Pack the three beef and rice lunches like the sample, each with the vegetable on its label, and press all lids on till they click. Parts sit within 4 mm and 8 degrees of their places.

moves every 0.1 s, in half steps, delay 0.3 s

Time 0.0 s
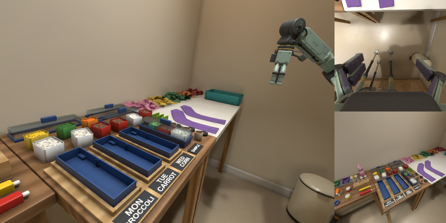C518 R630513439500600500554500584120e711492446

hold
B501501500
B503504500
B506509500
B510513500
B513518499
B516522499
B518525499
B520528500
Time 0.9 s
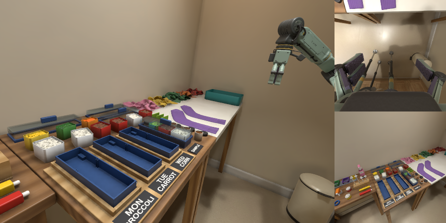C518 R627513437500600500554500584120e707492445

B523532499
B526535499
B528538499
B529540499
B530542499
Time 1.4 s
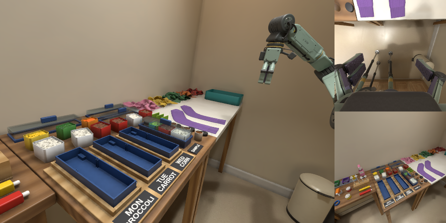C518 R611513431500600500554500584120e692492439

B531543499
B532544499
B533546499
B534546499
B533544499
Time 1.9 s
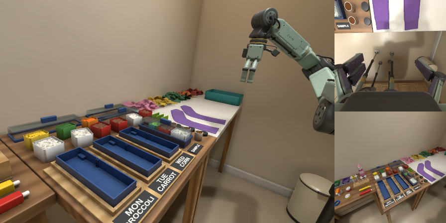C518 R587513422500600500555500584120e667492429

B532543499
B531543499
B529541499
B529540499
B527537499
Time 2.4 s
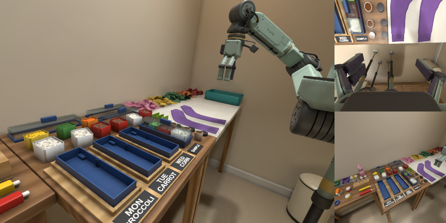C518 R559513412500600500555500583120e640492419

B525534499
B522531499
B520528499
B518524499
B515520500
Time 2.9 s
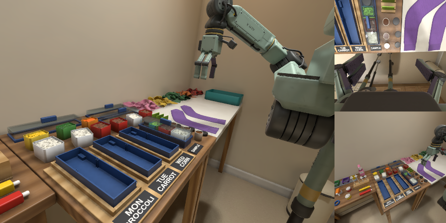C518 R536513404500600500555500583120e617492410

B511516500
B508511500
B505507500
hold
hold
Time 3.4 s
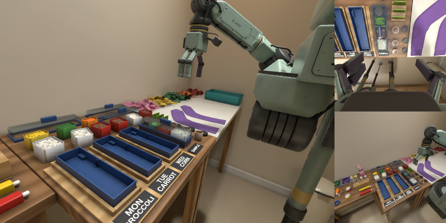C518 R522513399500600500556500583120e603492405

hold
R476488486
R446478469
R424480456e422464515
R413490451500498500500
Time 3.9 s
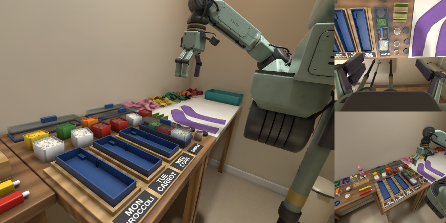C518 R521513398500600500556500583120e601492404

R408496447
R406498446e402474509
R406506446499498502500e403480504
R408516447
R413530451501498503500e407502505
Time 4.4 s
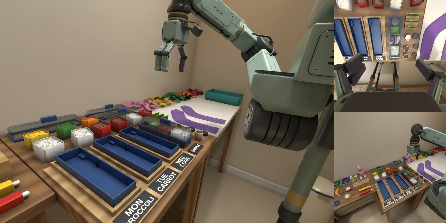C518 R501509387501600500555500584120e581483407

R420546453e407524512
R434566462
R450576471499498502500
R469576481
R482572490
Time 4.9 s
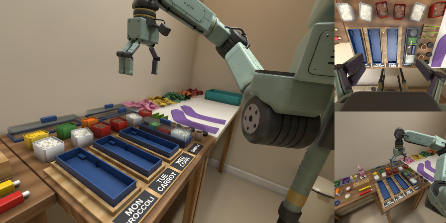C518 R477515373500600500554500584120e555482408

R492562497
R496548499
R500526500
hold
hold
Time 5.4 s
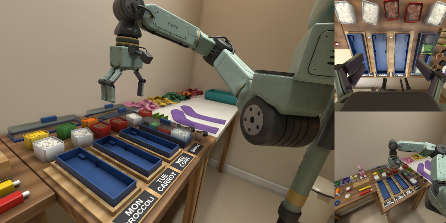C518 R469534368500600500553500585120e547489411

hold
R472488488500498500460
R442478478500498500460
R419480467500500500460e410496473
R405488462500500500460e395514470
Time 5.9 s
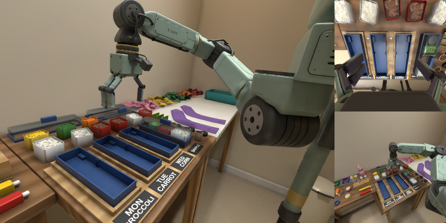C518 R469537368500600500553500585120e547490412

R398496458502498501460e392514460
R398502458502498501461
R400512459
R402524460
R413542465
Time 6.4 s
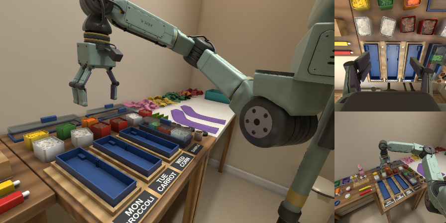C518 R448533360501600500552500585093e525491405

R428556471
R450566481501498503500
R469568489
R483562496
R494548498
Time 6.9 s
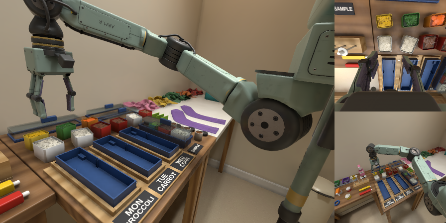C518 R425541350501600500552499586063e503496392

R498528499
hold
hold
hold
R500524500500496500500
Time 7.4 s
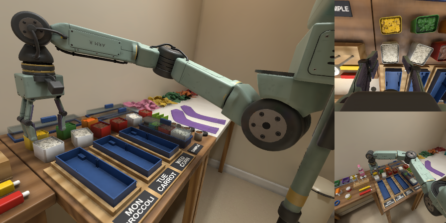C518 R420555349500600500551500586063e500502391

R500546500498492499500
R500548500
R500532500
R500516500
hold
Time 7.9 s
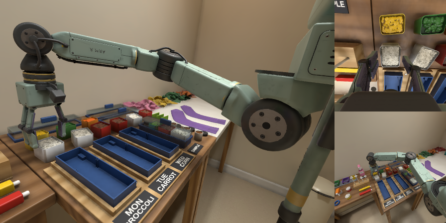C518 R420561349500600500548500588063e499505392

hold
hold
R500500500500500500489
hold
hold
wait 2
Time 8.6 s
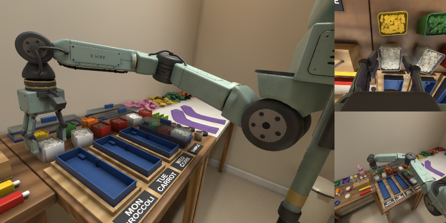C518 R420564349500600500548500588062e499507393

hold
R501482498
R503454499
R519434489
R548436475500502500500
R572452462
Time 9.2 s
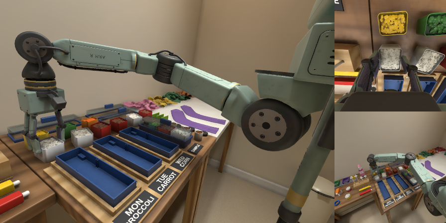C518 R420563349500600500548500588054e499507393

R586470455500502500500
R590484452
R590492452498504499500e535476516
R592496449
R591500451
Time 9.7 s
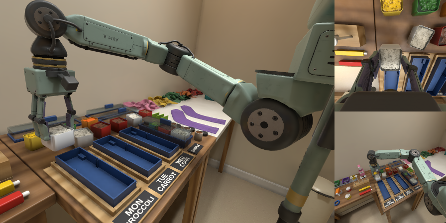C518 R434549341500600500549500587054e506498396

R591502451499502497500e510514514
R584504455e501524513
R577506458499502497500
R565508464
R556510470498502499500
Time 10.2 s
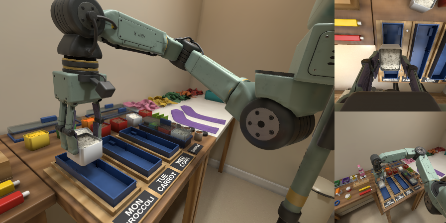C518 R458548329499600500551500586054e514495400

R542516478
R527514485
R512508493
hold
hold
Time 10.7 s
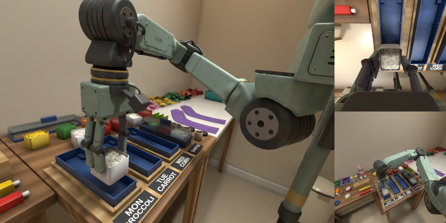C518 R474551320500600500552500585054e515496401

hold
hold
R500516500
R500532500
R500538500
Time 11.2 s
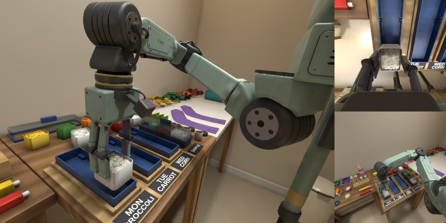C518 R476552319500600499552500585054e514496401

R500532500
R501522498
R501512498
R500506500
hold
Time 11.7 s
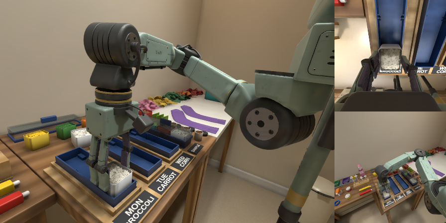C518 R476560319500600499552500585054e513499402

hold
R499500502500500500509
hold
R500500500
hold
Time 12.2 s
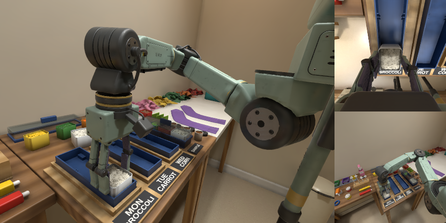C518 R476561319500600499552500585054e513500402

R500484500500502500500
R498454503
R483440522500504500500
R457448549500508500500
R440466571501512498500
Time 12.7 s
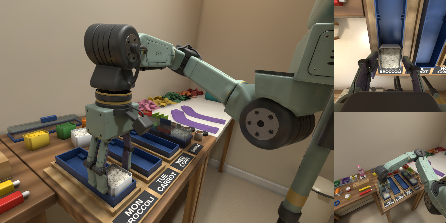C518 R476559319500600499553500585063e513499402

R432482579501512498500
R430490583502512501500
R430496583502512501500
R431500581502512501500
R431502581502512501500
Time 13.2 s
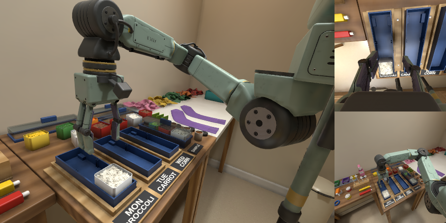C518 R463548334501600499560500580063e518497404

R433506578502510501500
R435508574502510501500
R441512566501510503500
R448516559501508503500
R460522545502506501500
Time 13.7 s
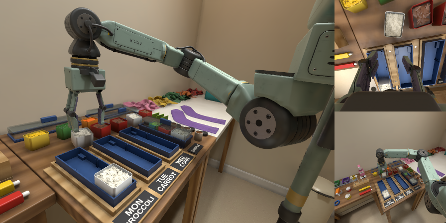C518 R445549355501600499568500573063e519501406

R471528531502504501500
R482526519
hold
hold
R500500500
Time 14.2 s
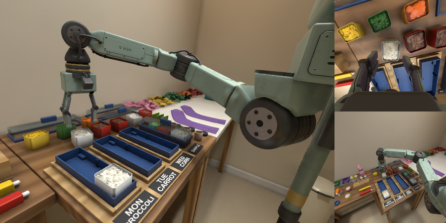C518 R434554368501600499572500569063e515505405

hold
hold
R500524500500502500500
R500546500
R500548500
R501532498
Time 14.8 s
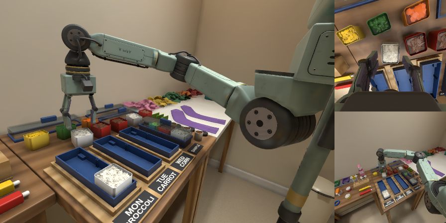C518 R433555369500600500572500569063e515505405

R500516500502500501500
hold
hold
hold
R501498498500500500489
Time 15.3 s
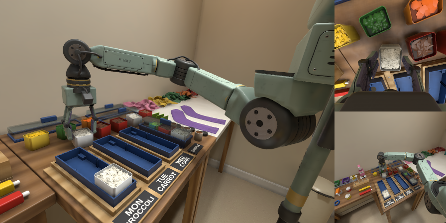C518 R433564369500600500573500569063e515510406

hold
R500500500
hold
hold
hold
R503484499
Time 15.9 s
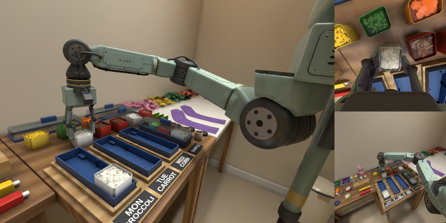C518 R433564369500600501573500569054e515509406

R506454499500498500500
R521428490500496500500
R545424477500492500500
R568436467500488500500
R586454459500488500500
R594472455500488500500
R595486453498488499500
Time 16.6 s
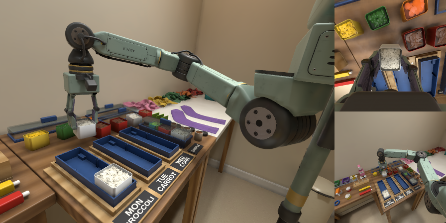C518 R438552366500600500571500571054e518503406

R595496453499488497500e548488515
R597500452499488497500
R595504453499488497500
R590508457498488499500
R580514460498490499500
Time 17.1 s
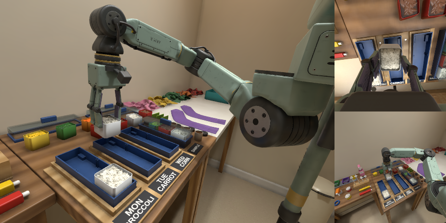C518 R462545355499600501562500578054e532499411

R570518465498492499500
R555524472499494497500
R537530481499496497500
R519526489
R509514494498498499500
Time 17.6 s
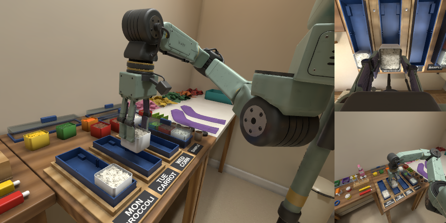C518 R484547344499600501554500584054e540499414

hold
hold
hold
hold
R500516500
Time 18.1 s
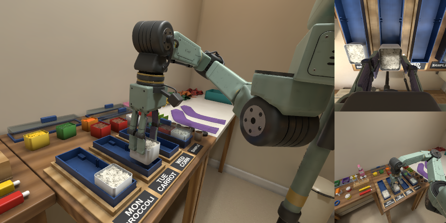C518 R490552341500600500552500585054e541501414

R500534500
R500538500
R500530500
R500522500
R500512500
hold
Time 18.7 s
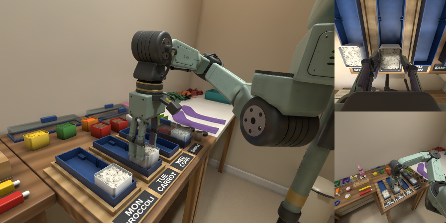C518 R489558341500600500552500585054e541503415

R500502500
hold
hold
R500502500500502500509
hold
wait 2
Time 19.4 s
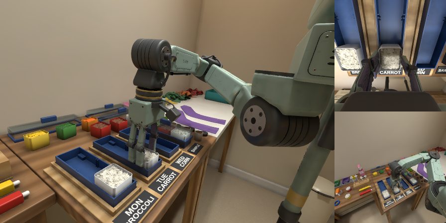C518 R489561341500600500552500585054e540505415

R501482503
R498450506
R490436532500504500500
R482450570500510500500e550492508
R473470597500512500500
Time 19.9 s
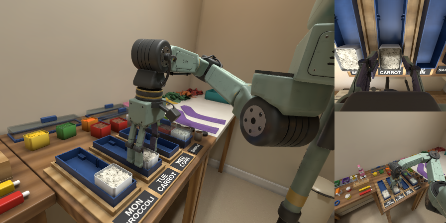C518 R490560341500600500553500585063e541504415

R470482608500512500500
R468492611500512500500e549512509
R469498610500512500500e549484499
R469498610502512501500e538480497
R470498612503512499500
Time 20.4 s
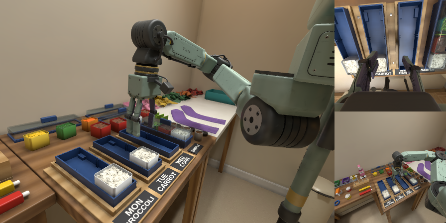C518 R484548360500600500559500580063e552504417

R470502612503512499500
R469504610502512501500
R470504608502512501500
R471508604502512501500
R471512596502510501500
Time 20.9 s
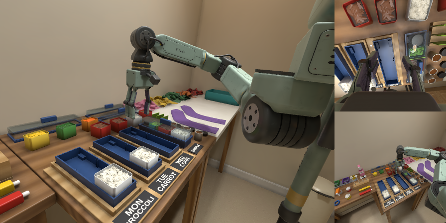C518 R476548389500600499568500573063e560503418

R476516582502508501500
R480522566502508501500
R485530543
R491526528503502499500
hold
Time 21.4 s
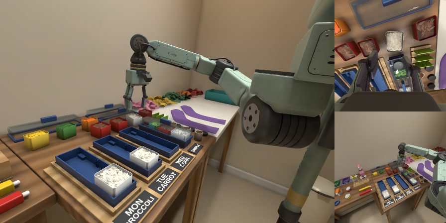C518 R469550415500600499575501566063e558507419

R499502502
hold
hold
hold
R497512498502494501500
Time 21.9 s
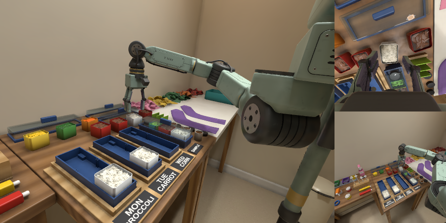C518 R467555422500600500576500565063e556509419

R495522497501488503500
R495534497499488502500
R498536499
R500532500
R502522501
hold
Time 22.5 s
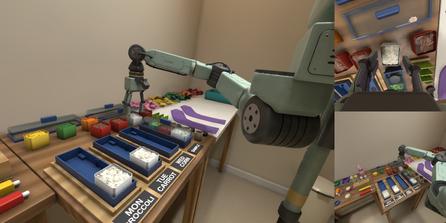C518 R467559422499600500572501569063e556511419

R500502500
hold
hold
R500500500500500500489
hold
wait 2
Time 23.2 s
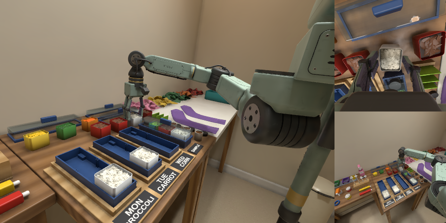C518 R467564422499600500572501569063e557514420

hold
hold
R500482500
R500450500
R502420497500496500500
R507402490500492500500
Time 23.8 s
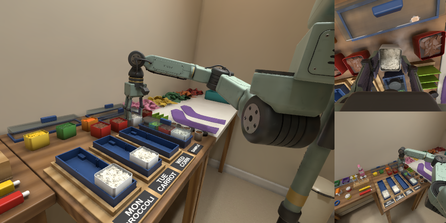C518 R467564422499600500572501569054e557514420

R520416467500490500500
R538450436500490500500
R554478413500490500500
R561490406500490500500
R561496406498492499500
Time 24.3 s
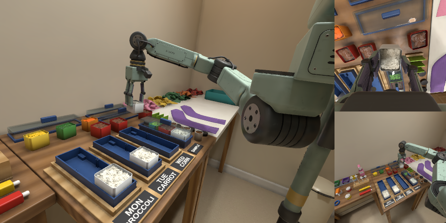C518 R468545419499600500569501573054e557505418

R559500405498492499500
R561502403498490499500
R561504403498490499500e531492494
R558508407498490499500e526492494
R557514413498492499500e518498495
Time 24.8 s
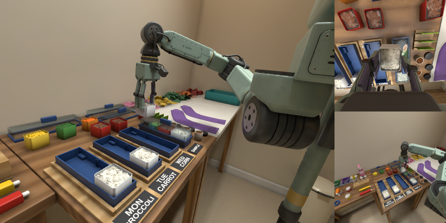C518 R483542395499600501562500578054e569502417

R550520423498492499500e511502498
R543526433497492498500e509504501
R532534449497494498500
R520538467
R510532482497498501500
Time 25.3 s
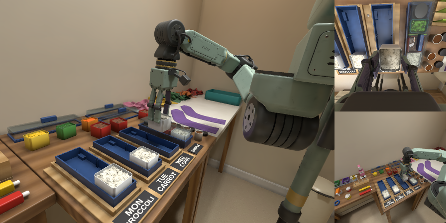C518 R498545371499600501555500583054e575501416

hold
R501504498
hold
hold
hold
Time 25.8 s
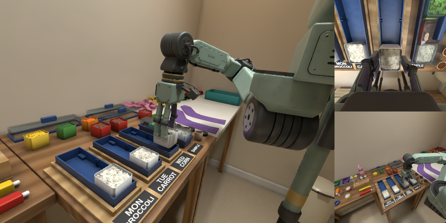C518 R503552363499600500552501585054e576504417

R500516500
R500532500501500498500
R500536500
R500530500502500501500
R502522501
R502514501
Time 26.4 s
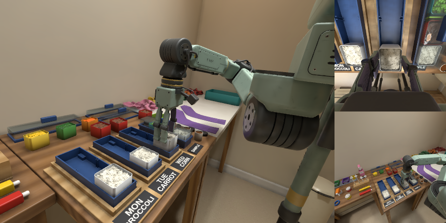C518 R503557364500600500552500585054e576505417

R500506500
hold
hold
R498502499500500500509
hold
hold
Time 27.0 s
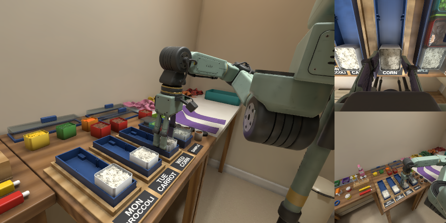C518 R503561364499600500552500585054e576507418

hold
hold
hold
R500482500
R500450500
R500444500
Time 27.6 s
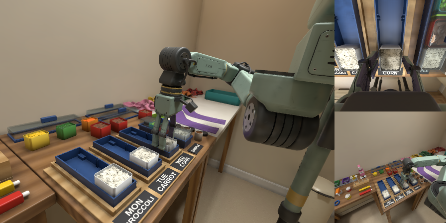C518 R503561364499600500552500585063e576507418

R502470501
hold
R500500500
hold
R500494514500508500460
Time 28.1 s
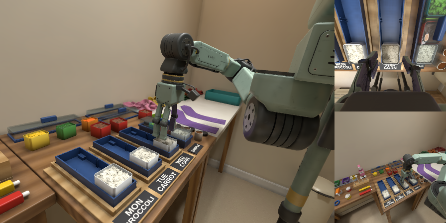C518 R503553363499600500552500585063e576504417

R501484542500522500460e533492491
R500480565500538500460e548486486
R499484577500552500460
R500492582500562500465
R500496582500564500500
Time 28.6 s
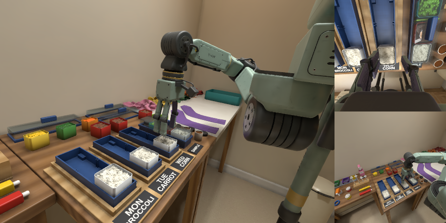C518 R503551369499600500561500579053e579503416

R500498582500564500500
R500498582500564500500
R500500582501566498500
R500502582501566498500
R500502582502564501500
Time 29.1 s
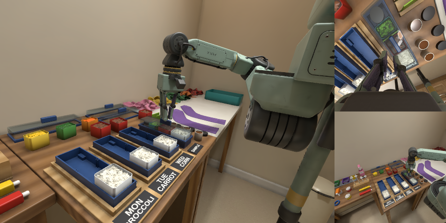C518 R503549390500600499594501535014e590501412

R499504579502562501500
R499506577502560501500e500482493
R499512577501560498500
R501516563501548498500
R499522548502532501500
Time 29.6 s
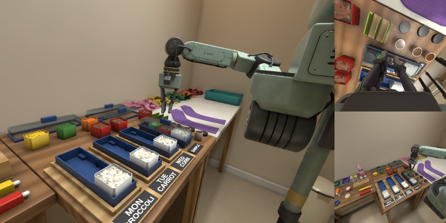C518 R503549412500600499597500476014e593498410

R500520529502518501500
R501512513
hold
hold
hold
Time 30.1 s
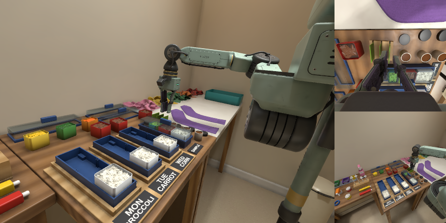C518 R503554425500600499584499446014e592497410

hold
hold
R497498501
hold
R498500499
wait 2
R498508499500506500500
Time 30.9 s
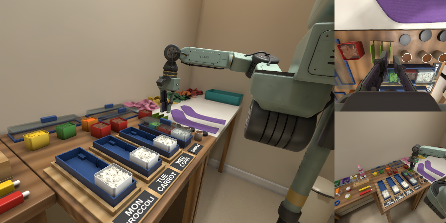C518 R503554425500600500584500446014e592497410

R495520497500510500500
R497534498
R498544499
R500538500
R500528500
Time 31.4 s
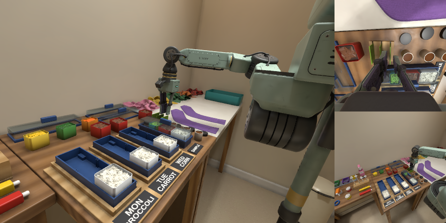C518 R502557425500600500582500443014e592497410

R500514500
hold
hold
R500498500500502500485
hold
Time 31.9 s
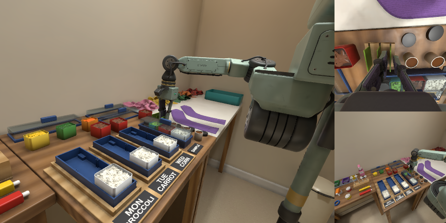C518 R502564425500600500582500443014e592501412

hold
hold
hold
hold
hold
hold
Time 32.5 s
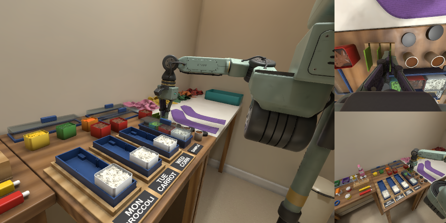C518 R502564425500600500581500442003e592500412

R500496500
R500468500502498501500
R498434496
R491416477502500501500
R480416455502498501500e484484499
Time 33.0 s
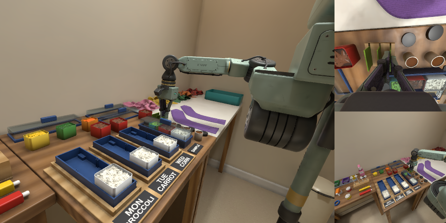C518 R502564425500600500581500442002e592500412

R468432430504498501500e472490505
R461454415503498502500e466480504
R457472406503498502500e460474502
R456484400503496502500e449500514
R455492399e438504516
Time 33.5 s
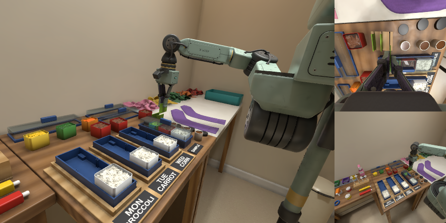C518 R499545416498600503582503443002e589494410

R453498398502498504500e433494510
R455500399503498502500e422502512
R455502399503498502500e415500508
R454506401503498502500e413490499
R455510402503498502500e403506500
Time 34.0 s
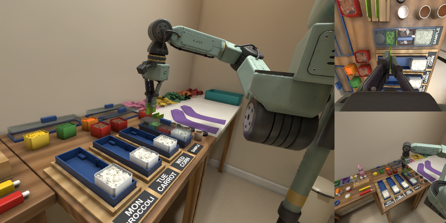C518 R487540390497600506583506445002e575491412

R458516409502496504500e406510497
R461526415e411504488
R471536432502498501500e422522493
R477544448502498504500e435534497
R486548471e462534503
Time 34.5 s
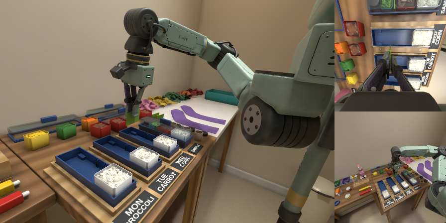C518 R475542364494599510584510447002e550491413

R495544489e483522503
R501526498
R502508501
hold
hold
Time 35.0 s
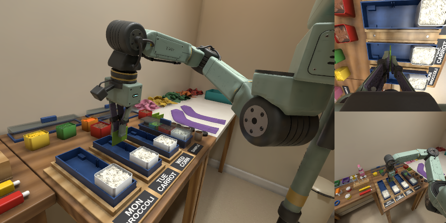C518 R470553353493599511585512449002e536497412

R500504500501500498500
R500508500
R500508500
R500506500
R498504499
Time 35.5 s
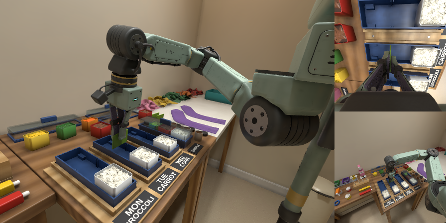C518 R470555353493599512585512449002e536498412

R498504499497500501500
R500504500493500503500
R503506502489500505500
R504506501492500504500
R506504499
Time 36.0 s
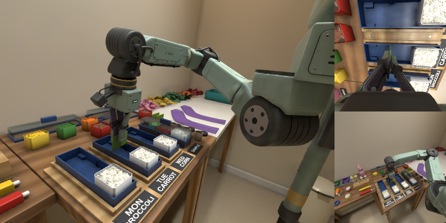C518 R470556353493599510585512448002e535498412

R506504499
R503504499498500496500
R499504502496500492500
R496506502494500491500
R496506502
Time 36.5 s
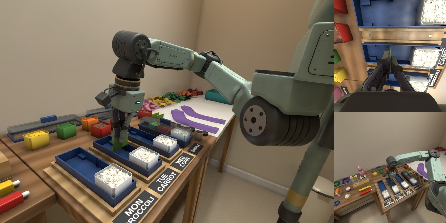C518 R471557353490599506585511448002e539501414

R499502502499500497500
hold
hold
R497508501498500496500
R496516502494500494500
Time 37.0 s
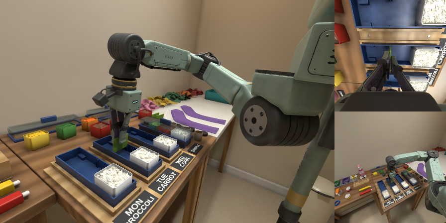C518 R470558353496600503585505448002e538503414

R496518502494500494500
R496518502
R497514501
R500508500500500500500
hold
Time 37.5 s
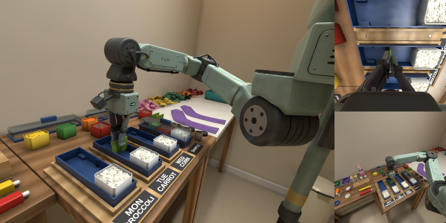C518 R469561354500600500585500447002e537505414

hold
R500502500
hold
R500504500
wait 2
R500504500500500500510
R500504500500500500508
hold
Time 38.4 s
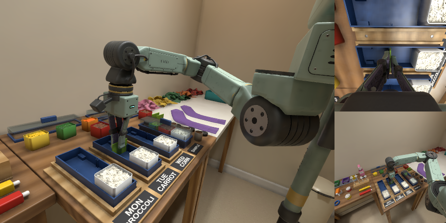C518 R469562354500600500585500448002e536505415

hold
R500482500
R502450501
R509438523500502500500
R522452561
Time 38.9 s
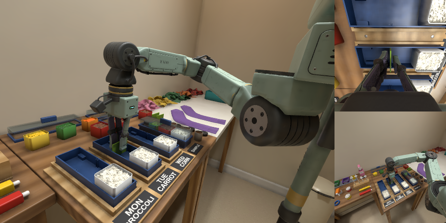C518 R469563354500600500585500448014e536506415

R532476592
R537488602500502500500
R538494605500504500500
R537498602
R539500603501502498500e583492498
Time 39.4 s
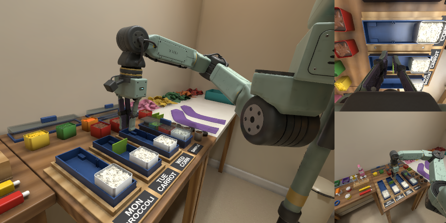C518 R474552367500600500585500447014e547503416

R537500602501502498500e575484493
R535500601501504498500e564500495
R537502602e558512496
R535502601
R534502596503502499500e546492490
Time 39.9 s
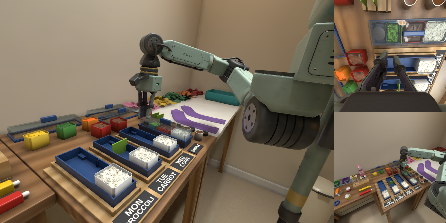C518 R484551395500600499583500444014e569504418

R531504586e538478487
R529506575502502501500e528488490
R522510563500502500500
R517514550
R512514532
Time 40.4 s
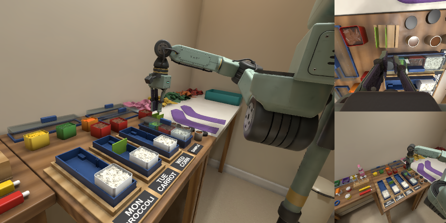C518 R493552420500600500582500443014e582505416

R507508514
hold
hold
hold
hold
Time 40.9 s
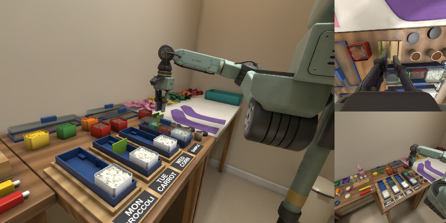C518 R497554429500600499582500442014e585506415

hold
R498498499
hold
R500498500
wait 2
R499526502
R499552502
R500554500
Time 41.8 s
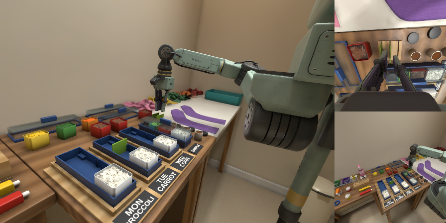C518 R497554429500600500582500442014e585506415

R500536500502500501500
R501516498
R500504500
hold
hold
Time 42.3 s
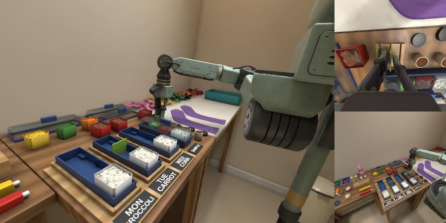C518 R497564429500600500582500442014e586511416

R500500500500500500486
hold
hold
hold
hold
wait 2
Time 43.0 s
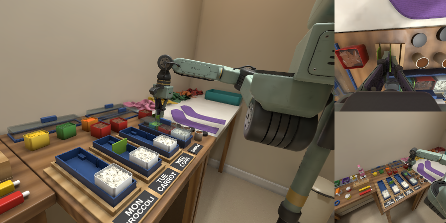C518 R497564429500600500582500442003e586511416

hold
R500480500
R500448500
R495424489
R486420467502498501500
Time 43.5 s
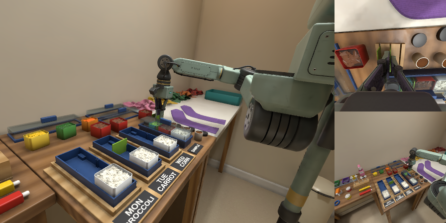C518 R497564429500600500582500442002e586511416

R475436440503498502500
R465460416504498501500
R460482403
R457492399502498501500
R457496399501498503500
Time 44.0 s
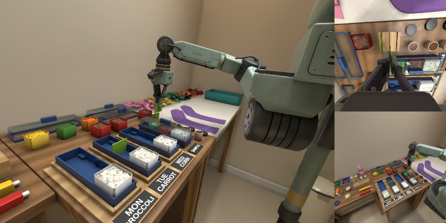C518 R493546420498600503582503443002e584502415

R459498397502498504500
R459500400
R459500397502498501500
R457500396502498501500e417500502
R457500399503498502500e411506500
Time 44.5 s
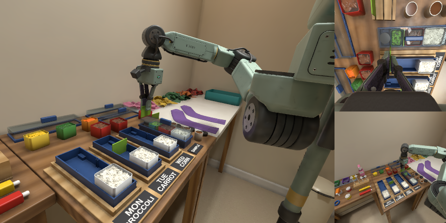C518 R482545393497600506583505444002e572495415

R457500399502498504500
R457500396502498504500e403496483
R459502400502498501500e398510479
R457504399502498501500e398500469
R457506399503498502500e403488458
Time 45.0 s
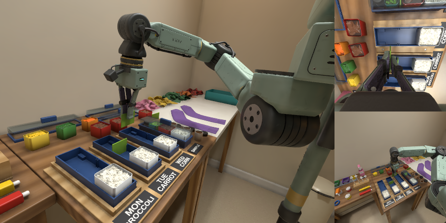C518 R471544366495600509584508446002e550492413

R460508403502498504500e402512460
R465516416501498503500e412524462
R471526429501498503500e429512462
R480532448e453508473
R490538472
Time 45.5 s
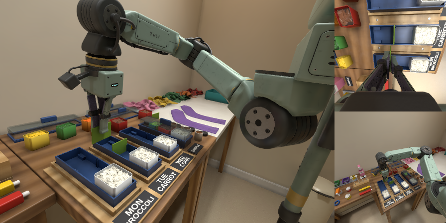C518 R460546340494599511585511448002e523492404

R496534492
R498518499
hold
hold
hold
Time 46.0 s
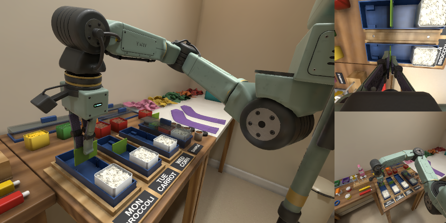C518 R456554331493599511585512448002e511496399

R502504501501500498500
R502510501
R500510500
R500506500
R499502497
R499502497
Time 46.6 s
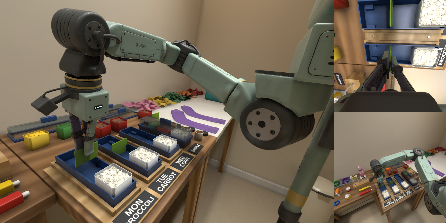C518 R456555331493599512585512448002e511497399

R500504500495500504500
R502504504491500506500
R503504502492500504500
R504504501
R504504498498500499500
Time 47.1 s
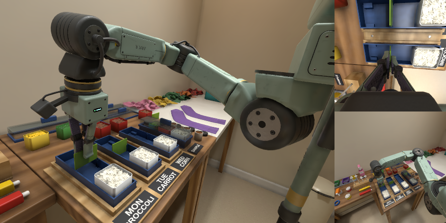C518 R456556330492599511585512448002e511497399

R503504499498500496500
R499504502497500493500
R496506502494500491500
R496504502
hold
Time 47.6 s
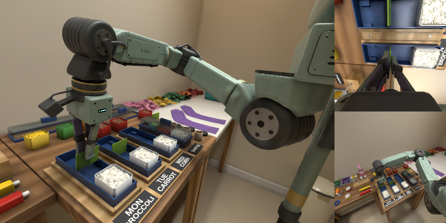C518 R457557331491599506585511448002e513499402

hold
R497508501498500496500
R493516503494498491500
R495520504496498492500
R499518502498500496500
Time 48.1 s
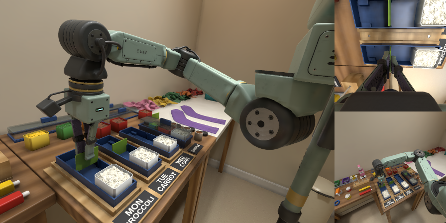C518 R456558331495600503585506447002e513501402

R500514500
R500508500
R500504500
hold
hold
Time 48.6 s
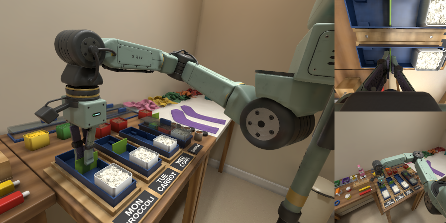C518 R456562332500600501585500448002e512504402

R500500500500500500510
R500500500500500500508
hold
hold
R500482500
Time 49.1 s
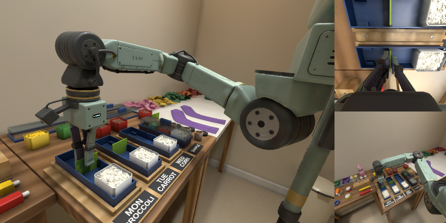C518 R456563332500600500585500448008e512505402

R501450503
R509436526
R523452566500502500500
R533476597
R538490608
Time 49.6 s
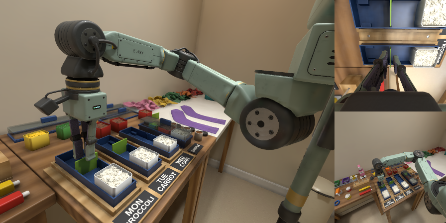C518 R456556332500600500585500448014e512503402

R536496607501502498500
R536498607
R536500604
R538500605500502500500
R536500607e590492513
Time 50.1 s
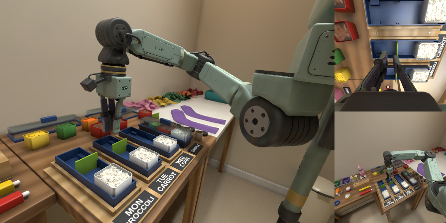C518 R465551358500600500584500446014e532503413

R535500608501502498500e589484507
R537500610501502498500
R536500607
R536500607500502500500
R538500608e561486493
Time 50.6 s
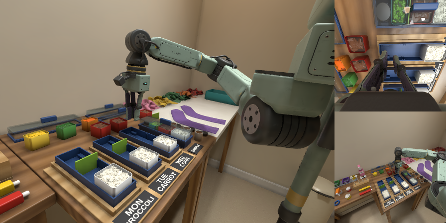C518 R475551386500600500584500445014e556504418

R535502601503502499500e553478490
R535502601503504499500e543492493
R532504589
R527506581
R521510565
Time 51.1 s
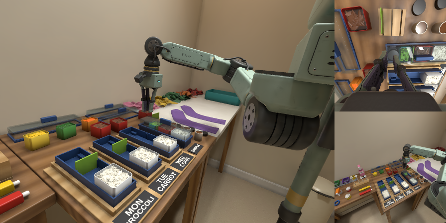C518 R484551414500600500583500444014e573504417

R517516553
R511514534
hold
hold
hold
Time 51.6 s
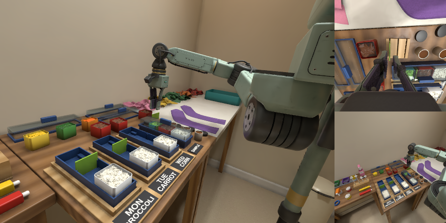C518 R491554432500600499582500443014e578507417

R500528500
R501552498500502500500
R501554498
R500534500
R500516500
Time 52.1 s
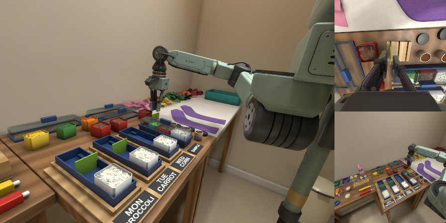C518 R491558433500600500582500443014e579508417

hold
hold
hold
R500500500500500500486
hold
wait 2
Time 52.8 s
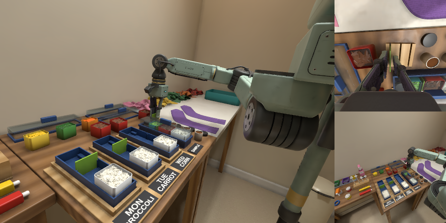C518 R491564433500600500582500442014e580512418

hold
hold
hold
hold
R500482500
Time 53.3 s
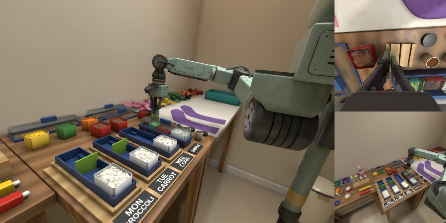C518 R491564433500600500582500442002e580512418

R500450500502500501500
R497426486503498502500
R494418462503498502500
R492434434504498501500
R490454411505496503500
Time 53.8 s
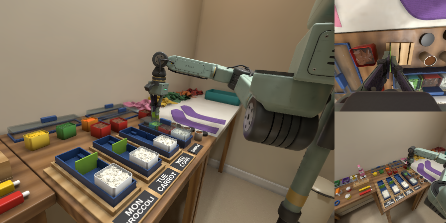C518 R491560433500600500582500442002e580510418

R489476398505496503500
R487488395503498502500
R484496392503498502500
R485502391503496502500
R487508395505496503500
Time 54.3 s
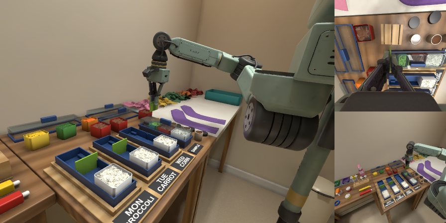C518 R489544415497600506583506445002e580500415

R487512397
R489518413502498504500
R490528426
R494536448502498501500
R496542473
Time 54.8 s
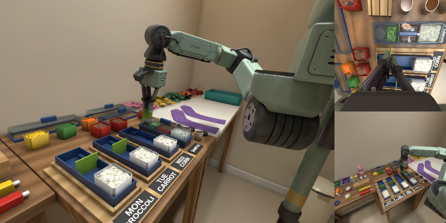C518 R485545387495599510584510447002e572494414

R497534491
R500516500499500502500
hold
R500500500
hold
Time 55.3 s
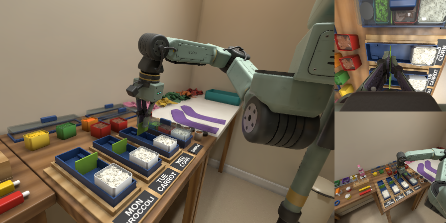C518 R484554375494599512585512448002e565494415

R500504500
R502508501
R500508500
R499506502
R498504499
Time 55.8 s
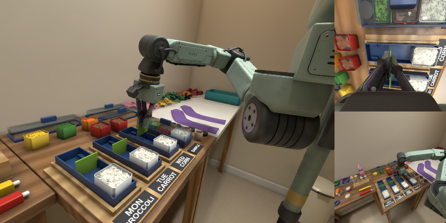C518 R484555375493599511585512448002e566495415

R498502496
R499502497496500502500
R501504503492500504500
R504504505491500506500
R504504501
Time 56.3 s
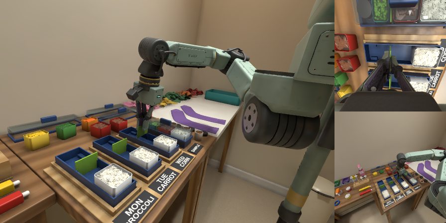C518 R483556375493599511585512448002e565495415

R506504499498500499500
R504504498
R500506500496498495500
R496506502496498492500
R495506504496500492500
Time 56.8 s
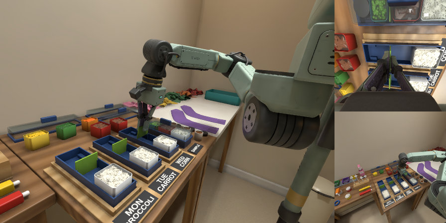C518 R484557375490599506584512448002e569499416

hold
R500500500499500497500
hold
R500500500500500500500
hold
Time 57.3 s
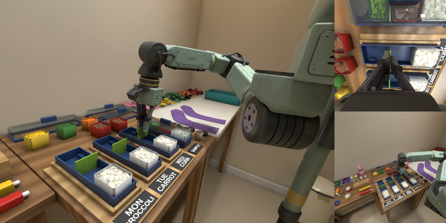C518 R484558376495600503585506448002e567499417

R499504502498500499500
R496512502496500495500
R496518502496500492500
R496518502496502495500
R499514502
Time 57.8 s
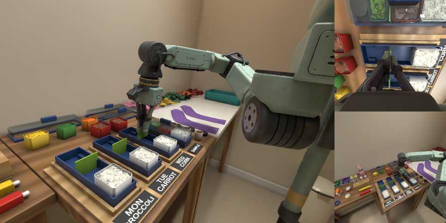C518 R484558376496600503585505448002e566500417

R500510500500500500500
hold
R500502500
hold
hold
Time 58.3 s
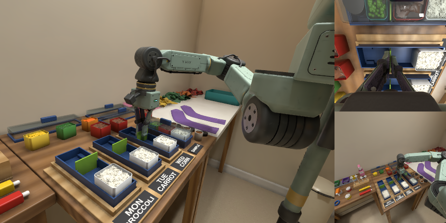C518 R483562376499600500585501447002e564502417

R500502500500500500540
hold
hold
hold
hold
hold
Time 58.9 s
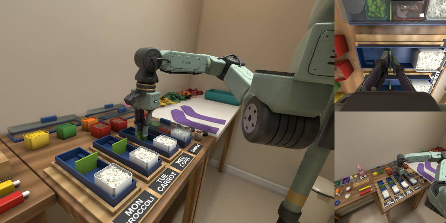C518 R483563376499600500585501447012e564502417

hold
hold
R500482500500498500500
R500452500500496500500
R514438512500482500500
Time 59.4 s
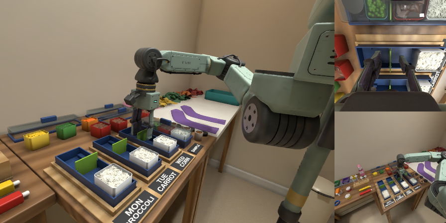C518 R483563376499600500585501447046e564502417

R539444531500460500500
R559458552498444499500
R571474563500438500500
R574490562501440498500e589516486
R576496563501438498500e598494472
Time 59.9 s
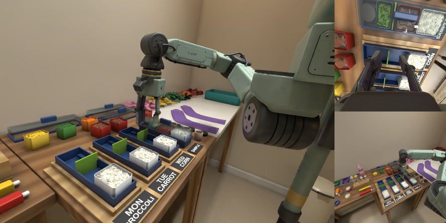C518 R488551380499600500594501466046e569500416

R576498563501438498500e592496468
R574500565501436498500e588502466
R571504563501438498500e582504464
R573506564501438498500e580498457
R572512561501440498500e570508461
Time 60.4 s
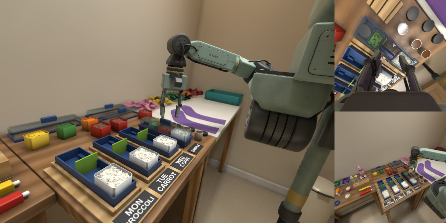C518 R508548397499600500598501521046e594504412

R571520560501440498500e563508461
R561528553500444500500e551516467
R549536543500450500500
R533542530501460498500
R520542516501474498500
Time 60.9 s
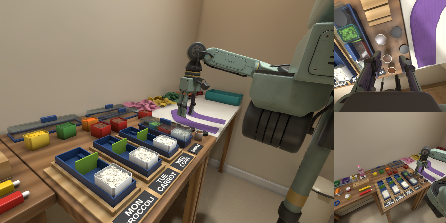C518 R527552413500600500573500569046e614506402

R510532507501488498500
R503516502
hold
hold
hold
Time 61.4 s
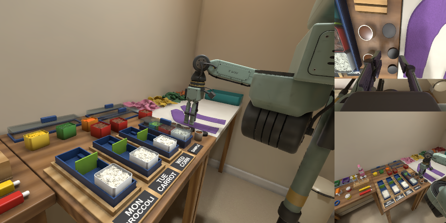C518 R533561419500600500553500585046e620514398

R504512505502498501500
R508526513
R508536510
R502538504
R500532500
R500522500
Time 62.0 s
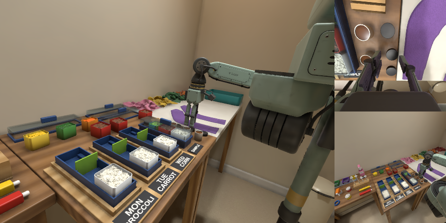C518 R534564420500600501552500585046e621516398

R500510500
hold
hold
R500500500
R500500500500500500480
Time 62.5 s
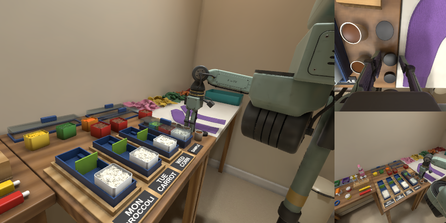C518 R534571420500600501552500585046e622520398

hold
hold
hold
hold
hold
hold
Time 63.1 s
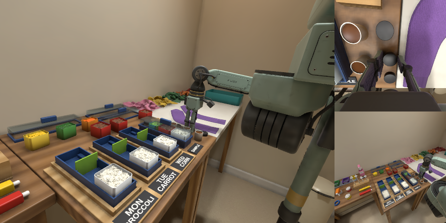C518 R534571420500600501552500585036e622520398

hold
R500496500
R499468497498500499500
R496438495498500496500
R485422483497500493500
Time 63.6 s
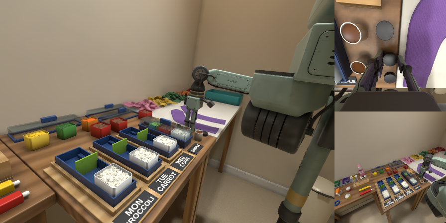C518 R534571420500600501552500585035e622520398

R474422468496500492500
R467448453496500492500
R463480448494500494500
R464500454496500495500
R470506463
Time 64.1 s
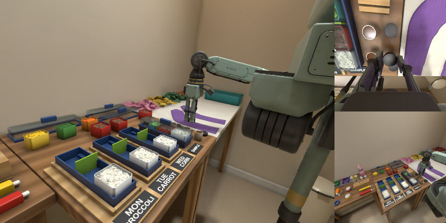C518 R532556417504600499552499585035e617510400

R482506476
hold
hold
hold
hold
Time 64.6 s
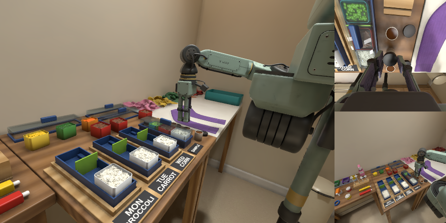C518 R524554406507600497552499585035e609506405

R507522500498500499500
R514540500e513514495
R513538499
R508522498500502500500
R504512498
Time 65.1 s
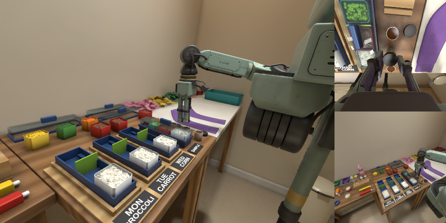C518 R524556406507600496552500585035e609507405

R501508498
R501506498501500503500
R504504498502500504500
R504504498506500509500
R503506499508500513500
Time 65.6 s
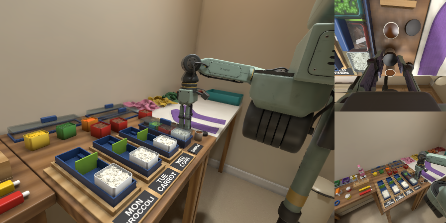C518 R526562406508600495553500585035e611509404

R501504498506500509500
R500502500502500504500
hold
hold
hold
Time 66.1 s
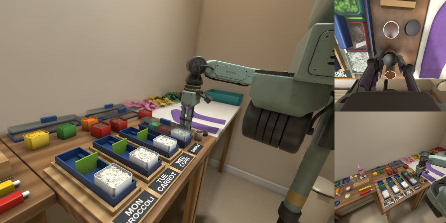C518 R527563405500600500553500585035e616512401

R500500500
R500504500
R500514500
R500520500
R500524500
R500526500
hold
R500518500
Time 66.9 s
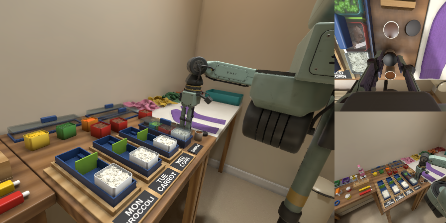C518 R527564405500600501553500585035e616513401

R500504500
R500484500
R500460500
R500456500
R498476499
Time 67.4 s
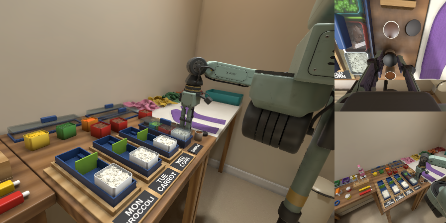C518 R527564405500600500553500585035e616513401

hold
hold
hold
hold
hold
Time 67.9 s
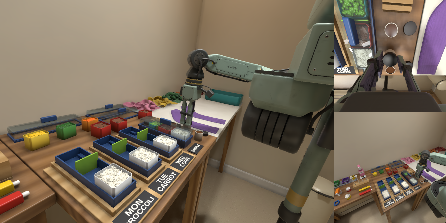C518 R527557405500600500553500585035e616510401

R502500501
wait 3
R494470498
R485440494
R458432486
R434442477e434444526
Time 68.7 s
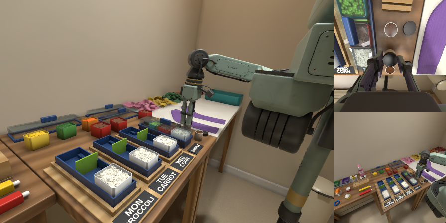C518 R527557405500600500553500585035e616510401

R414458471
R407474466
R403488465
R401496464
R401502464
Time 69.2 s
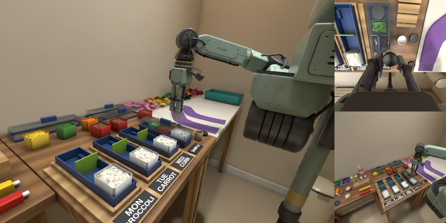C518 R511542400501600500553499585035e602498406

R401506464e394496520
R409512467501498503500e399518521
R415520469e408518515
R429530473e425512507
R443538481
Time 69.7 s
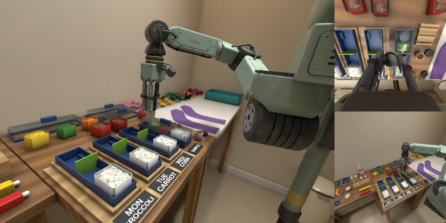C518 R485542390501600500553499585035e574492413

R465542488
R480540494
R494526498
hold
hold
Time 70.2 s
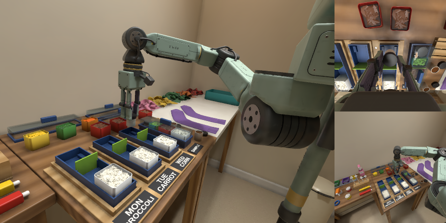C518 R470550385500600500552500585035e555495415

hold
hold
R498516499
R498532499503502499500
R498538499
R498532499500500500500
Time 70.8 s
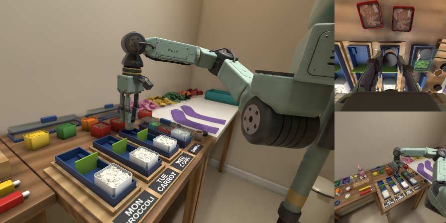C518 R470553385500600500552500585035e555497415

R500522500
R500514500
R500506500
hold
hold
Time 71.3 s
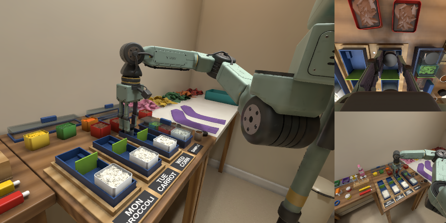C518 R469560385500600501553499585035e554500416

hold
R500502500500500500510
hold
hold
hold
hold
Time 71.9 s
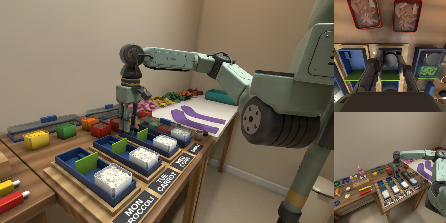C518 R469561385500600501553499585035e554501417

hold
R502484501500504500500
R503456502500508500500
R519440515500522500500
R543448536500542500500
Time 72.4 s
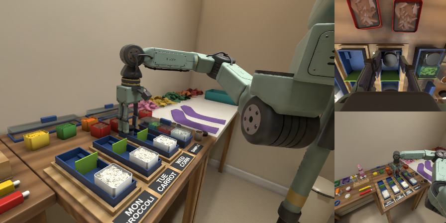C518 R469561385500600501553499585046e554501417

R562468551499556502500
R569482559500560500500e586500498
R572490561500562500500e582518500
R574494562498560499500
R576498563498560499500
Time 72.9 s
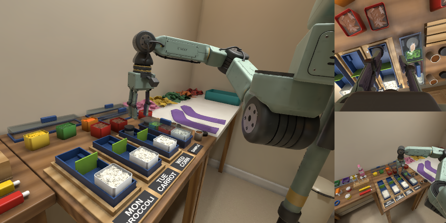C518 R479550393499600501578500563046e564495415

R572500561500560500500
R569504562501560498500
R571508563501560498500
R569514559500558500500
R570520557500558500500
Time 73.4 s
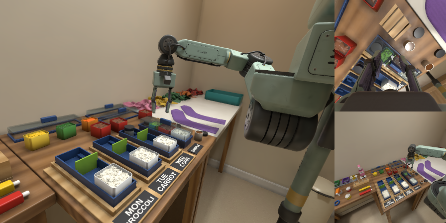C518 R499549409499600500599501512046e587497412

R560528550500554500500
R544536539500546500500
R531542529498536499500
R519542518500522500500
R510530507501510498500
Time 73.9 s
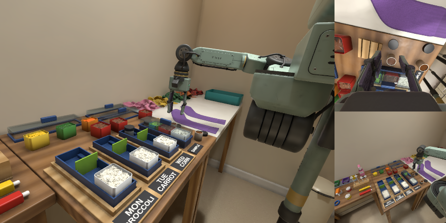C518 R516554424499600500592501461046e603497405

R503516502501504498500
hold
R498500499
hold
hold
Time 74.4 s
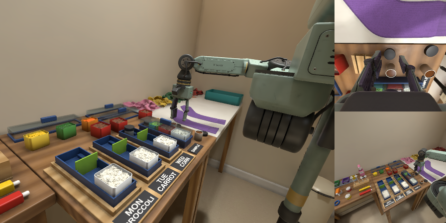C518 R520561427500600500585500448046e607500404

R498526499
R498550499
R498552499
R500534500
R500516500
hold
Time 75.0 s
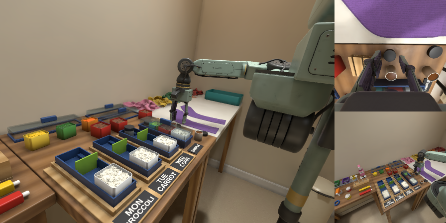C518 R519567427500600500585500448046e607502405

hold
hold
hold
R500500500500502500480
hold
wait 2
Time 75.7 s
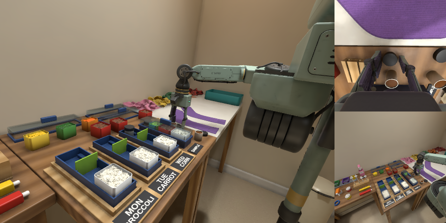C518 R519571427500600500585500448046e607505406

hold
hold
hold
hold
R500494500499500502500
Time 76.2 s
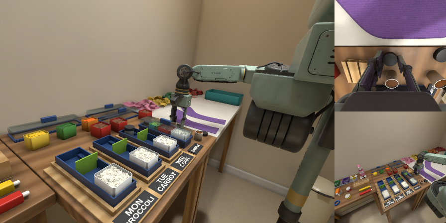C518 R519571427500600500585500447036e607504406

R499466497498500503500
R499438494495500504500
R493428486492498504500
R488436475489498505500
R483468464491500503500e494486498
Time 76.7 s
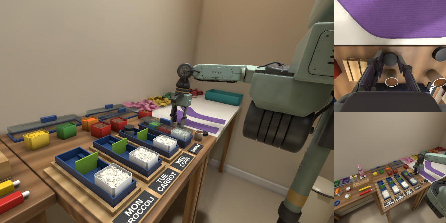C518 R519568426499600499585500447035e607504405

R483492462e493490500
R488504475497500501500e494496501
hold
R500502500
hold
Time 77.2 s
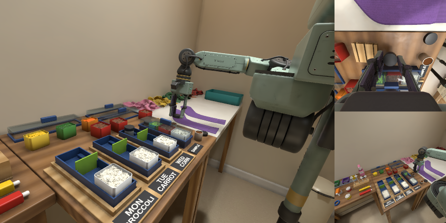C518 R516556420496600493585500447035e607499404

R498502499
R492512490
R489522481
R491522482
R493518488
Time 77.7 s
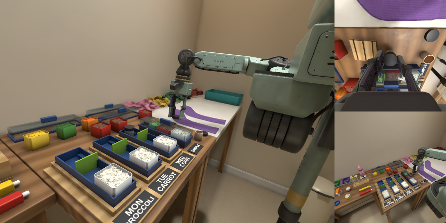C518 R515557418495600492585500448035e606499404

R498512496
R498508499
R498506499503500499500
R498504496505500496500
R499504497509500494500
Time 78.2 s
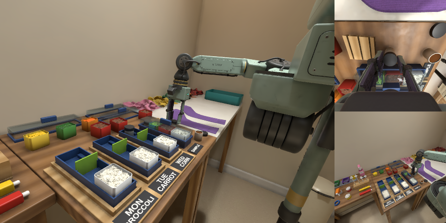C518 R513562415496600492585500448035e605501405

R498504499512500493500
R498504499511500495500
R500502500
hold
hold
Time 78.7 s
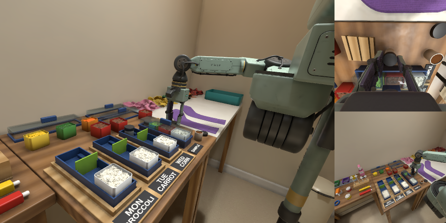C518 R513563415499600498585500448035e603498406

R500508500
R500516500
R500520500
R500524500498500499500
hold
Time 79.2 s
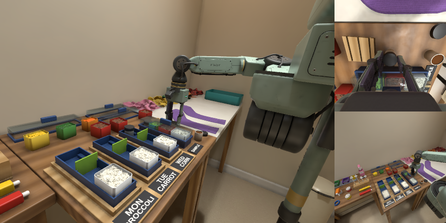C518 R513564415500600501585500448035e603498406

R500522500
R500512500
R500498500
R500476500
R500456500e501494498
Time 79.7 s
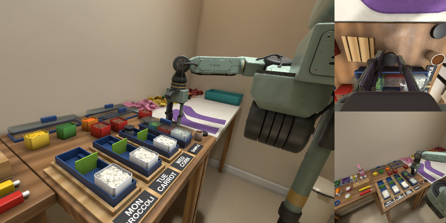C518 R513564414500600500585500448035e602498406

R501464498e502502501
R500486500
hold
hold
hold
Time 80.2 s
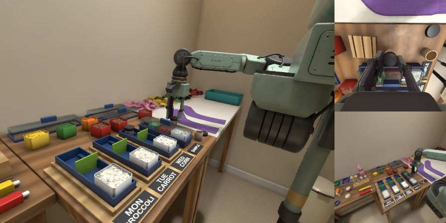C518 R513557414500600500585500448035e603497405

R497466498
R491432492
R469420471e468478508
R447434450e444490522
R428450435e425482524
R421470427e414488527
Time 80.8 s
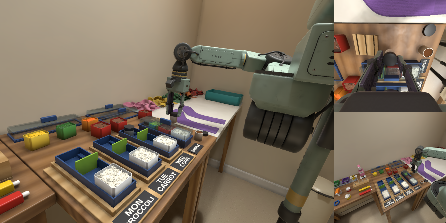C518 R512550414500600500585500447035e602494405

R419484423e403500529
R415492423
R415498423e397500517
R417500422e393510515
R417506422e394504503
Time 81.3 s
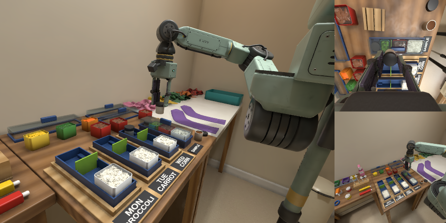C518 R494539397501600500585500448035e582491411

R418510425
R420516426e396506490
R425522430e398528494
R436536442e415530493
R450544456
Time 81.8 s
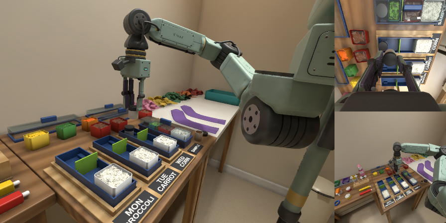C518 R472539377501600500585499448035e553490413

R470546473
R486544485
R493528496
hold
hold
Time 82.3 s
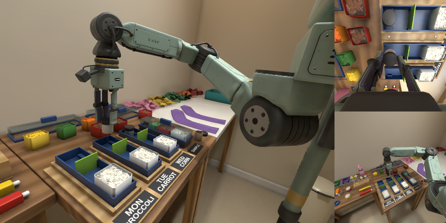C518 R457548363501600500585499447035e533496410

R502500501
hold
hold
R500516500
R500532500
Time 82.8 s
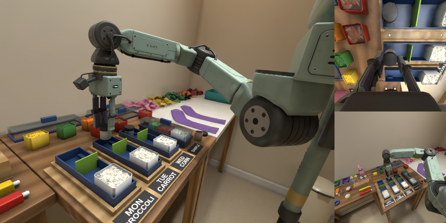C518 R456552362500600500585500448035e532497410

R500538500
R500532500
R500522500
R500514500
R500506500
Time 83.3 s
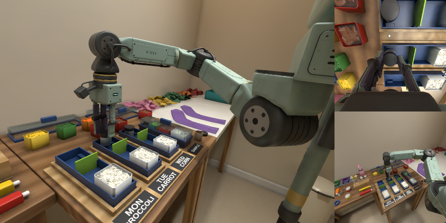C518 R456558362501600500585500448035e532500411

R500502500
hold
hold
hold
R500500500500500500510
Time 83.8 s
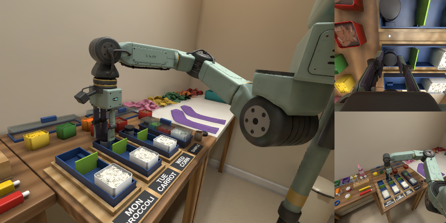C518 R456561362500600500585500448035e531501412

hold
hold
hold
hold
hold
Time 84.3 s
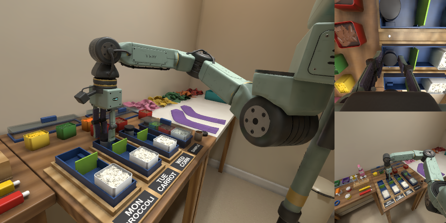C518 R456561362500600500585500448043e531501412

R500492500
R500462500
R511438505
R540444522
R572464539
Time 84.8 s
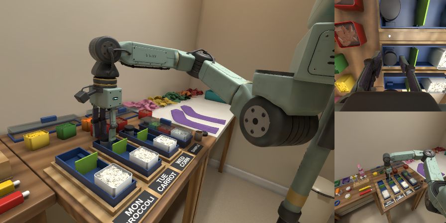C518 R456559362500600500585500448046e531501412

R587480549
R593490551
R593496551
R594500550
R596500551
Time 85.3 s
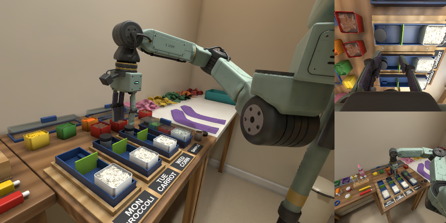C518 R471548370500600500585500447046e547497414

R593500551
R593502551
R593502551e616508472
R593500551e619498460
R595500552e615500452
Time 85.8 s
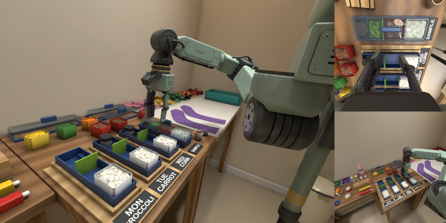C518 R496548384499600500585500448046e577502416

R595502552e612496441
R592504550e598504441
R592506550e594500433
R589510551e585502432
R586518548e574514437
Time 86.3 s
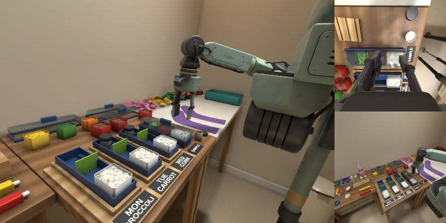C518 R521548397500600500585500448046e607504405

R576526542e560506439
R561536534e546498447
R548540525e533508462
R529542515e522522481
R514536507e512520493
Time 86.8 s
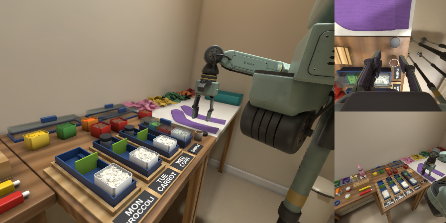C518 R543553409500600500585500448046e628506388

R505522503e503510499
hold
hold
hold
hold
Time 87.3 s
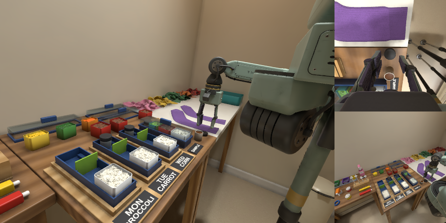C518 R549562412500600500585500448046e634509383

R498526499
R497550498
R497552498
R498532499
R500516500
hold
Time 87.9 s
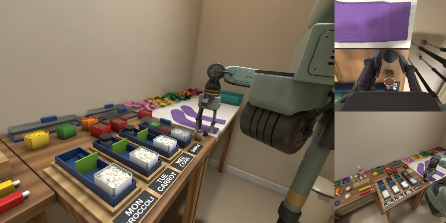C518 R548568412500600500585500448046e634512383

hold
hold
hold
R500500500499500502480
hold
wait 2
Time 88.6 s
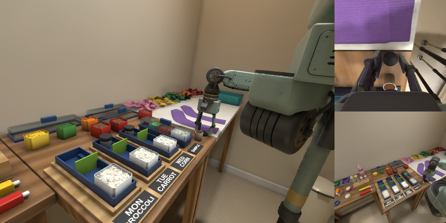C518 R548571412500600500585500448046e634514384

hold
hold
hold
hold
R500496500
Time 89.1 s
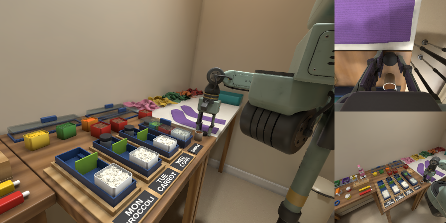C518 R548571412500600500585500448036e634514383

R498474499
R498448496497500501500
R492434487495500504500
R486436478492500504500
R478456468492500504500
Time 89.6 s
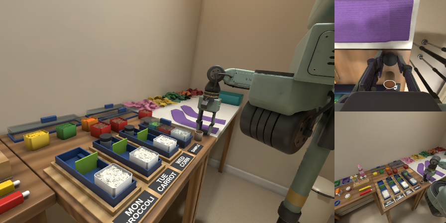C518 R548568412499600499585500448035e634513383

R471480461492500504500
R472496459
R478506468496500502500
R488506482
hold
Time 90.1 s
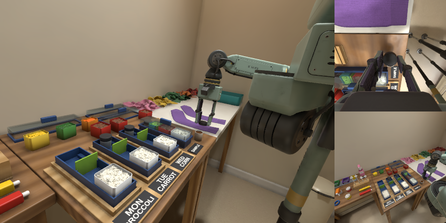C518 R543556404496600494585500448035e632508384

hold
hold
R497512493
R493522486499500497500
R493524486
R496518492500500500500
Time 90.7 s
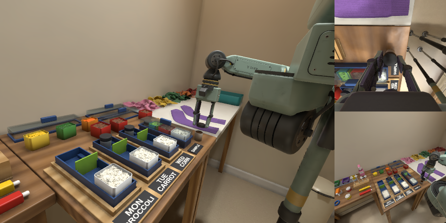C518 R541557401495600492585500448035e631508385

R498512496
R499506497
R499504497501500498500
R499504497505500496500
R498506499509500494500
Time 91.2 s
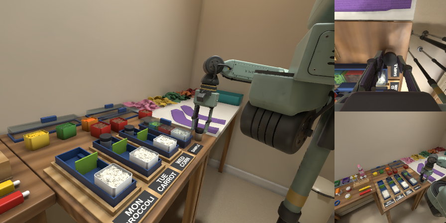C518 R539562398496600492585500448035e631509387

R498506499512500493500
R498504499511500495500
hold
hold
hold
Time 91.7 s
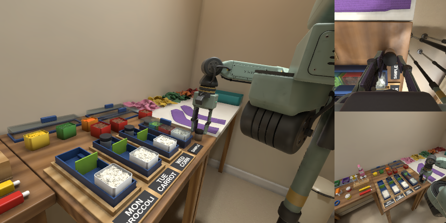C518 R539563398500600498585499447035e629507388

R500508500
R500516500
R500520500
R500524500498500499500
hold
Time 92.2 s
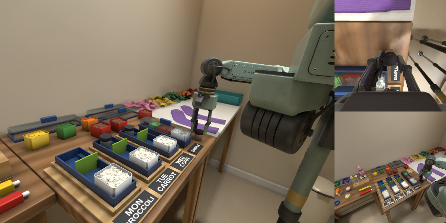C518 R539563398500600500585500447035e629506388

hold
R500512500
R500496500e501490496
R500474500
R500454500
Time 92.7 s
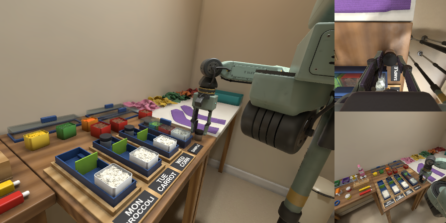C518 R539564398501600500585500447035e628506388

R500466500
R500486500
hold
hold
R500466500500496500500
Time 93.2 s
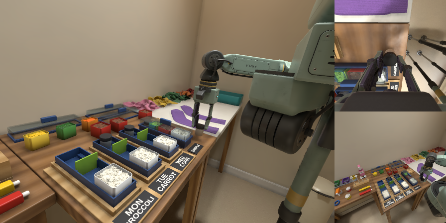C518 R539557398501600500585499447035e628503387

R493434496500490500500
R466430479500484500500
R436448462500478500500
R415468450500476500500e419452552
R406482443500476500500e403458558
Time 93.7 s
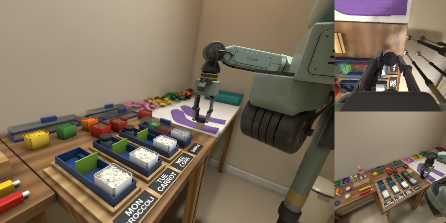C518 R538548397500600500587500451035e627500387

R404492442499476502500e390488570
R402498441499476502500e381502572
R404500442499476502500e370514567
R406500443499476502500e370506550
R402500441499476502500e368496534
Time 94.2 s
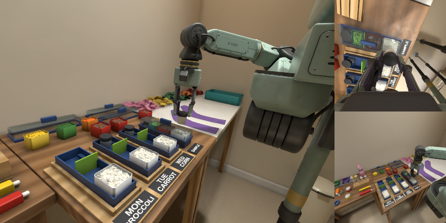C518 R515542383501600500596499472035e605491401

R404500442499476502500e366508527
R402500441499476502500e363512516
R401502443499476502500
R403500444502476501500
R404500442501476503500
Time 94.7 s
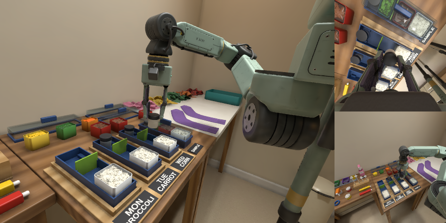C518 R490542368501600500600499493035e570491413

R404502442501476503500
R404506445499476502500
R408510447501476503500
R413516451501478503500
R427524458501482503500
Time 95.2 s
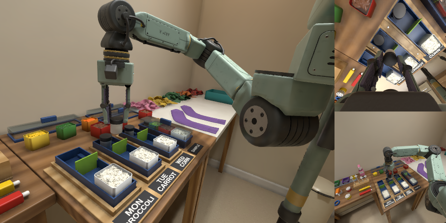C518 R464542353501600500599499515035e537490409

R440530467499484502500
R459536479499488502500
R476536489499494502500
R489524495
hold
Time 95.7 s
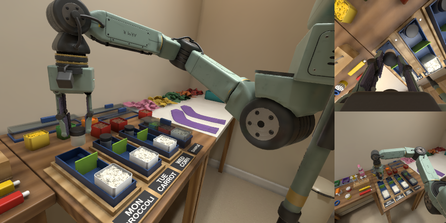C518 R444548341501600500595499532035e514494399

hold
hold
hold
R499518502502498501500
R499534502
R500540500
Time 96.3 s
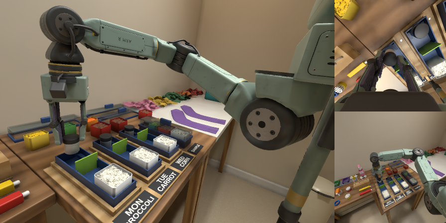C518 R442552340500600500594500534035e511496399

R500530500
R501522498
R500514500
hold
hold
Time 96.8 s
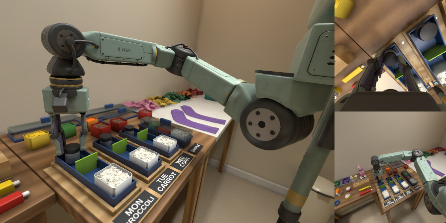C518 R442560340500600501594500535035e510499399

hold
hold
hold
hold
hold
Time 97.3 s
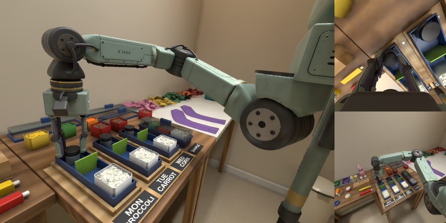C518 R442561340500600500594500535035e510500400

R500502500500500500527
hold
hold
hold
hold
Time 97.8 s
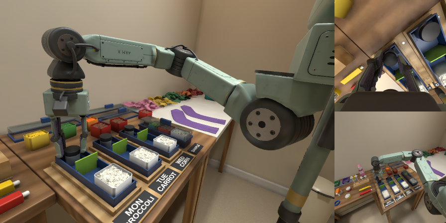C518 R442561340500600500594500534039e510500400

hold
R501488503500498500500
R500458507500492500500
R499440526500482500500
R501452563500466500500
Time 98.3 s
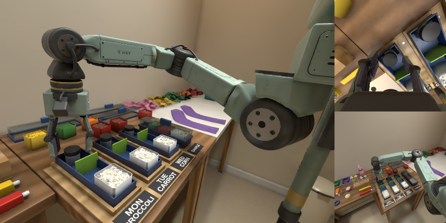C518 R442561340500600500594500535062e510500400

R499476598501454498500
R500492611499450497500
R499498608498450499500
R499502608500450500500
R499504601502452501500
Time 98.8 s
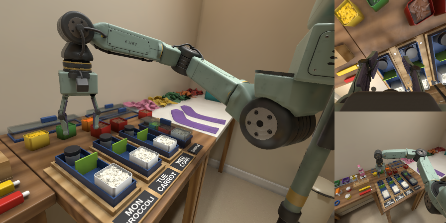C518 R442551355500600500581500559063e516499403

R499508587502458501500
R499512572500466500500
R500520553501478498500
R498522535503486499500
R499514516502494501500
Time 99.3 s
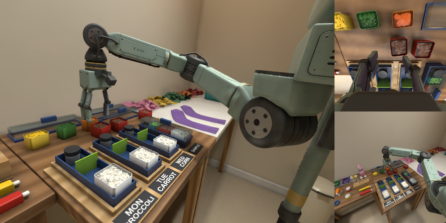C518 R442552381500600499550501587063e526505411

hold
hold
hold
hold
R500524500
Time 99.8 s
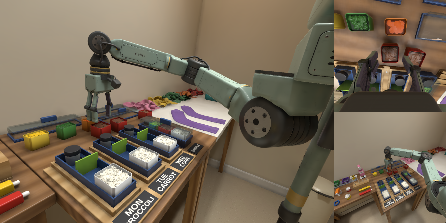C518 R442555387500600500542500591063e528508412

R498546499500498500500
R498548499
R500532500
R500514500
hold
hold
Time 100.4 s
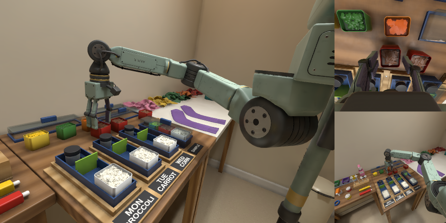C518 R442562387500600500542500591063e528512413

hold
hold
R500500500500500500490
hold
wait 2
R501496498
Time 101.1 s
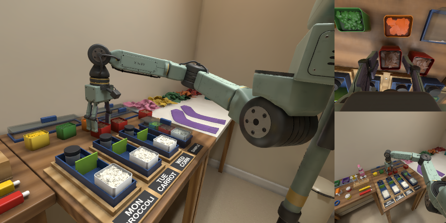C518 R442564387500600500542500591062e528513413

R504470498
R507442493500502500500
R523430477500504500500
R540432455500506500500
R556448439500508500500
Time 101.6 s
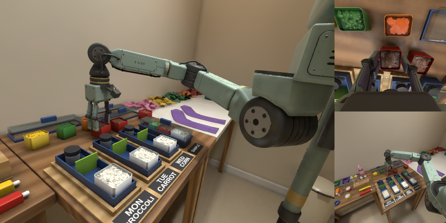C518 R442562387500600500542500591054e528512413

R565468433
R569484426498506499500
R567494427498508499500
R565500428498506499500
R562502433499506497500e517482500
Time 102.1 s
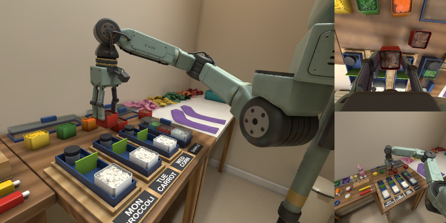C518 R453547375499600500546500589054e534503413

R556502439498506499500
R548502448498504499500
R538504458498502499500
R530506467
R517504482
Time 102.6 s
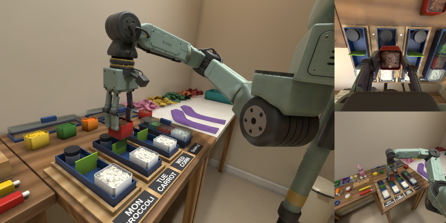C518 R470546357499600500551500586054e539499413

R506500494500502500500
hold
hold
R500526500498500499500
R498552499
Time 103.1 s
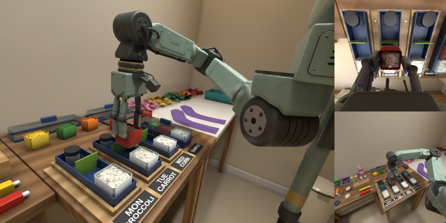C518 R476547350499600500553500585054e540498413

R498560499498498499500
R500548500
R500534500
R500520500
R500510500
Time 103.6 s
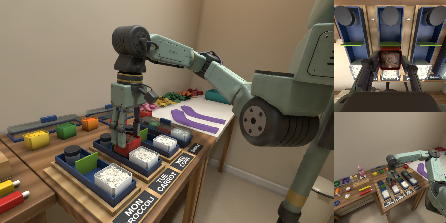C518 R476556349500600499552500585054e539502414

hold
hold
R500502500500500500509
hold
hold
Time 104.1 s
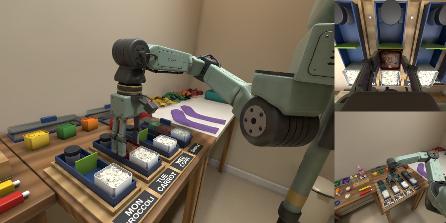C518 R476561349500600499552501585054e539504415

hold
hold
hold
R500480500
R500446500
R500434524
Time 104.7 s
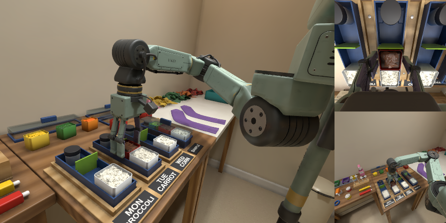C518 R476561349500600499552500585063e539504415

R501450566
R501472602501498498500
R501488612
R500494614500498500500
R501498612e562498505
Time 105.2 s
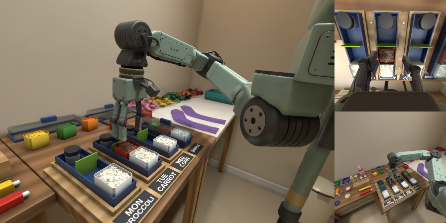C518 R476550356500600499552501585063e544501415

R502500615502498501500e560478497
R502500615503498499500e547486498
R502500615503498499500
R500502614
R500502614502498501500
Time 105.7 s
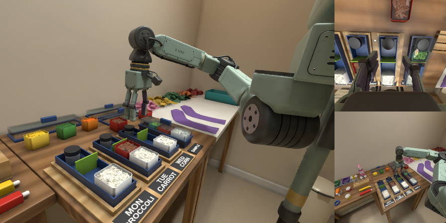C518 R477548385500600499550501586063e560503418

R500502614
R501504612503498499500
R501508609503498499500
R499512598
R499516584502498501500
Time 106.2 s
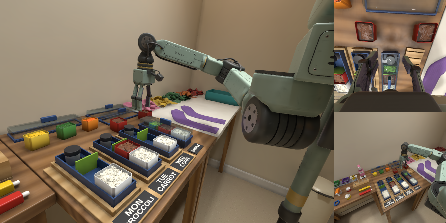C518 R477548416500600499549501587063e565506418

R498522567
R498528549
R498524528
R499512512
R499502502
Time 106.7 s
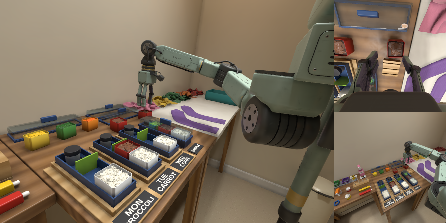C518 R478552440500600499547501588063e563509419

hold
hold
R498524499
R499546497
R501548498
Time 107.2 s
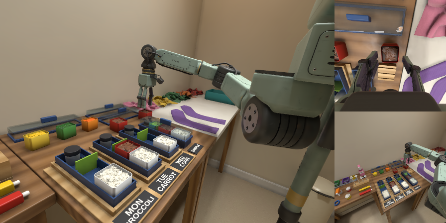C518 R477555444500600500547500588063e563511420

R500534500
R498514499500498500500
R498504499
hold
hold
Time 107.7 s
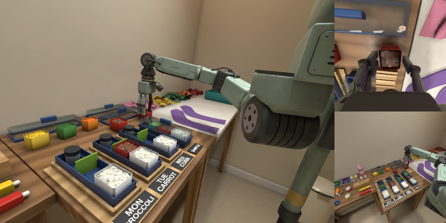C518 R477564444500600500547500588063e564515420

R500500500500500500489
hold
hold
hold
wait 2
R501482498
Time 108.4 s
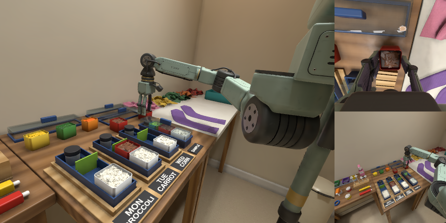C518 R477564444500600500547500588054e564516420

R502452494
R505426479500502500500
R509412455
R512420433500504500500
R514440418
R517458407
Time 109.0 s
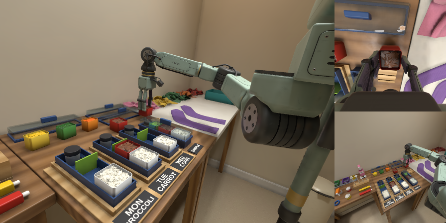C518 R478556442500600500547500588054e564511420

R519472397498502499500
R520484395498504499500
R519494394
R518500391498502499500
R519502390498502499500
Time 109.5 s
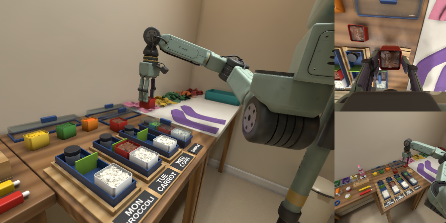C518 R481541419500600501549500587054e569503417

R520506395497504501500e504482493
R518508401
R517512410
R513516420498502499500
R511524437
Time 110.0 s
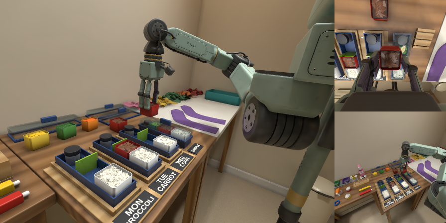C518 R486540391500600501551499586054e571499416

R506530458
R504526476
R501514488
hold
hold
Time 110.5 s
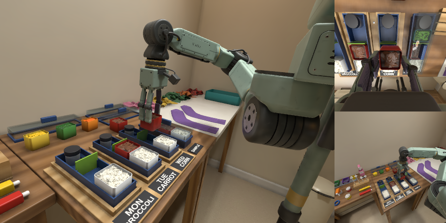C518 R490546373500600501552499585054e569497415

hold
R500526500
R500552500499500502500
R500558500
R500548500
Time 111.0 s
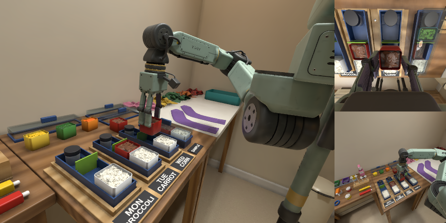C518 R490548372500600500552500585054e568497416

R500532500
R500522500
R500510500
hold
hold
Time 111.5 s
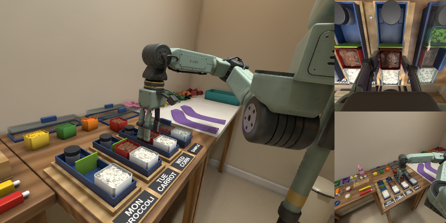C518 R490560372500600499552501585054e568503418

R500500500500500500509
hold
hold
hold
R499482502
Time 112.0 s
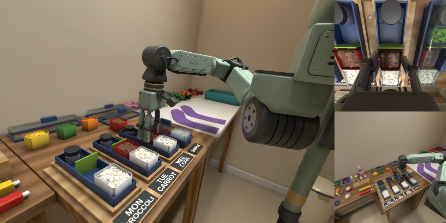C518 R490561372500600500552501585058e568504418

R495450504
R475442522500502500500
R446460548e469482496
R422482568e451492498
R413494574e444502501
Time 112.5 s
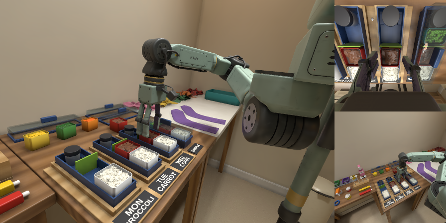C518 R489554372499600500552501585063e568502417

R413500574502502501500e441504498
R417502572
R425502568
R435504557
R447514546502502501500
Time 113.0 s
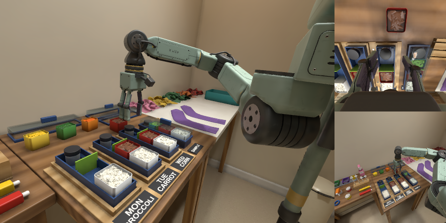C518 R469551390500600499554501584063e556500417

R462524535
R478524521
R490514508
hold
hold
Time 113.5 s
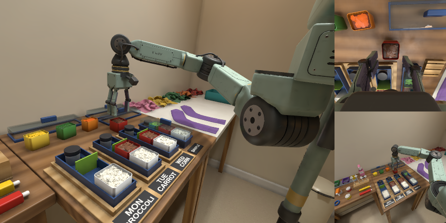C518 R455554403500600499555501584063e544503416

hold
R499524502
R499546502503500499500
R500548500
R500532500
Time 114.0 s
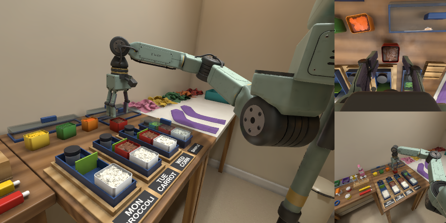C518 R454555403500600500555500584063e543504416

R503516499
hold
hold
hold
hold
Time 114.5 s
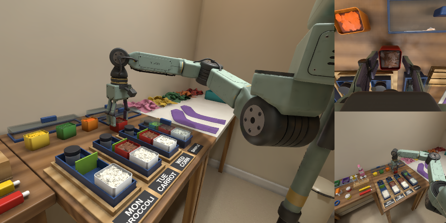C518 R454564403500600501555499584063e543508417

R499498502500500500489
hold
R498500499
hold
R500496500
R501468498
R501438491
R504428462500498500500
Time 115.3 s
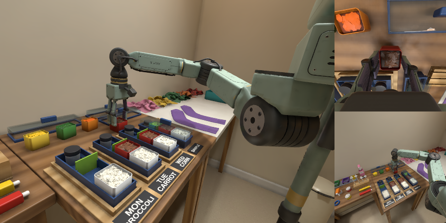C518 R454564403500600501555499584054e543508417

R507436432
R510456410
R512472400
R512484392
R512492397
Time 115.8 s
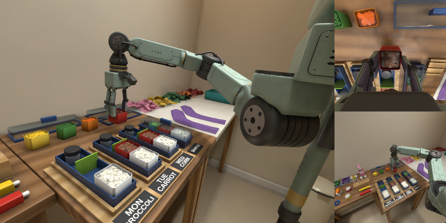C518 R455551396500600501554499584054e542501415

R512496392498498499500
R512498392
R511500394e461480479
R510500396e451496479
R512500397e443512481
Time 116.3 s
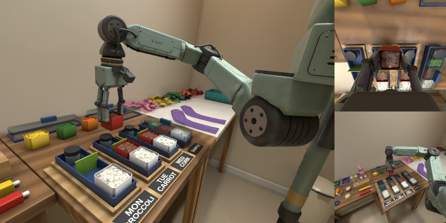C518 R458546368500600501553499584054e536496411

R511500406500498500500e445506477
R510502417
R508502428
R506502441
R506504456
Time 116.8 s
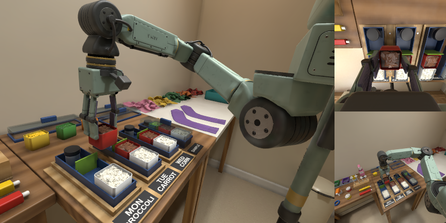C518 R461547341500600502553499585054e523494405

R504502476
R501500491
hold
hold
R499526502497500501500
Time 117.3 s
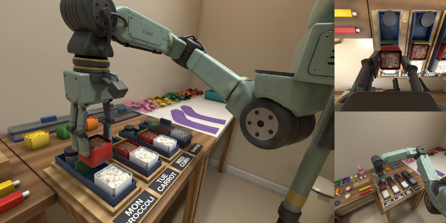C518 R463547327500600502552499585054e515492400

R497552501
R497560501498498499500
R500550500
R500534500
R500520500
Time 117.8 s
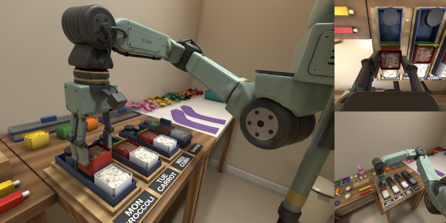C518 R462554327500600500552500585054e515495401

R501510498
hold
hold
hold
hold
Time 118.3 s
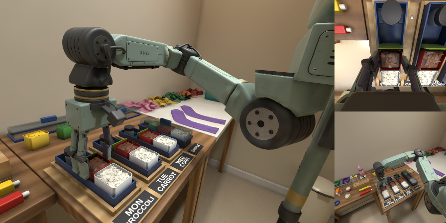C518 R462561327500600500552500585054e513499401

hold
hold
R500502500500500500509
hold
hold
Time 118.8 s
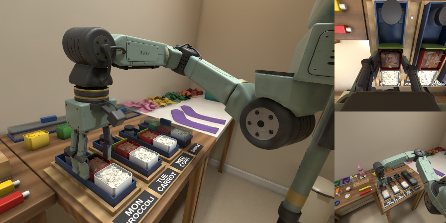C518 R462561327500600500552500586054e513499401

hold
R499488502
R496458502
R481438511
R449446528500498500500
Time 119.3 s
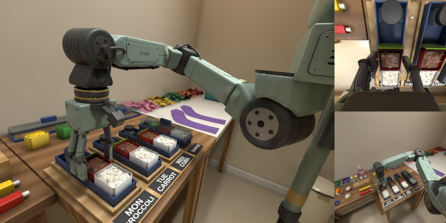C518 R462561327500600500552500586063e513499401

R422464544500494500500
R406480550500494500500
R405490551500496500500
R404496553502496501500
R405500551502494501500
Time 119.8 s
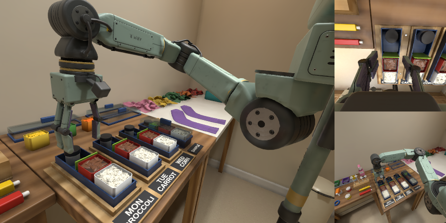C518 R450549334500600500550500587063e513496400

R402502552502494501500
R405504551501496503500
R409508549501496503500
R416512545501496503500
R425518539503496502500
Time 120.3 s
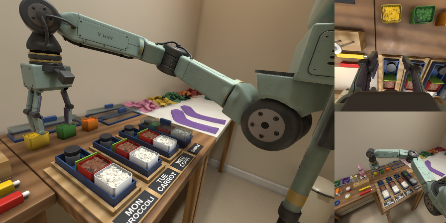C518 R425548348501600499546500589063e503500393

R440522532503496502500
R455528523
R471528514501498503500
R486518507
R496504502
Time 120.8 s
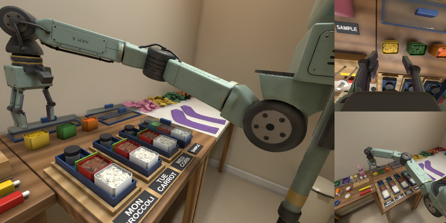C518 R406552358501600500543500590063e492504383

hold
hold
hold
R498524499
R498546499500502500500
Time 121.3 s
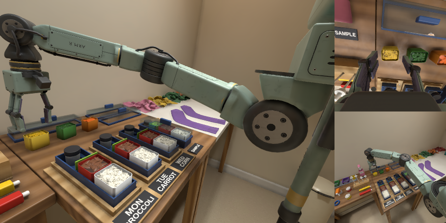C518 R403555359500600500542500591063e490507382

R500548500
R500532500
R500516500
hold
hold
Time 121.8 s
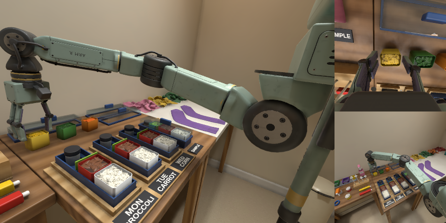C518 R403563359500600500543500590063e490510383

hold
R500500500500500500489
hold
hold
hold
R504482501
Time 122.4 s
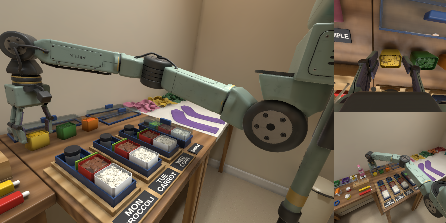C518 R403564359500600500543500590060e490511383

R508452503
R526432508500502500500
R553432514500504500500
R578446521500504500500
R593462527500504500500
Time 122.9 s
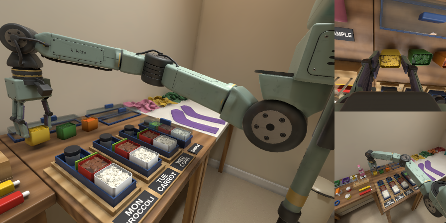C518 R404558360500600500543500590053e491509383

R602476528499504497500
R602488528499504497500
R602494528498504499500e592484557
R602498528498504499500e592486550
R605498527499504497500e594494547
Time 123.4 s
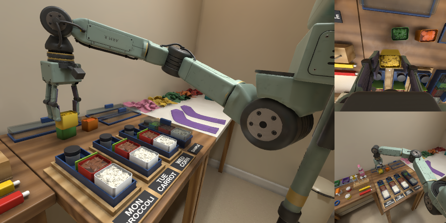C518 R427547366499600500547500589053e507501398

R606500529499504497500
R599502528498504499500
R596502526498504499500
R586502522499504497500
R576502520499504497500
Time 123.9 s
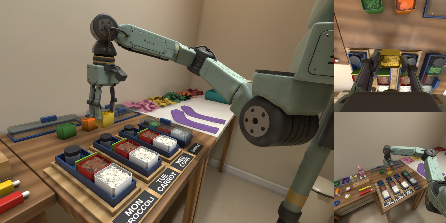C518 R454546373499600501550500587053e532498411

R563504518
R552506516
R537504510
R517502504
hold
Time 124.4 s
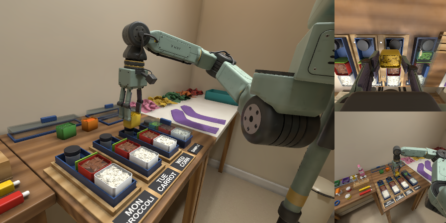C518 R474547379499600500552500585053e554500416

hold
hold
R500526500
R500552500500502500500
R501560498
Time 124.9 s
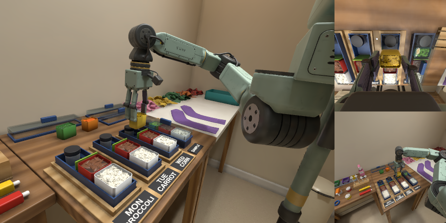C518 R477547380500600500552500585053e558501417

R501550498
R500534500500500500500
R500522500
R500510500
hold
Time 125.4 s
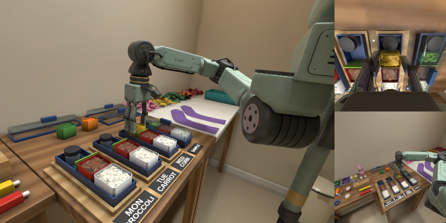C518 R477559379500600500553500585053e558506418

hold
R500500500500500500509
hold
hold
hold
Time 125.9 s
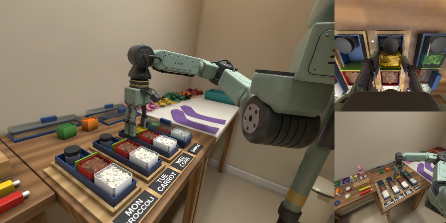C518 R477561379500600500553500585054e558507419

R497484501
R494456501
R473444511500498500500
R438460523500494500500
R411480532500492500500
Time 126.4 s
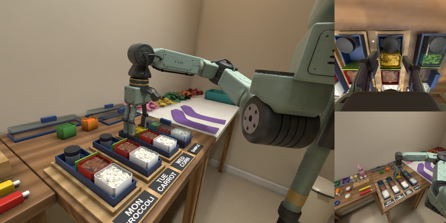C518 R477559380500600500553500585063e558507419

R399492535500492500500
R402496535500494500500
R400500536502494501500
R402502538502494501500
R407504534502494501500
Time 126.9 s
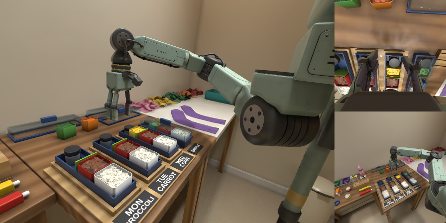C518 R458551386501600499548500588063e544504416

R418506529503494502500
R426510527502494504500
R443514524501496503500
R454520517
R471518511502498501500
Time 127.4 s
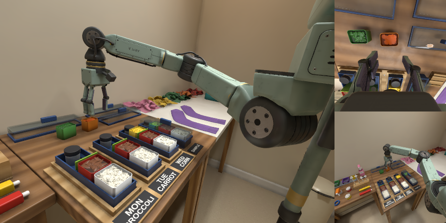C518 R434551395501600500543500590063e523505409

hold
R499502502
hold
hold
R499526502
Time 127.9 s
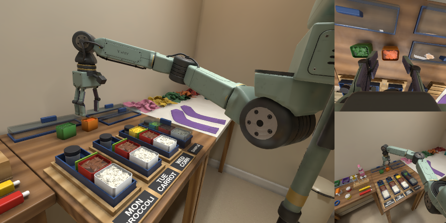C518 R426555398500600500542500591063e515508405

R499548502502502501500
R500548500
R500532500
R500514500
R500504500
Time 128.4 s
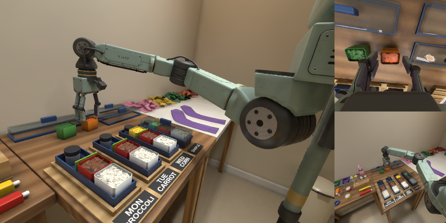C518 R426561398500600500542500591063e515510406

hold
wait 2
R500500500500498500489
hold
R500500500500500500500
hold
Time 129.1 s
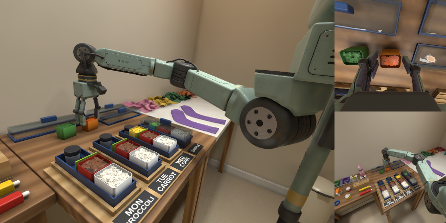C518 R426564398500600500542500591063e515512407

R500496500
R502468497
R510438490500502500500
R529426469500504500500
R546434449500506500500
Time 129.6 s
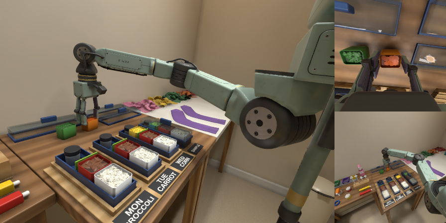C518 R426563398500600500542500591053e516512407

R561454435500506500500
R570468425500506500500
R573486421498506499500e544478513
R575494418498506499500
R573500421498506499500
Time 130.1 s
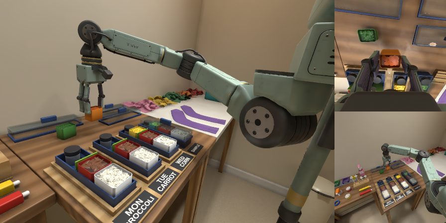C518 R436548387499600501546499589053e522503408

R568502428498506499500
R560502437498506496500
R551502443498506496500
R543504451498504499500
R534506465
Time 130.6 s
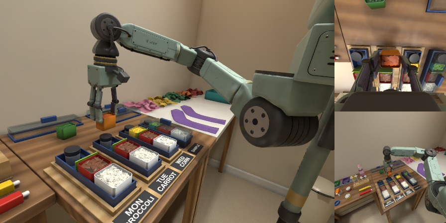C518 R455546367499600501550499586053e532498411

R519504479
hold
hold
hold
R500528500498500499500
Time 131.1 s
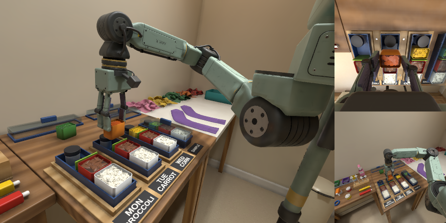C518 R464547357499600501552500585053e535497411

R500554500
R500560500
R500548500
R500536500
R500522500
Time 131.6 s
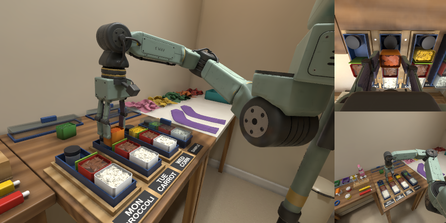C518 R463554357500600500552500585053e535500412

R500510500
hold
hold
R500502500500500500509
hold
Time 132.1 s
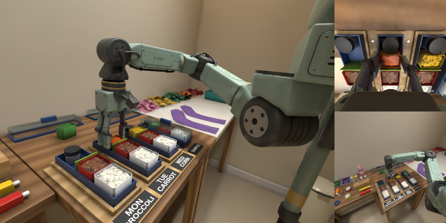C518 R463561357500600500552500585054e534503413

hold
hold
hold
hold
R499484502
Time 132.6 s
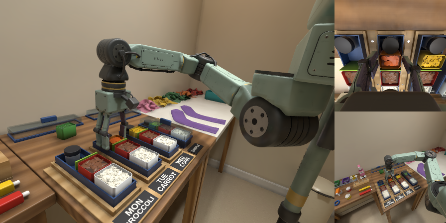C518 R463561357500600500552500585063e534504413

R496456502
R475444512500498500500
R440458525500494500500
R415480537500494500500
R404492541500494500500
R404496541500492500500
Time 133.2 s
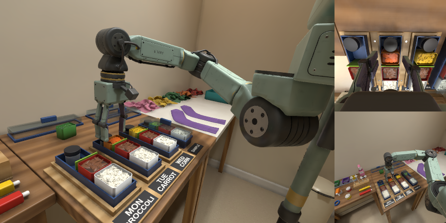C518 R461554358500600500552500585063e534501412

R404500541500492500500
R405502540502494501500
R412504537503494502500
R419506534502494501500
R428510531501496503500
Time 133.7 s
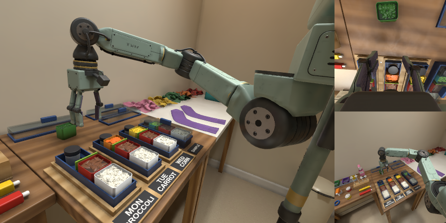C518 R437551368501600499546501589063e518502406

R444514525501496503500
R458520520
R472518513
R487510505
hold
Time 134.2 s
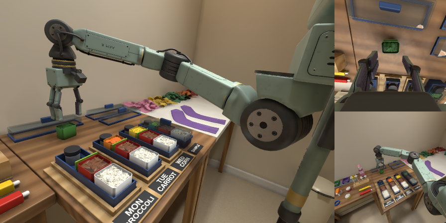C518 R418553377501600499542501591063e504505397

R500500500502500501500
hold
R500514500
R500536500
R501548503502500501500
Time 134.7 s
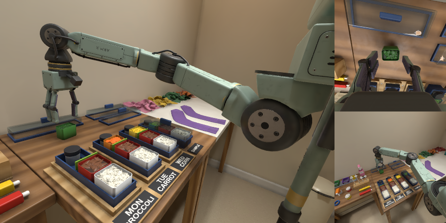C518 R414555379500600500542500591063e502507395

R499540502
R500522500
R501510498
hold
hold
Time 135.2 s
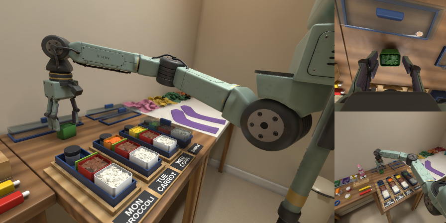C518 R414563379500600501542499591063e502510397

hold
hold
R500500500500500500490
hold
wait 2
R501494498
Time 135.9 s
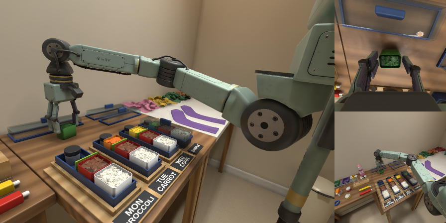C518 R414564379499600501542499591060e503511397

R503466495
R508438488500502500500
R526426469500504500500
R544432445500506500500
R560452429500506500500
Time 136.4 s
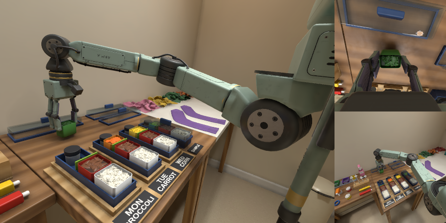C518 R414560378499600501542500591054e503510397

R567472419498506499500
R569486416498506499500e527474511
R569496416499506497500
R568500418499506497500
R564502420498506499500
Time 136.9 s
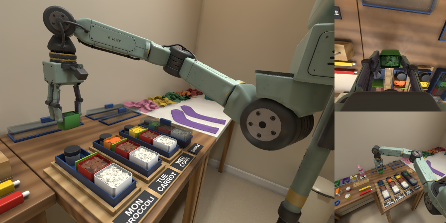C518 R428547362499600501546500589054e509501399

R557502430500506500500
R550502440498506499500
R540504452
R531506461498502499500
R518504476
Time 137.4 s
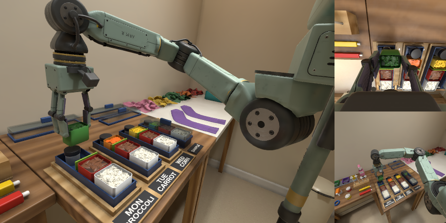C518 R444547342499600502551499586054e513496400

hold
hold
hold
R499526502
R500552500
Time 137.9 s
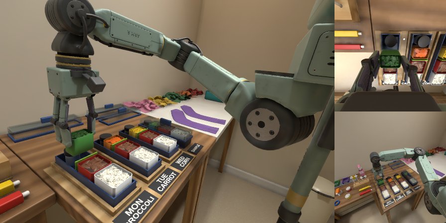C518 R450547335499600501552500585054e513495399

R500560500
R500548500
R500534500
R500522500
R500510500
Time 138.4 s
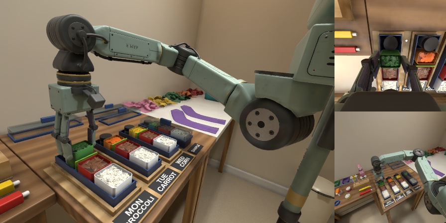C518 R450557335500600501552499585054e512499400

hold
hold
R500500500500500500509
hold
hold
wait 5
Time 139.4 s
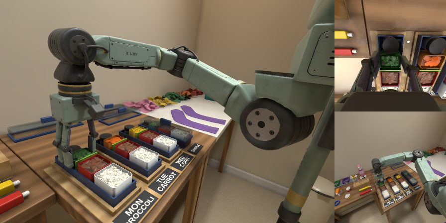C518 R450561335500600501552500585054e511501401

R500484500500502500500
R499454502500504500500
R487442515500518500500
R468452541500540500500
R451474561498558499500
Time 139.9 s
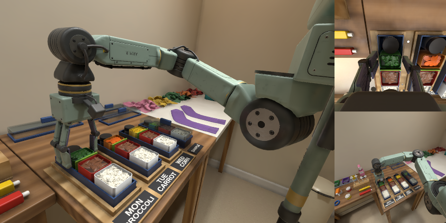C518 R450560335500600501553500585063e511501401

R445488567498562499500
R442494567500562500500
R443496566502560501500
R442498567502562501500
R443500570502562501500
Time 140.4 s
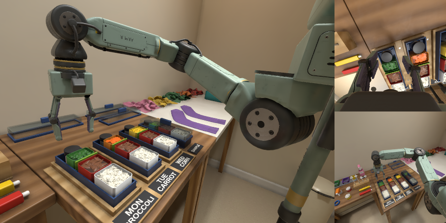C518 R441550346500600500580500560063e513496400

R444500568502560501500
R442500567501562503500
R443502566501560503500
R444502568502560501500
R447502563502558501500
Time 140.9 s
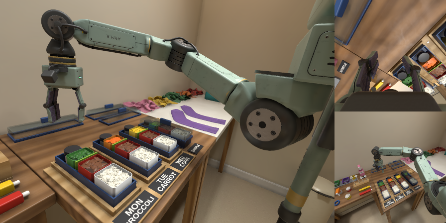C518 R425549364501600500600499507063e509495397

R452504557502552501500
R457506549502542501500
R465508541502528501500
R478506526502514501500
R489504512
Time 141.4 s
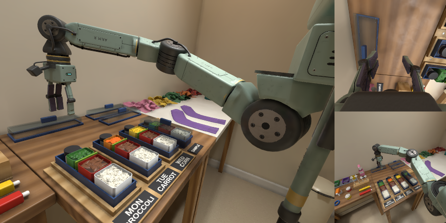C518 R411550381501600500589499455063e501498390

hold
hold
hold
B505500502
B516499506
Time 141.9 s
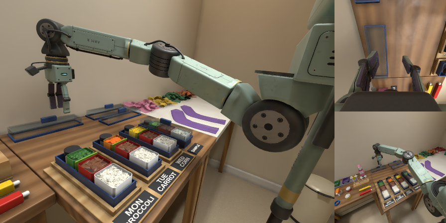C518 R406551387500600500582500443063e496501386

B529497510
B535496512
B529497510
R501498498
hold
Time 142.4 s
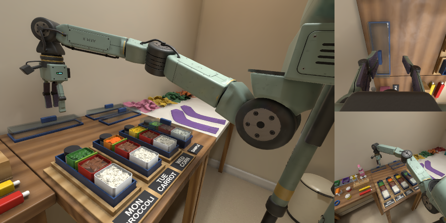C518 R400550388500600501583500444063e490501388

hold
hold
hold
hold
hold
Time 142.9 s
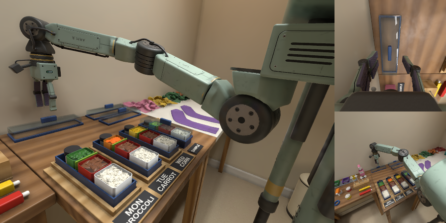C518 R393550389500600501584500446063e483501391

hold
R500502500500500500465
R497510501500502500500
R496518499
R496526499
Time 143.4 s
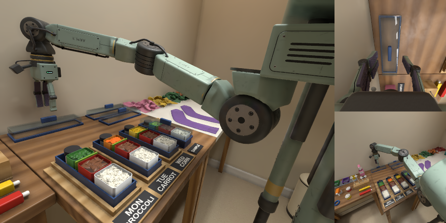C518 R393551389500600500584500446063e483501391

R498528499
R500526500
R500524500
R500524500
R500526500
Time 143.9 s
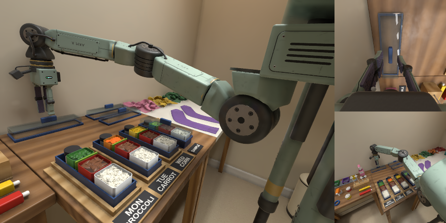C518 R392556389500600500584500445032e482503391

R500522500
R500516500
R500508500
hold
hold
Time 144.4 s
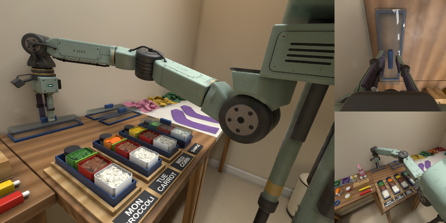C518 R392562389500600500584500445028e483506393

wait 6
R500500500500500500472
hold
hold
hold
hold
hold
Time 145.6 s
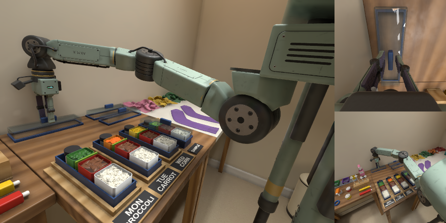C518 R392563389500600500584500445024e483506393

hold
hold
hold
hold
R504482498500496500500
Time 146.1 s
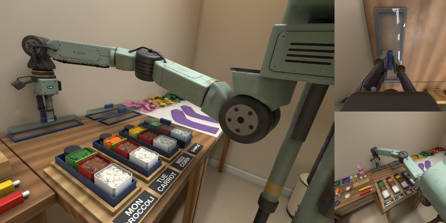C518 R392563389500600500584500445011e483506393

R509450497500488500500
R528428487500474500500
R553422475500458500500
R577438465498448499500
R587458460498446499500
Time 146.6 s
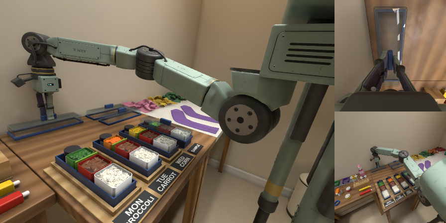C518 R393559388500600501586500448011e483504393

R595476456498446499500
R600486452498446499500
R602492453499446497500
R603496451499444497500
R599498454498446496500
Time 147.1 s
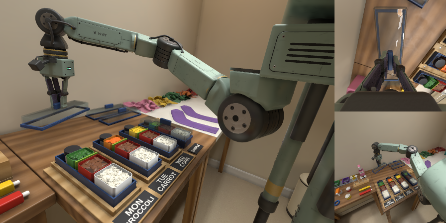C518 R413545379499600501600501490011e500494404

R602500453498444496500
R602500453498446499500
R602502453498446499500e552506523
R600502452499446497500
R594502455499448497500
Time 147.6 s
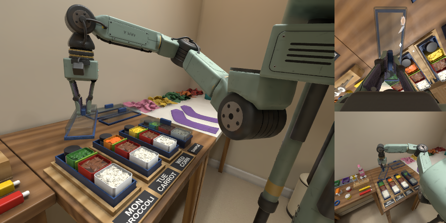C518 R439544367499600501592500539011e517492413

R586502459498454499500
R577502465498460499500
R561506471499470497500
R540516481499484497500
R522516489
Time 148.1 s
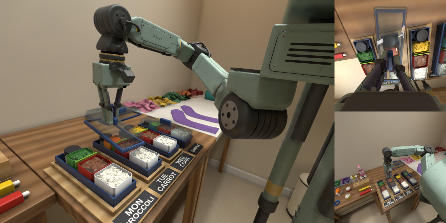C518 R464544355498600501564500576011e528495419

R511510495498498499500
hold
hold
hold
R498512499
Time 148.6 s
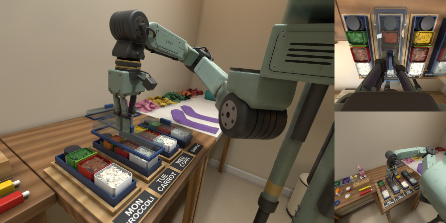C518 R474547351499600500552500585011e531497420

R498522499
R498522499501500498500
R498518499502500497500
R497514498503500495500
R495510497503500495500
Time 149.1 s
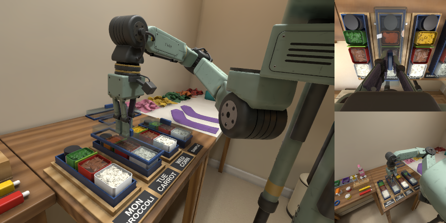C518 R474550351500600500552500585011e531499421

R497506498504500498500
R500506500
R504504501500500500500
R504502501
R504504501499500502500
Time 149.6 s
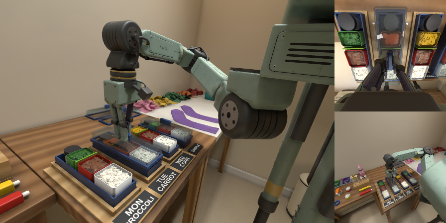C518 R473553350503600503552496585011e527498419

R502506501
R502506501497500505500
R501506503494500506500
hold
hold
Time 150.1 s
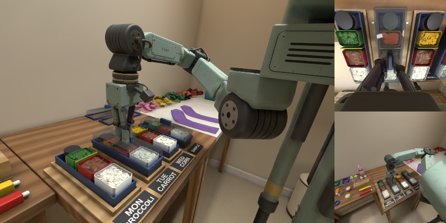C518 R474554350502600502552497585011e528499420

hold
R500510500
R500518500e502500501
R500522500
R500526500
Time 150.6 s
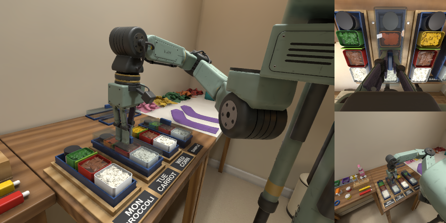C518 R474555351500600500552500585011e530501421

R500528500
R500526500
R500514500
R500500500
R500492500
R500488500
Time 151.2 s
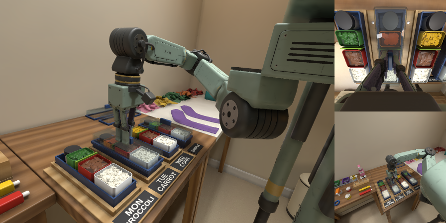C518 R474555351500600500552500585011e530500421

R500488500
hold
hold
hold
R503502499
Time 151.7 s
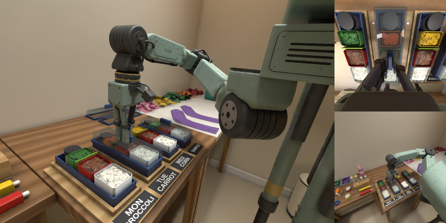C518 R474554351500600500552500585011e531500421

R503508499
hold
R500502500
R500496500
hold
hold
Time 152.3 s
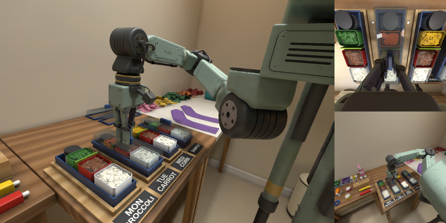C518 R474555351500600500552500585011e531500421

R500500500500500500517
hold
R500500500
hold
hold
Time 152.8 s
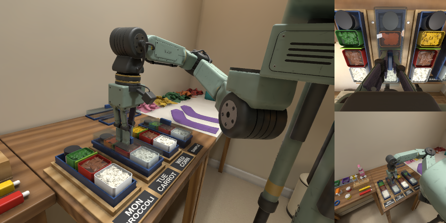C518 R474555351500600500552500585012e531500421

hold
R500498500
R499472502500502500500
R498440506500508500500
R491434535500524500500
R477448574500540500500
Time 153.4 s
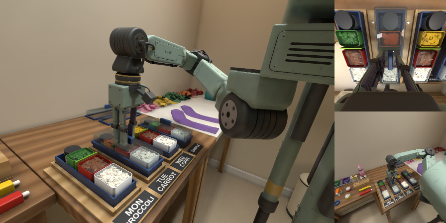C518 R474555351500600500552500585028e531500421

R469468600498552499500
R468484608500554500500
R468494608500554500500
R468498608501552498500e532490500
R465500612503554499500
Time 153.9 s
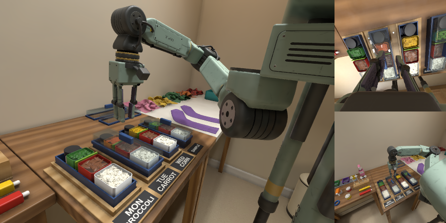C518 R470542364500600499573501569028e539496421

R466500610502554501500
R468500608502554501500
R466502610502554501500
R466504610503554499500
R466508607503552499500
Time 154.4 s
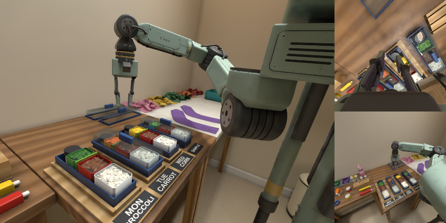C518 R462541393500600499597500526028e546494421

R468512604502552501500
R469520600502550501500
R472528585502544501500
R476536568502538501500
R484542549502528501500
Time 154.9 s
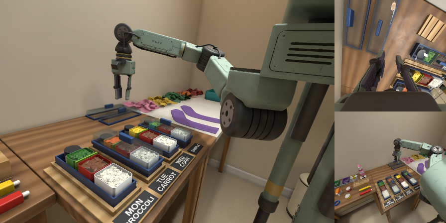C518 R453542422501600499597499477028e542495421

R489542527503516499500
R495532511503510499500
hold
R500502500
hold
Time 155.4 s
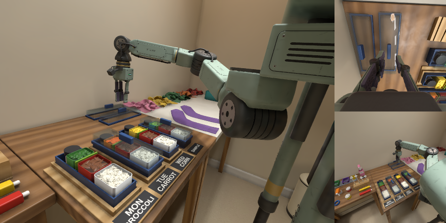C518 R448551438501600499586499449028e536500422

hold
R499508502
R499518504501500503500
R501532503
R502542501
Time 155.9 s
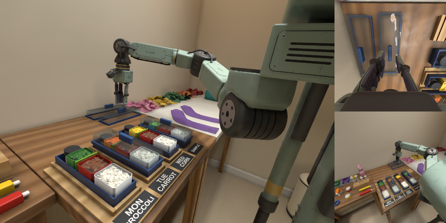C518 R448553438500600500585499447028e536500422

R500540500
R500532500
R500516500
hold
hold
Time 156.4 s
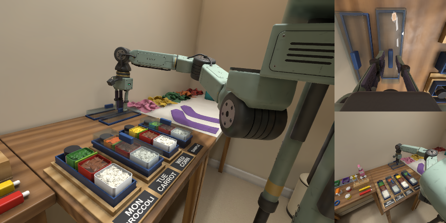C518 R448562439499600500585500447028e537504424

R500500500500500500472
hold
hold
hold
hold
hold
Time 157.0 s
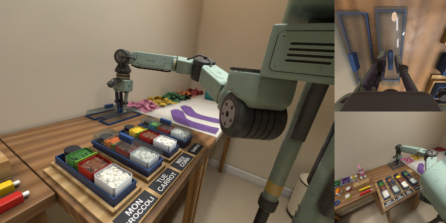C518 R448563439499600500585501447019e537505424

hold
hold
R500498500500498500500
R503474495500492500500
R507442490500482500500
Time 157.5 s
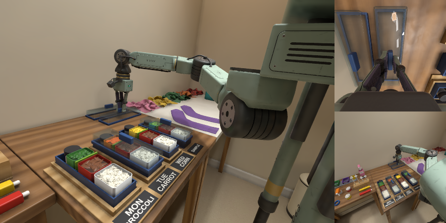C518 R448563439499600500585501447011e537505424

R519424469500464500500
R533426445500448500500
R546444425500442500500
R553464415498440499500
R556480410499438497500
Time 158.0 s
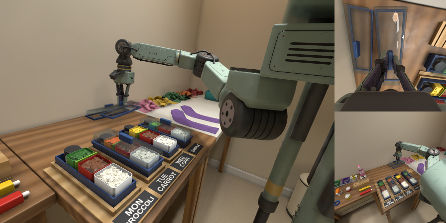C518 R451551434499600500594501465011e539501423

R556488407499438497500
R558494404498438499500
R558498404497438498500
R559500405497438498500
R557502406498440499500
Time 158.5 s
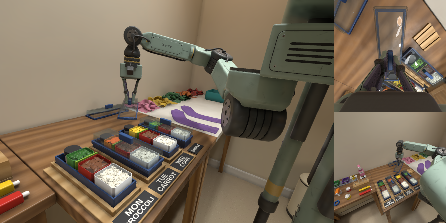C518 R464544412499600501598501519011e552497422

R556502407498442499500e519510501
R552502412498444499500
R548502422498450499500
R542504432498456499500
R530510448497472498500
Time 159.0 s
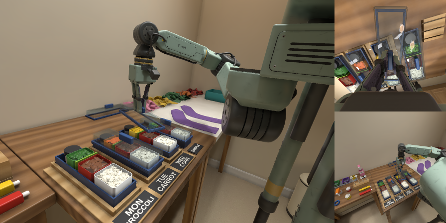C518 R479544387499600500574500567011e561500423

R519518465497486498500
R510514482
R504506493500498500500
hold
hold
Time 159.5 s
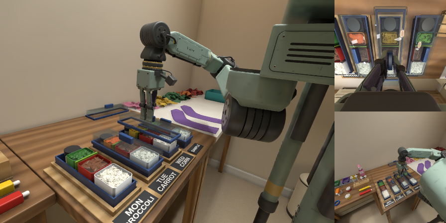C518 R488546373500600499553501585011e561503424

R499512502500502500500
R499522502
R498524499501500498500
R497516498502500497500
R497512498503500495500
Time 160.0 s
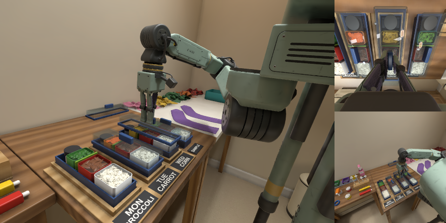C518 R488548373500600499553501585011e561504424

R497510498506500494500
R497508498
R498506499
R504504501
R506504502
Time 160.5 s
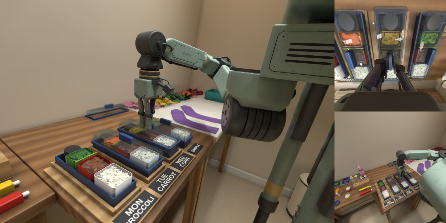C518 R487552372504600503553496585011e558504424

R504504501499500502500
R502504501498500503500
R502506501495500504500
R501506503495500504500
hold
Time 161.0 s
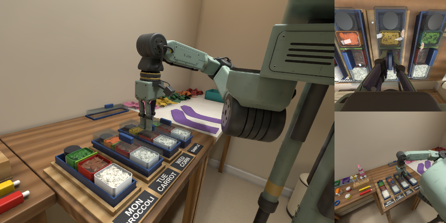C518 R488554373503600502553497585011e558504424

R500500500499500502500
hold
hold
R500510500
R500520500
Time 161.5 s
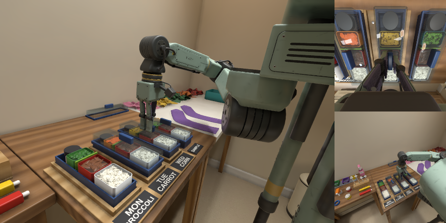C518 R488555373500600500553500585011e561507425

R500522500e504502501
R500528500e504504501
R500528500e503510502
R500526500
R500512500
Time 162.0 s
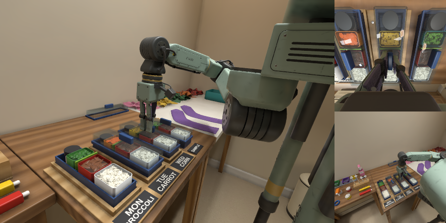C518 R488555373500600499553501585011e561507425

R500500500
R500492500
R500488500
R500488500
hold
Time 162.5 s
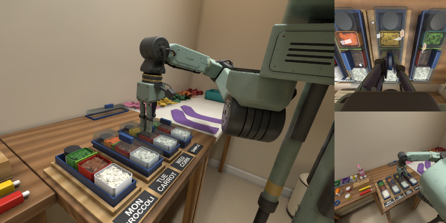C518 R488555373500600499553500585011e561507425

R500496500
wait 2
R500504500
R500508500
R501506498
hold
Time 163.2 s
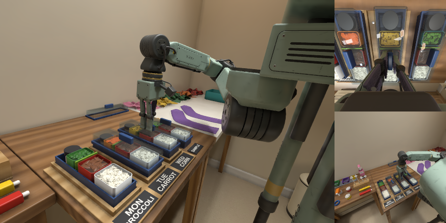C518 R488554373500600500553500585011e561506425

hold
hold
R500498500500500500517
hold
hold
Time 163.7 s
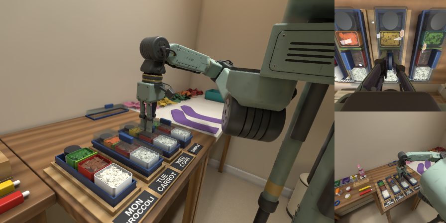C518 R488555373500600499553500585011e561507425

hold
hold
hold
R500484500500502500500
R499454502500504500500
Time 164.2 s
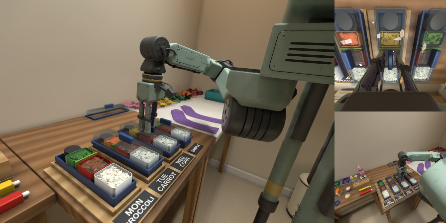C518 R488555373500600499553501585028e561507425

R485442519500514500500
R461454551500532500500
R442474574500544500500
R438490581500546500500
R434496583500548500500e475480495
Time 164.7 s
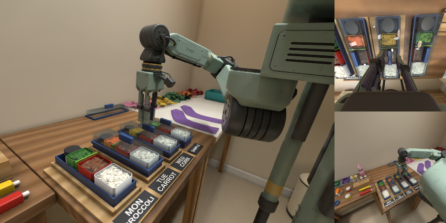C518 R486546376500600500559501581028e561503424

R433498585501550498500
R433498585503550499500
R433500585502550501500
R434502586502550501500
R436502584502548501500
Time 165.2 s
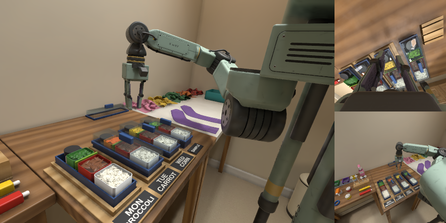C518 R469543397501600499588500548028e555498423

R433502585503548502500
R433502585503550502500
R432502587502550501500
R433506585502550501500
R435510582503548499500
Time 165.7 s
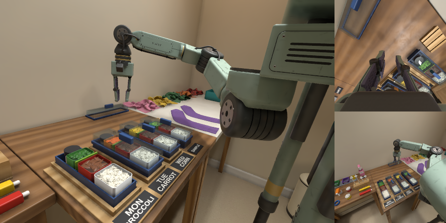C518 R452543419500600499600500505028e542496422

R437514578503546499500
R446520569503542502500
R455526559503536502500
R464532546503528499500
R475536529503518499500
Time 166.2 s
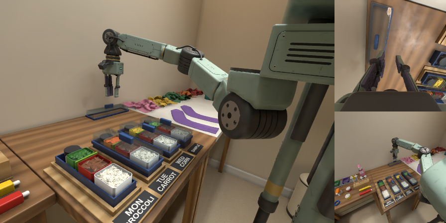C518 R435545441501600498593499463028e522499418

R486532517502510501500
R496516507502504501500
R499504502
hold
R500500500
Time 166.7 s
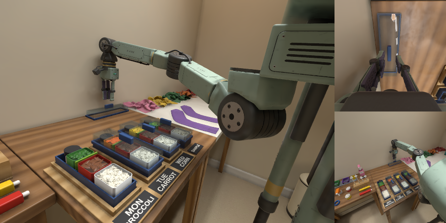C518 R428553449500600499584499446028e511504415

R500506500
R498514503
R498528503
R499542502
R500544500502500501500
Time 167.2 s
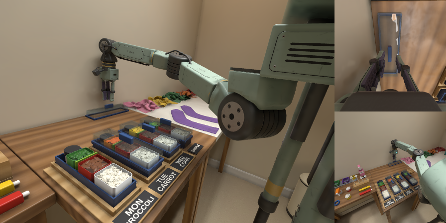C518 R428554449500600500584500446028e511504415

R499532502
R500518500
hold
R500502500
hold
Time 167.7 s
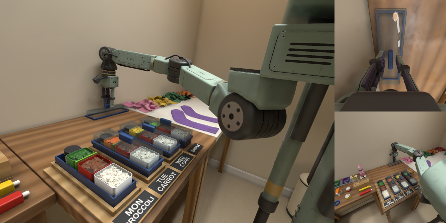C518 R428562450500600501584500446028e512508417

hold
R500500500500500500472
hold
hold
hold
hold
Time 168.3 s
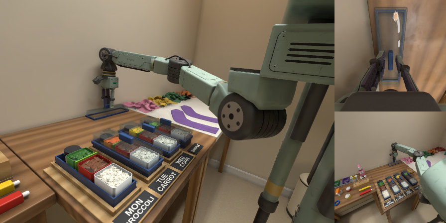C518 R428563450500600501584500446025e512509417

hold
hold
hold
R501482496500496500500
R500452493500492500500
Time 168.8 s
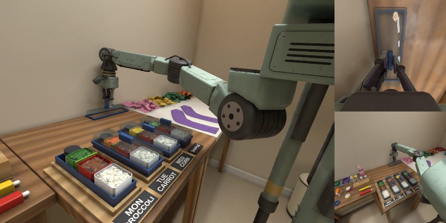C518 R428563450500600501584500446011e512509417

R505424482500482500500
R510414463500472500500
R518418442500466500500
R521434422498466499500
R525452410498464499500
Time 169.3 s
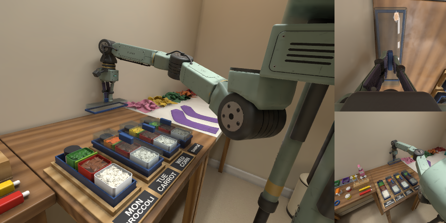C518 R429552447500600501589501455011e512505416

R527468403498464499500
R528482401498464499500
R527492395498464499500
R527498395498464499500e525486502
R529500394498464499500
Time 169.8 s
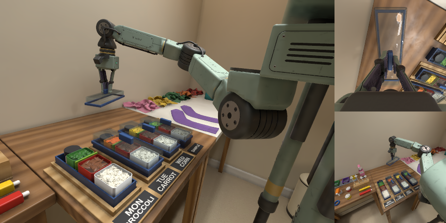C518 R435538425499600501599501485011e522495417

R527500395498464499500
R526500397497464498500
R526500394497464501500
R529500394497464501500
R529500394498464499500
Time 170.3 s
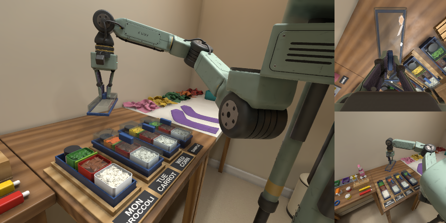C518 R442537398499600501598500519011e529491417

R527500395498464499500
R527500393498464499500
R527500395498464499500
R526502397498464499500
R527504395498464499500
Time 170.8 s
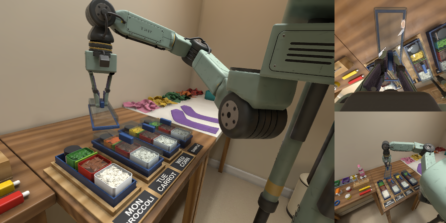C518 R449537370499600500587500550011e527491416

R527506400498466499500e442518482
R525510406498466499500e437526482
R520516417499470502500e444518479
R518522430500476500500e457504478
R514530447498482499500e468508486
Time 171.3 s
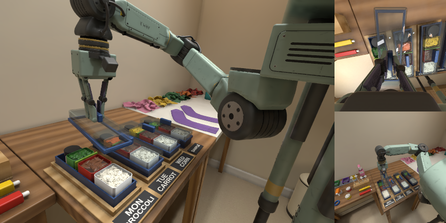C518 R457538343500600500566500575011e515491412

R507536471498490499500e480514494
R503530488
hold
R500502500
hold
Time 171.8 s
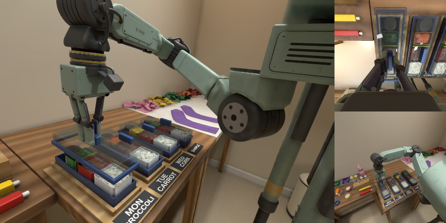C518 R460546329500600500552500585011e504494407

hold
R499512502
R499522502
R498524499
R498518499503500499500
R497512498505500496500
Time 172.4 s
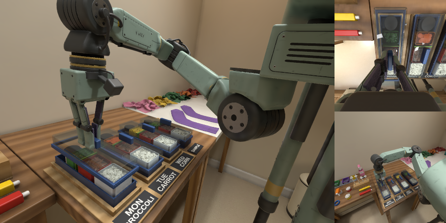C518 R460547328500600500552500585011e504495408

R497508498504500493500
R497508498
R500506500
R502504501
R504504501
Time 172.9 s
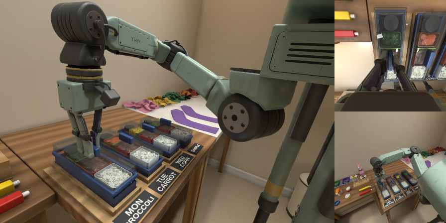C518 R460552328503600502552497585011e501496406

R504504501501500503500
R503504502499500504500
R502504501497500505500
R501506503495500504500
R502504501496500502500
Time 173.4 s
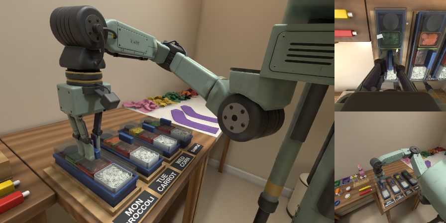C518 R460554328502600503552497585011e501497406

R500502500
hold
hold
R500508500
R500518500
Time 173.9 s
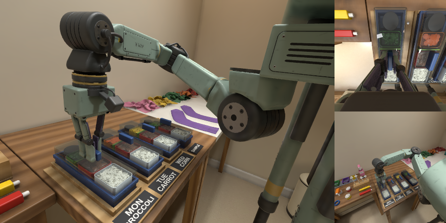C518 R460555329499600500552501585011e503498409

R500524500
R500528500
R500528500
R500526500
R500514500
R500500500
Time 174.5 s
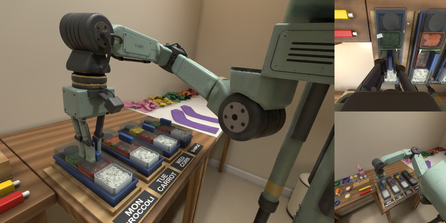C518 R460555328499600500552501585011e503499408

R500494500
R500488500
hold
R500492500
hold
hold
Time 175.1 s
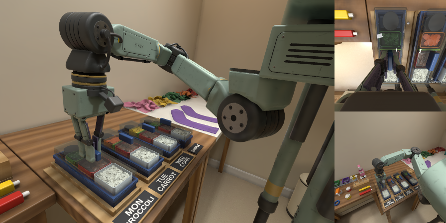C518 R460554328499600500552501585011e503498408

R502504501
R503510499
hold
hold
hold
R498500499500500500540
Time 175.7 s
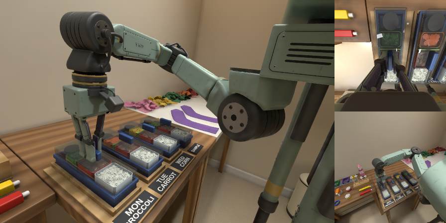C518 R461555329499600500552500585011e503498409

R498500499500500500540
R500500500500500500540
R500500500500500500540
R500500500500500500540
R500500500500500500537
hold
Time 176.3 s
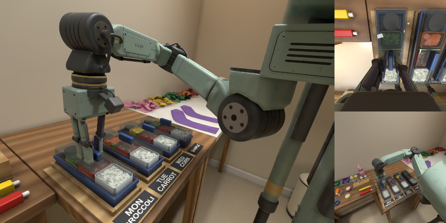C518 R460555328499600500552500585025e503498408

hold
hold
hold
R500484500
R500456500
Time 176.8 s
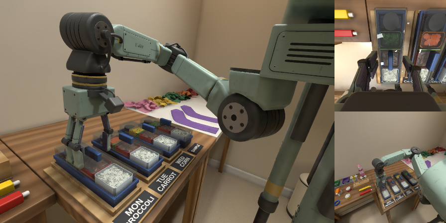C518 R460555328499600500552500585069e503498408

R503428499
R511408495
R519400489
R530400481
R530418481
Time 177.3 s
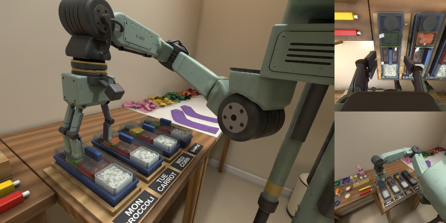C518 R461547328499600500552501585070e504495408

R518444488500500500500
R508472496
R503490499
R501498498
hold
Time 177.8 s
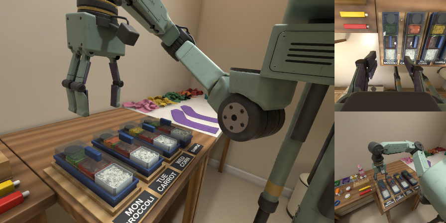C518 R467524325499600500552501585070e506485404

hold
hold
hold
hold
hold
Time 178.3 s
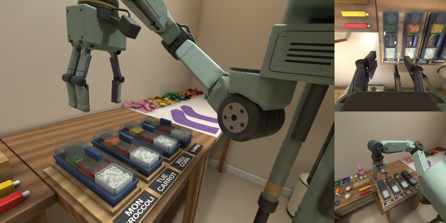C518 R467522324499600500552501585070e506484403

hold
hold
hold
hold
hold
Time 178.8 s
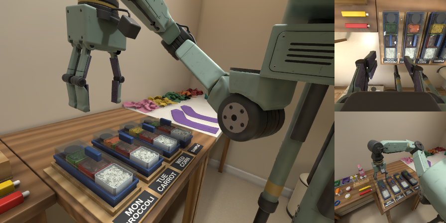C518 R467523324499600500552501585070e506484403

done
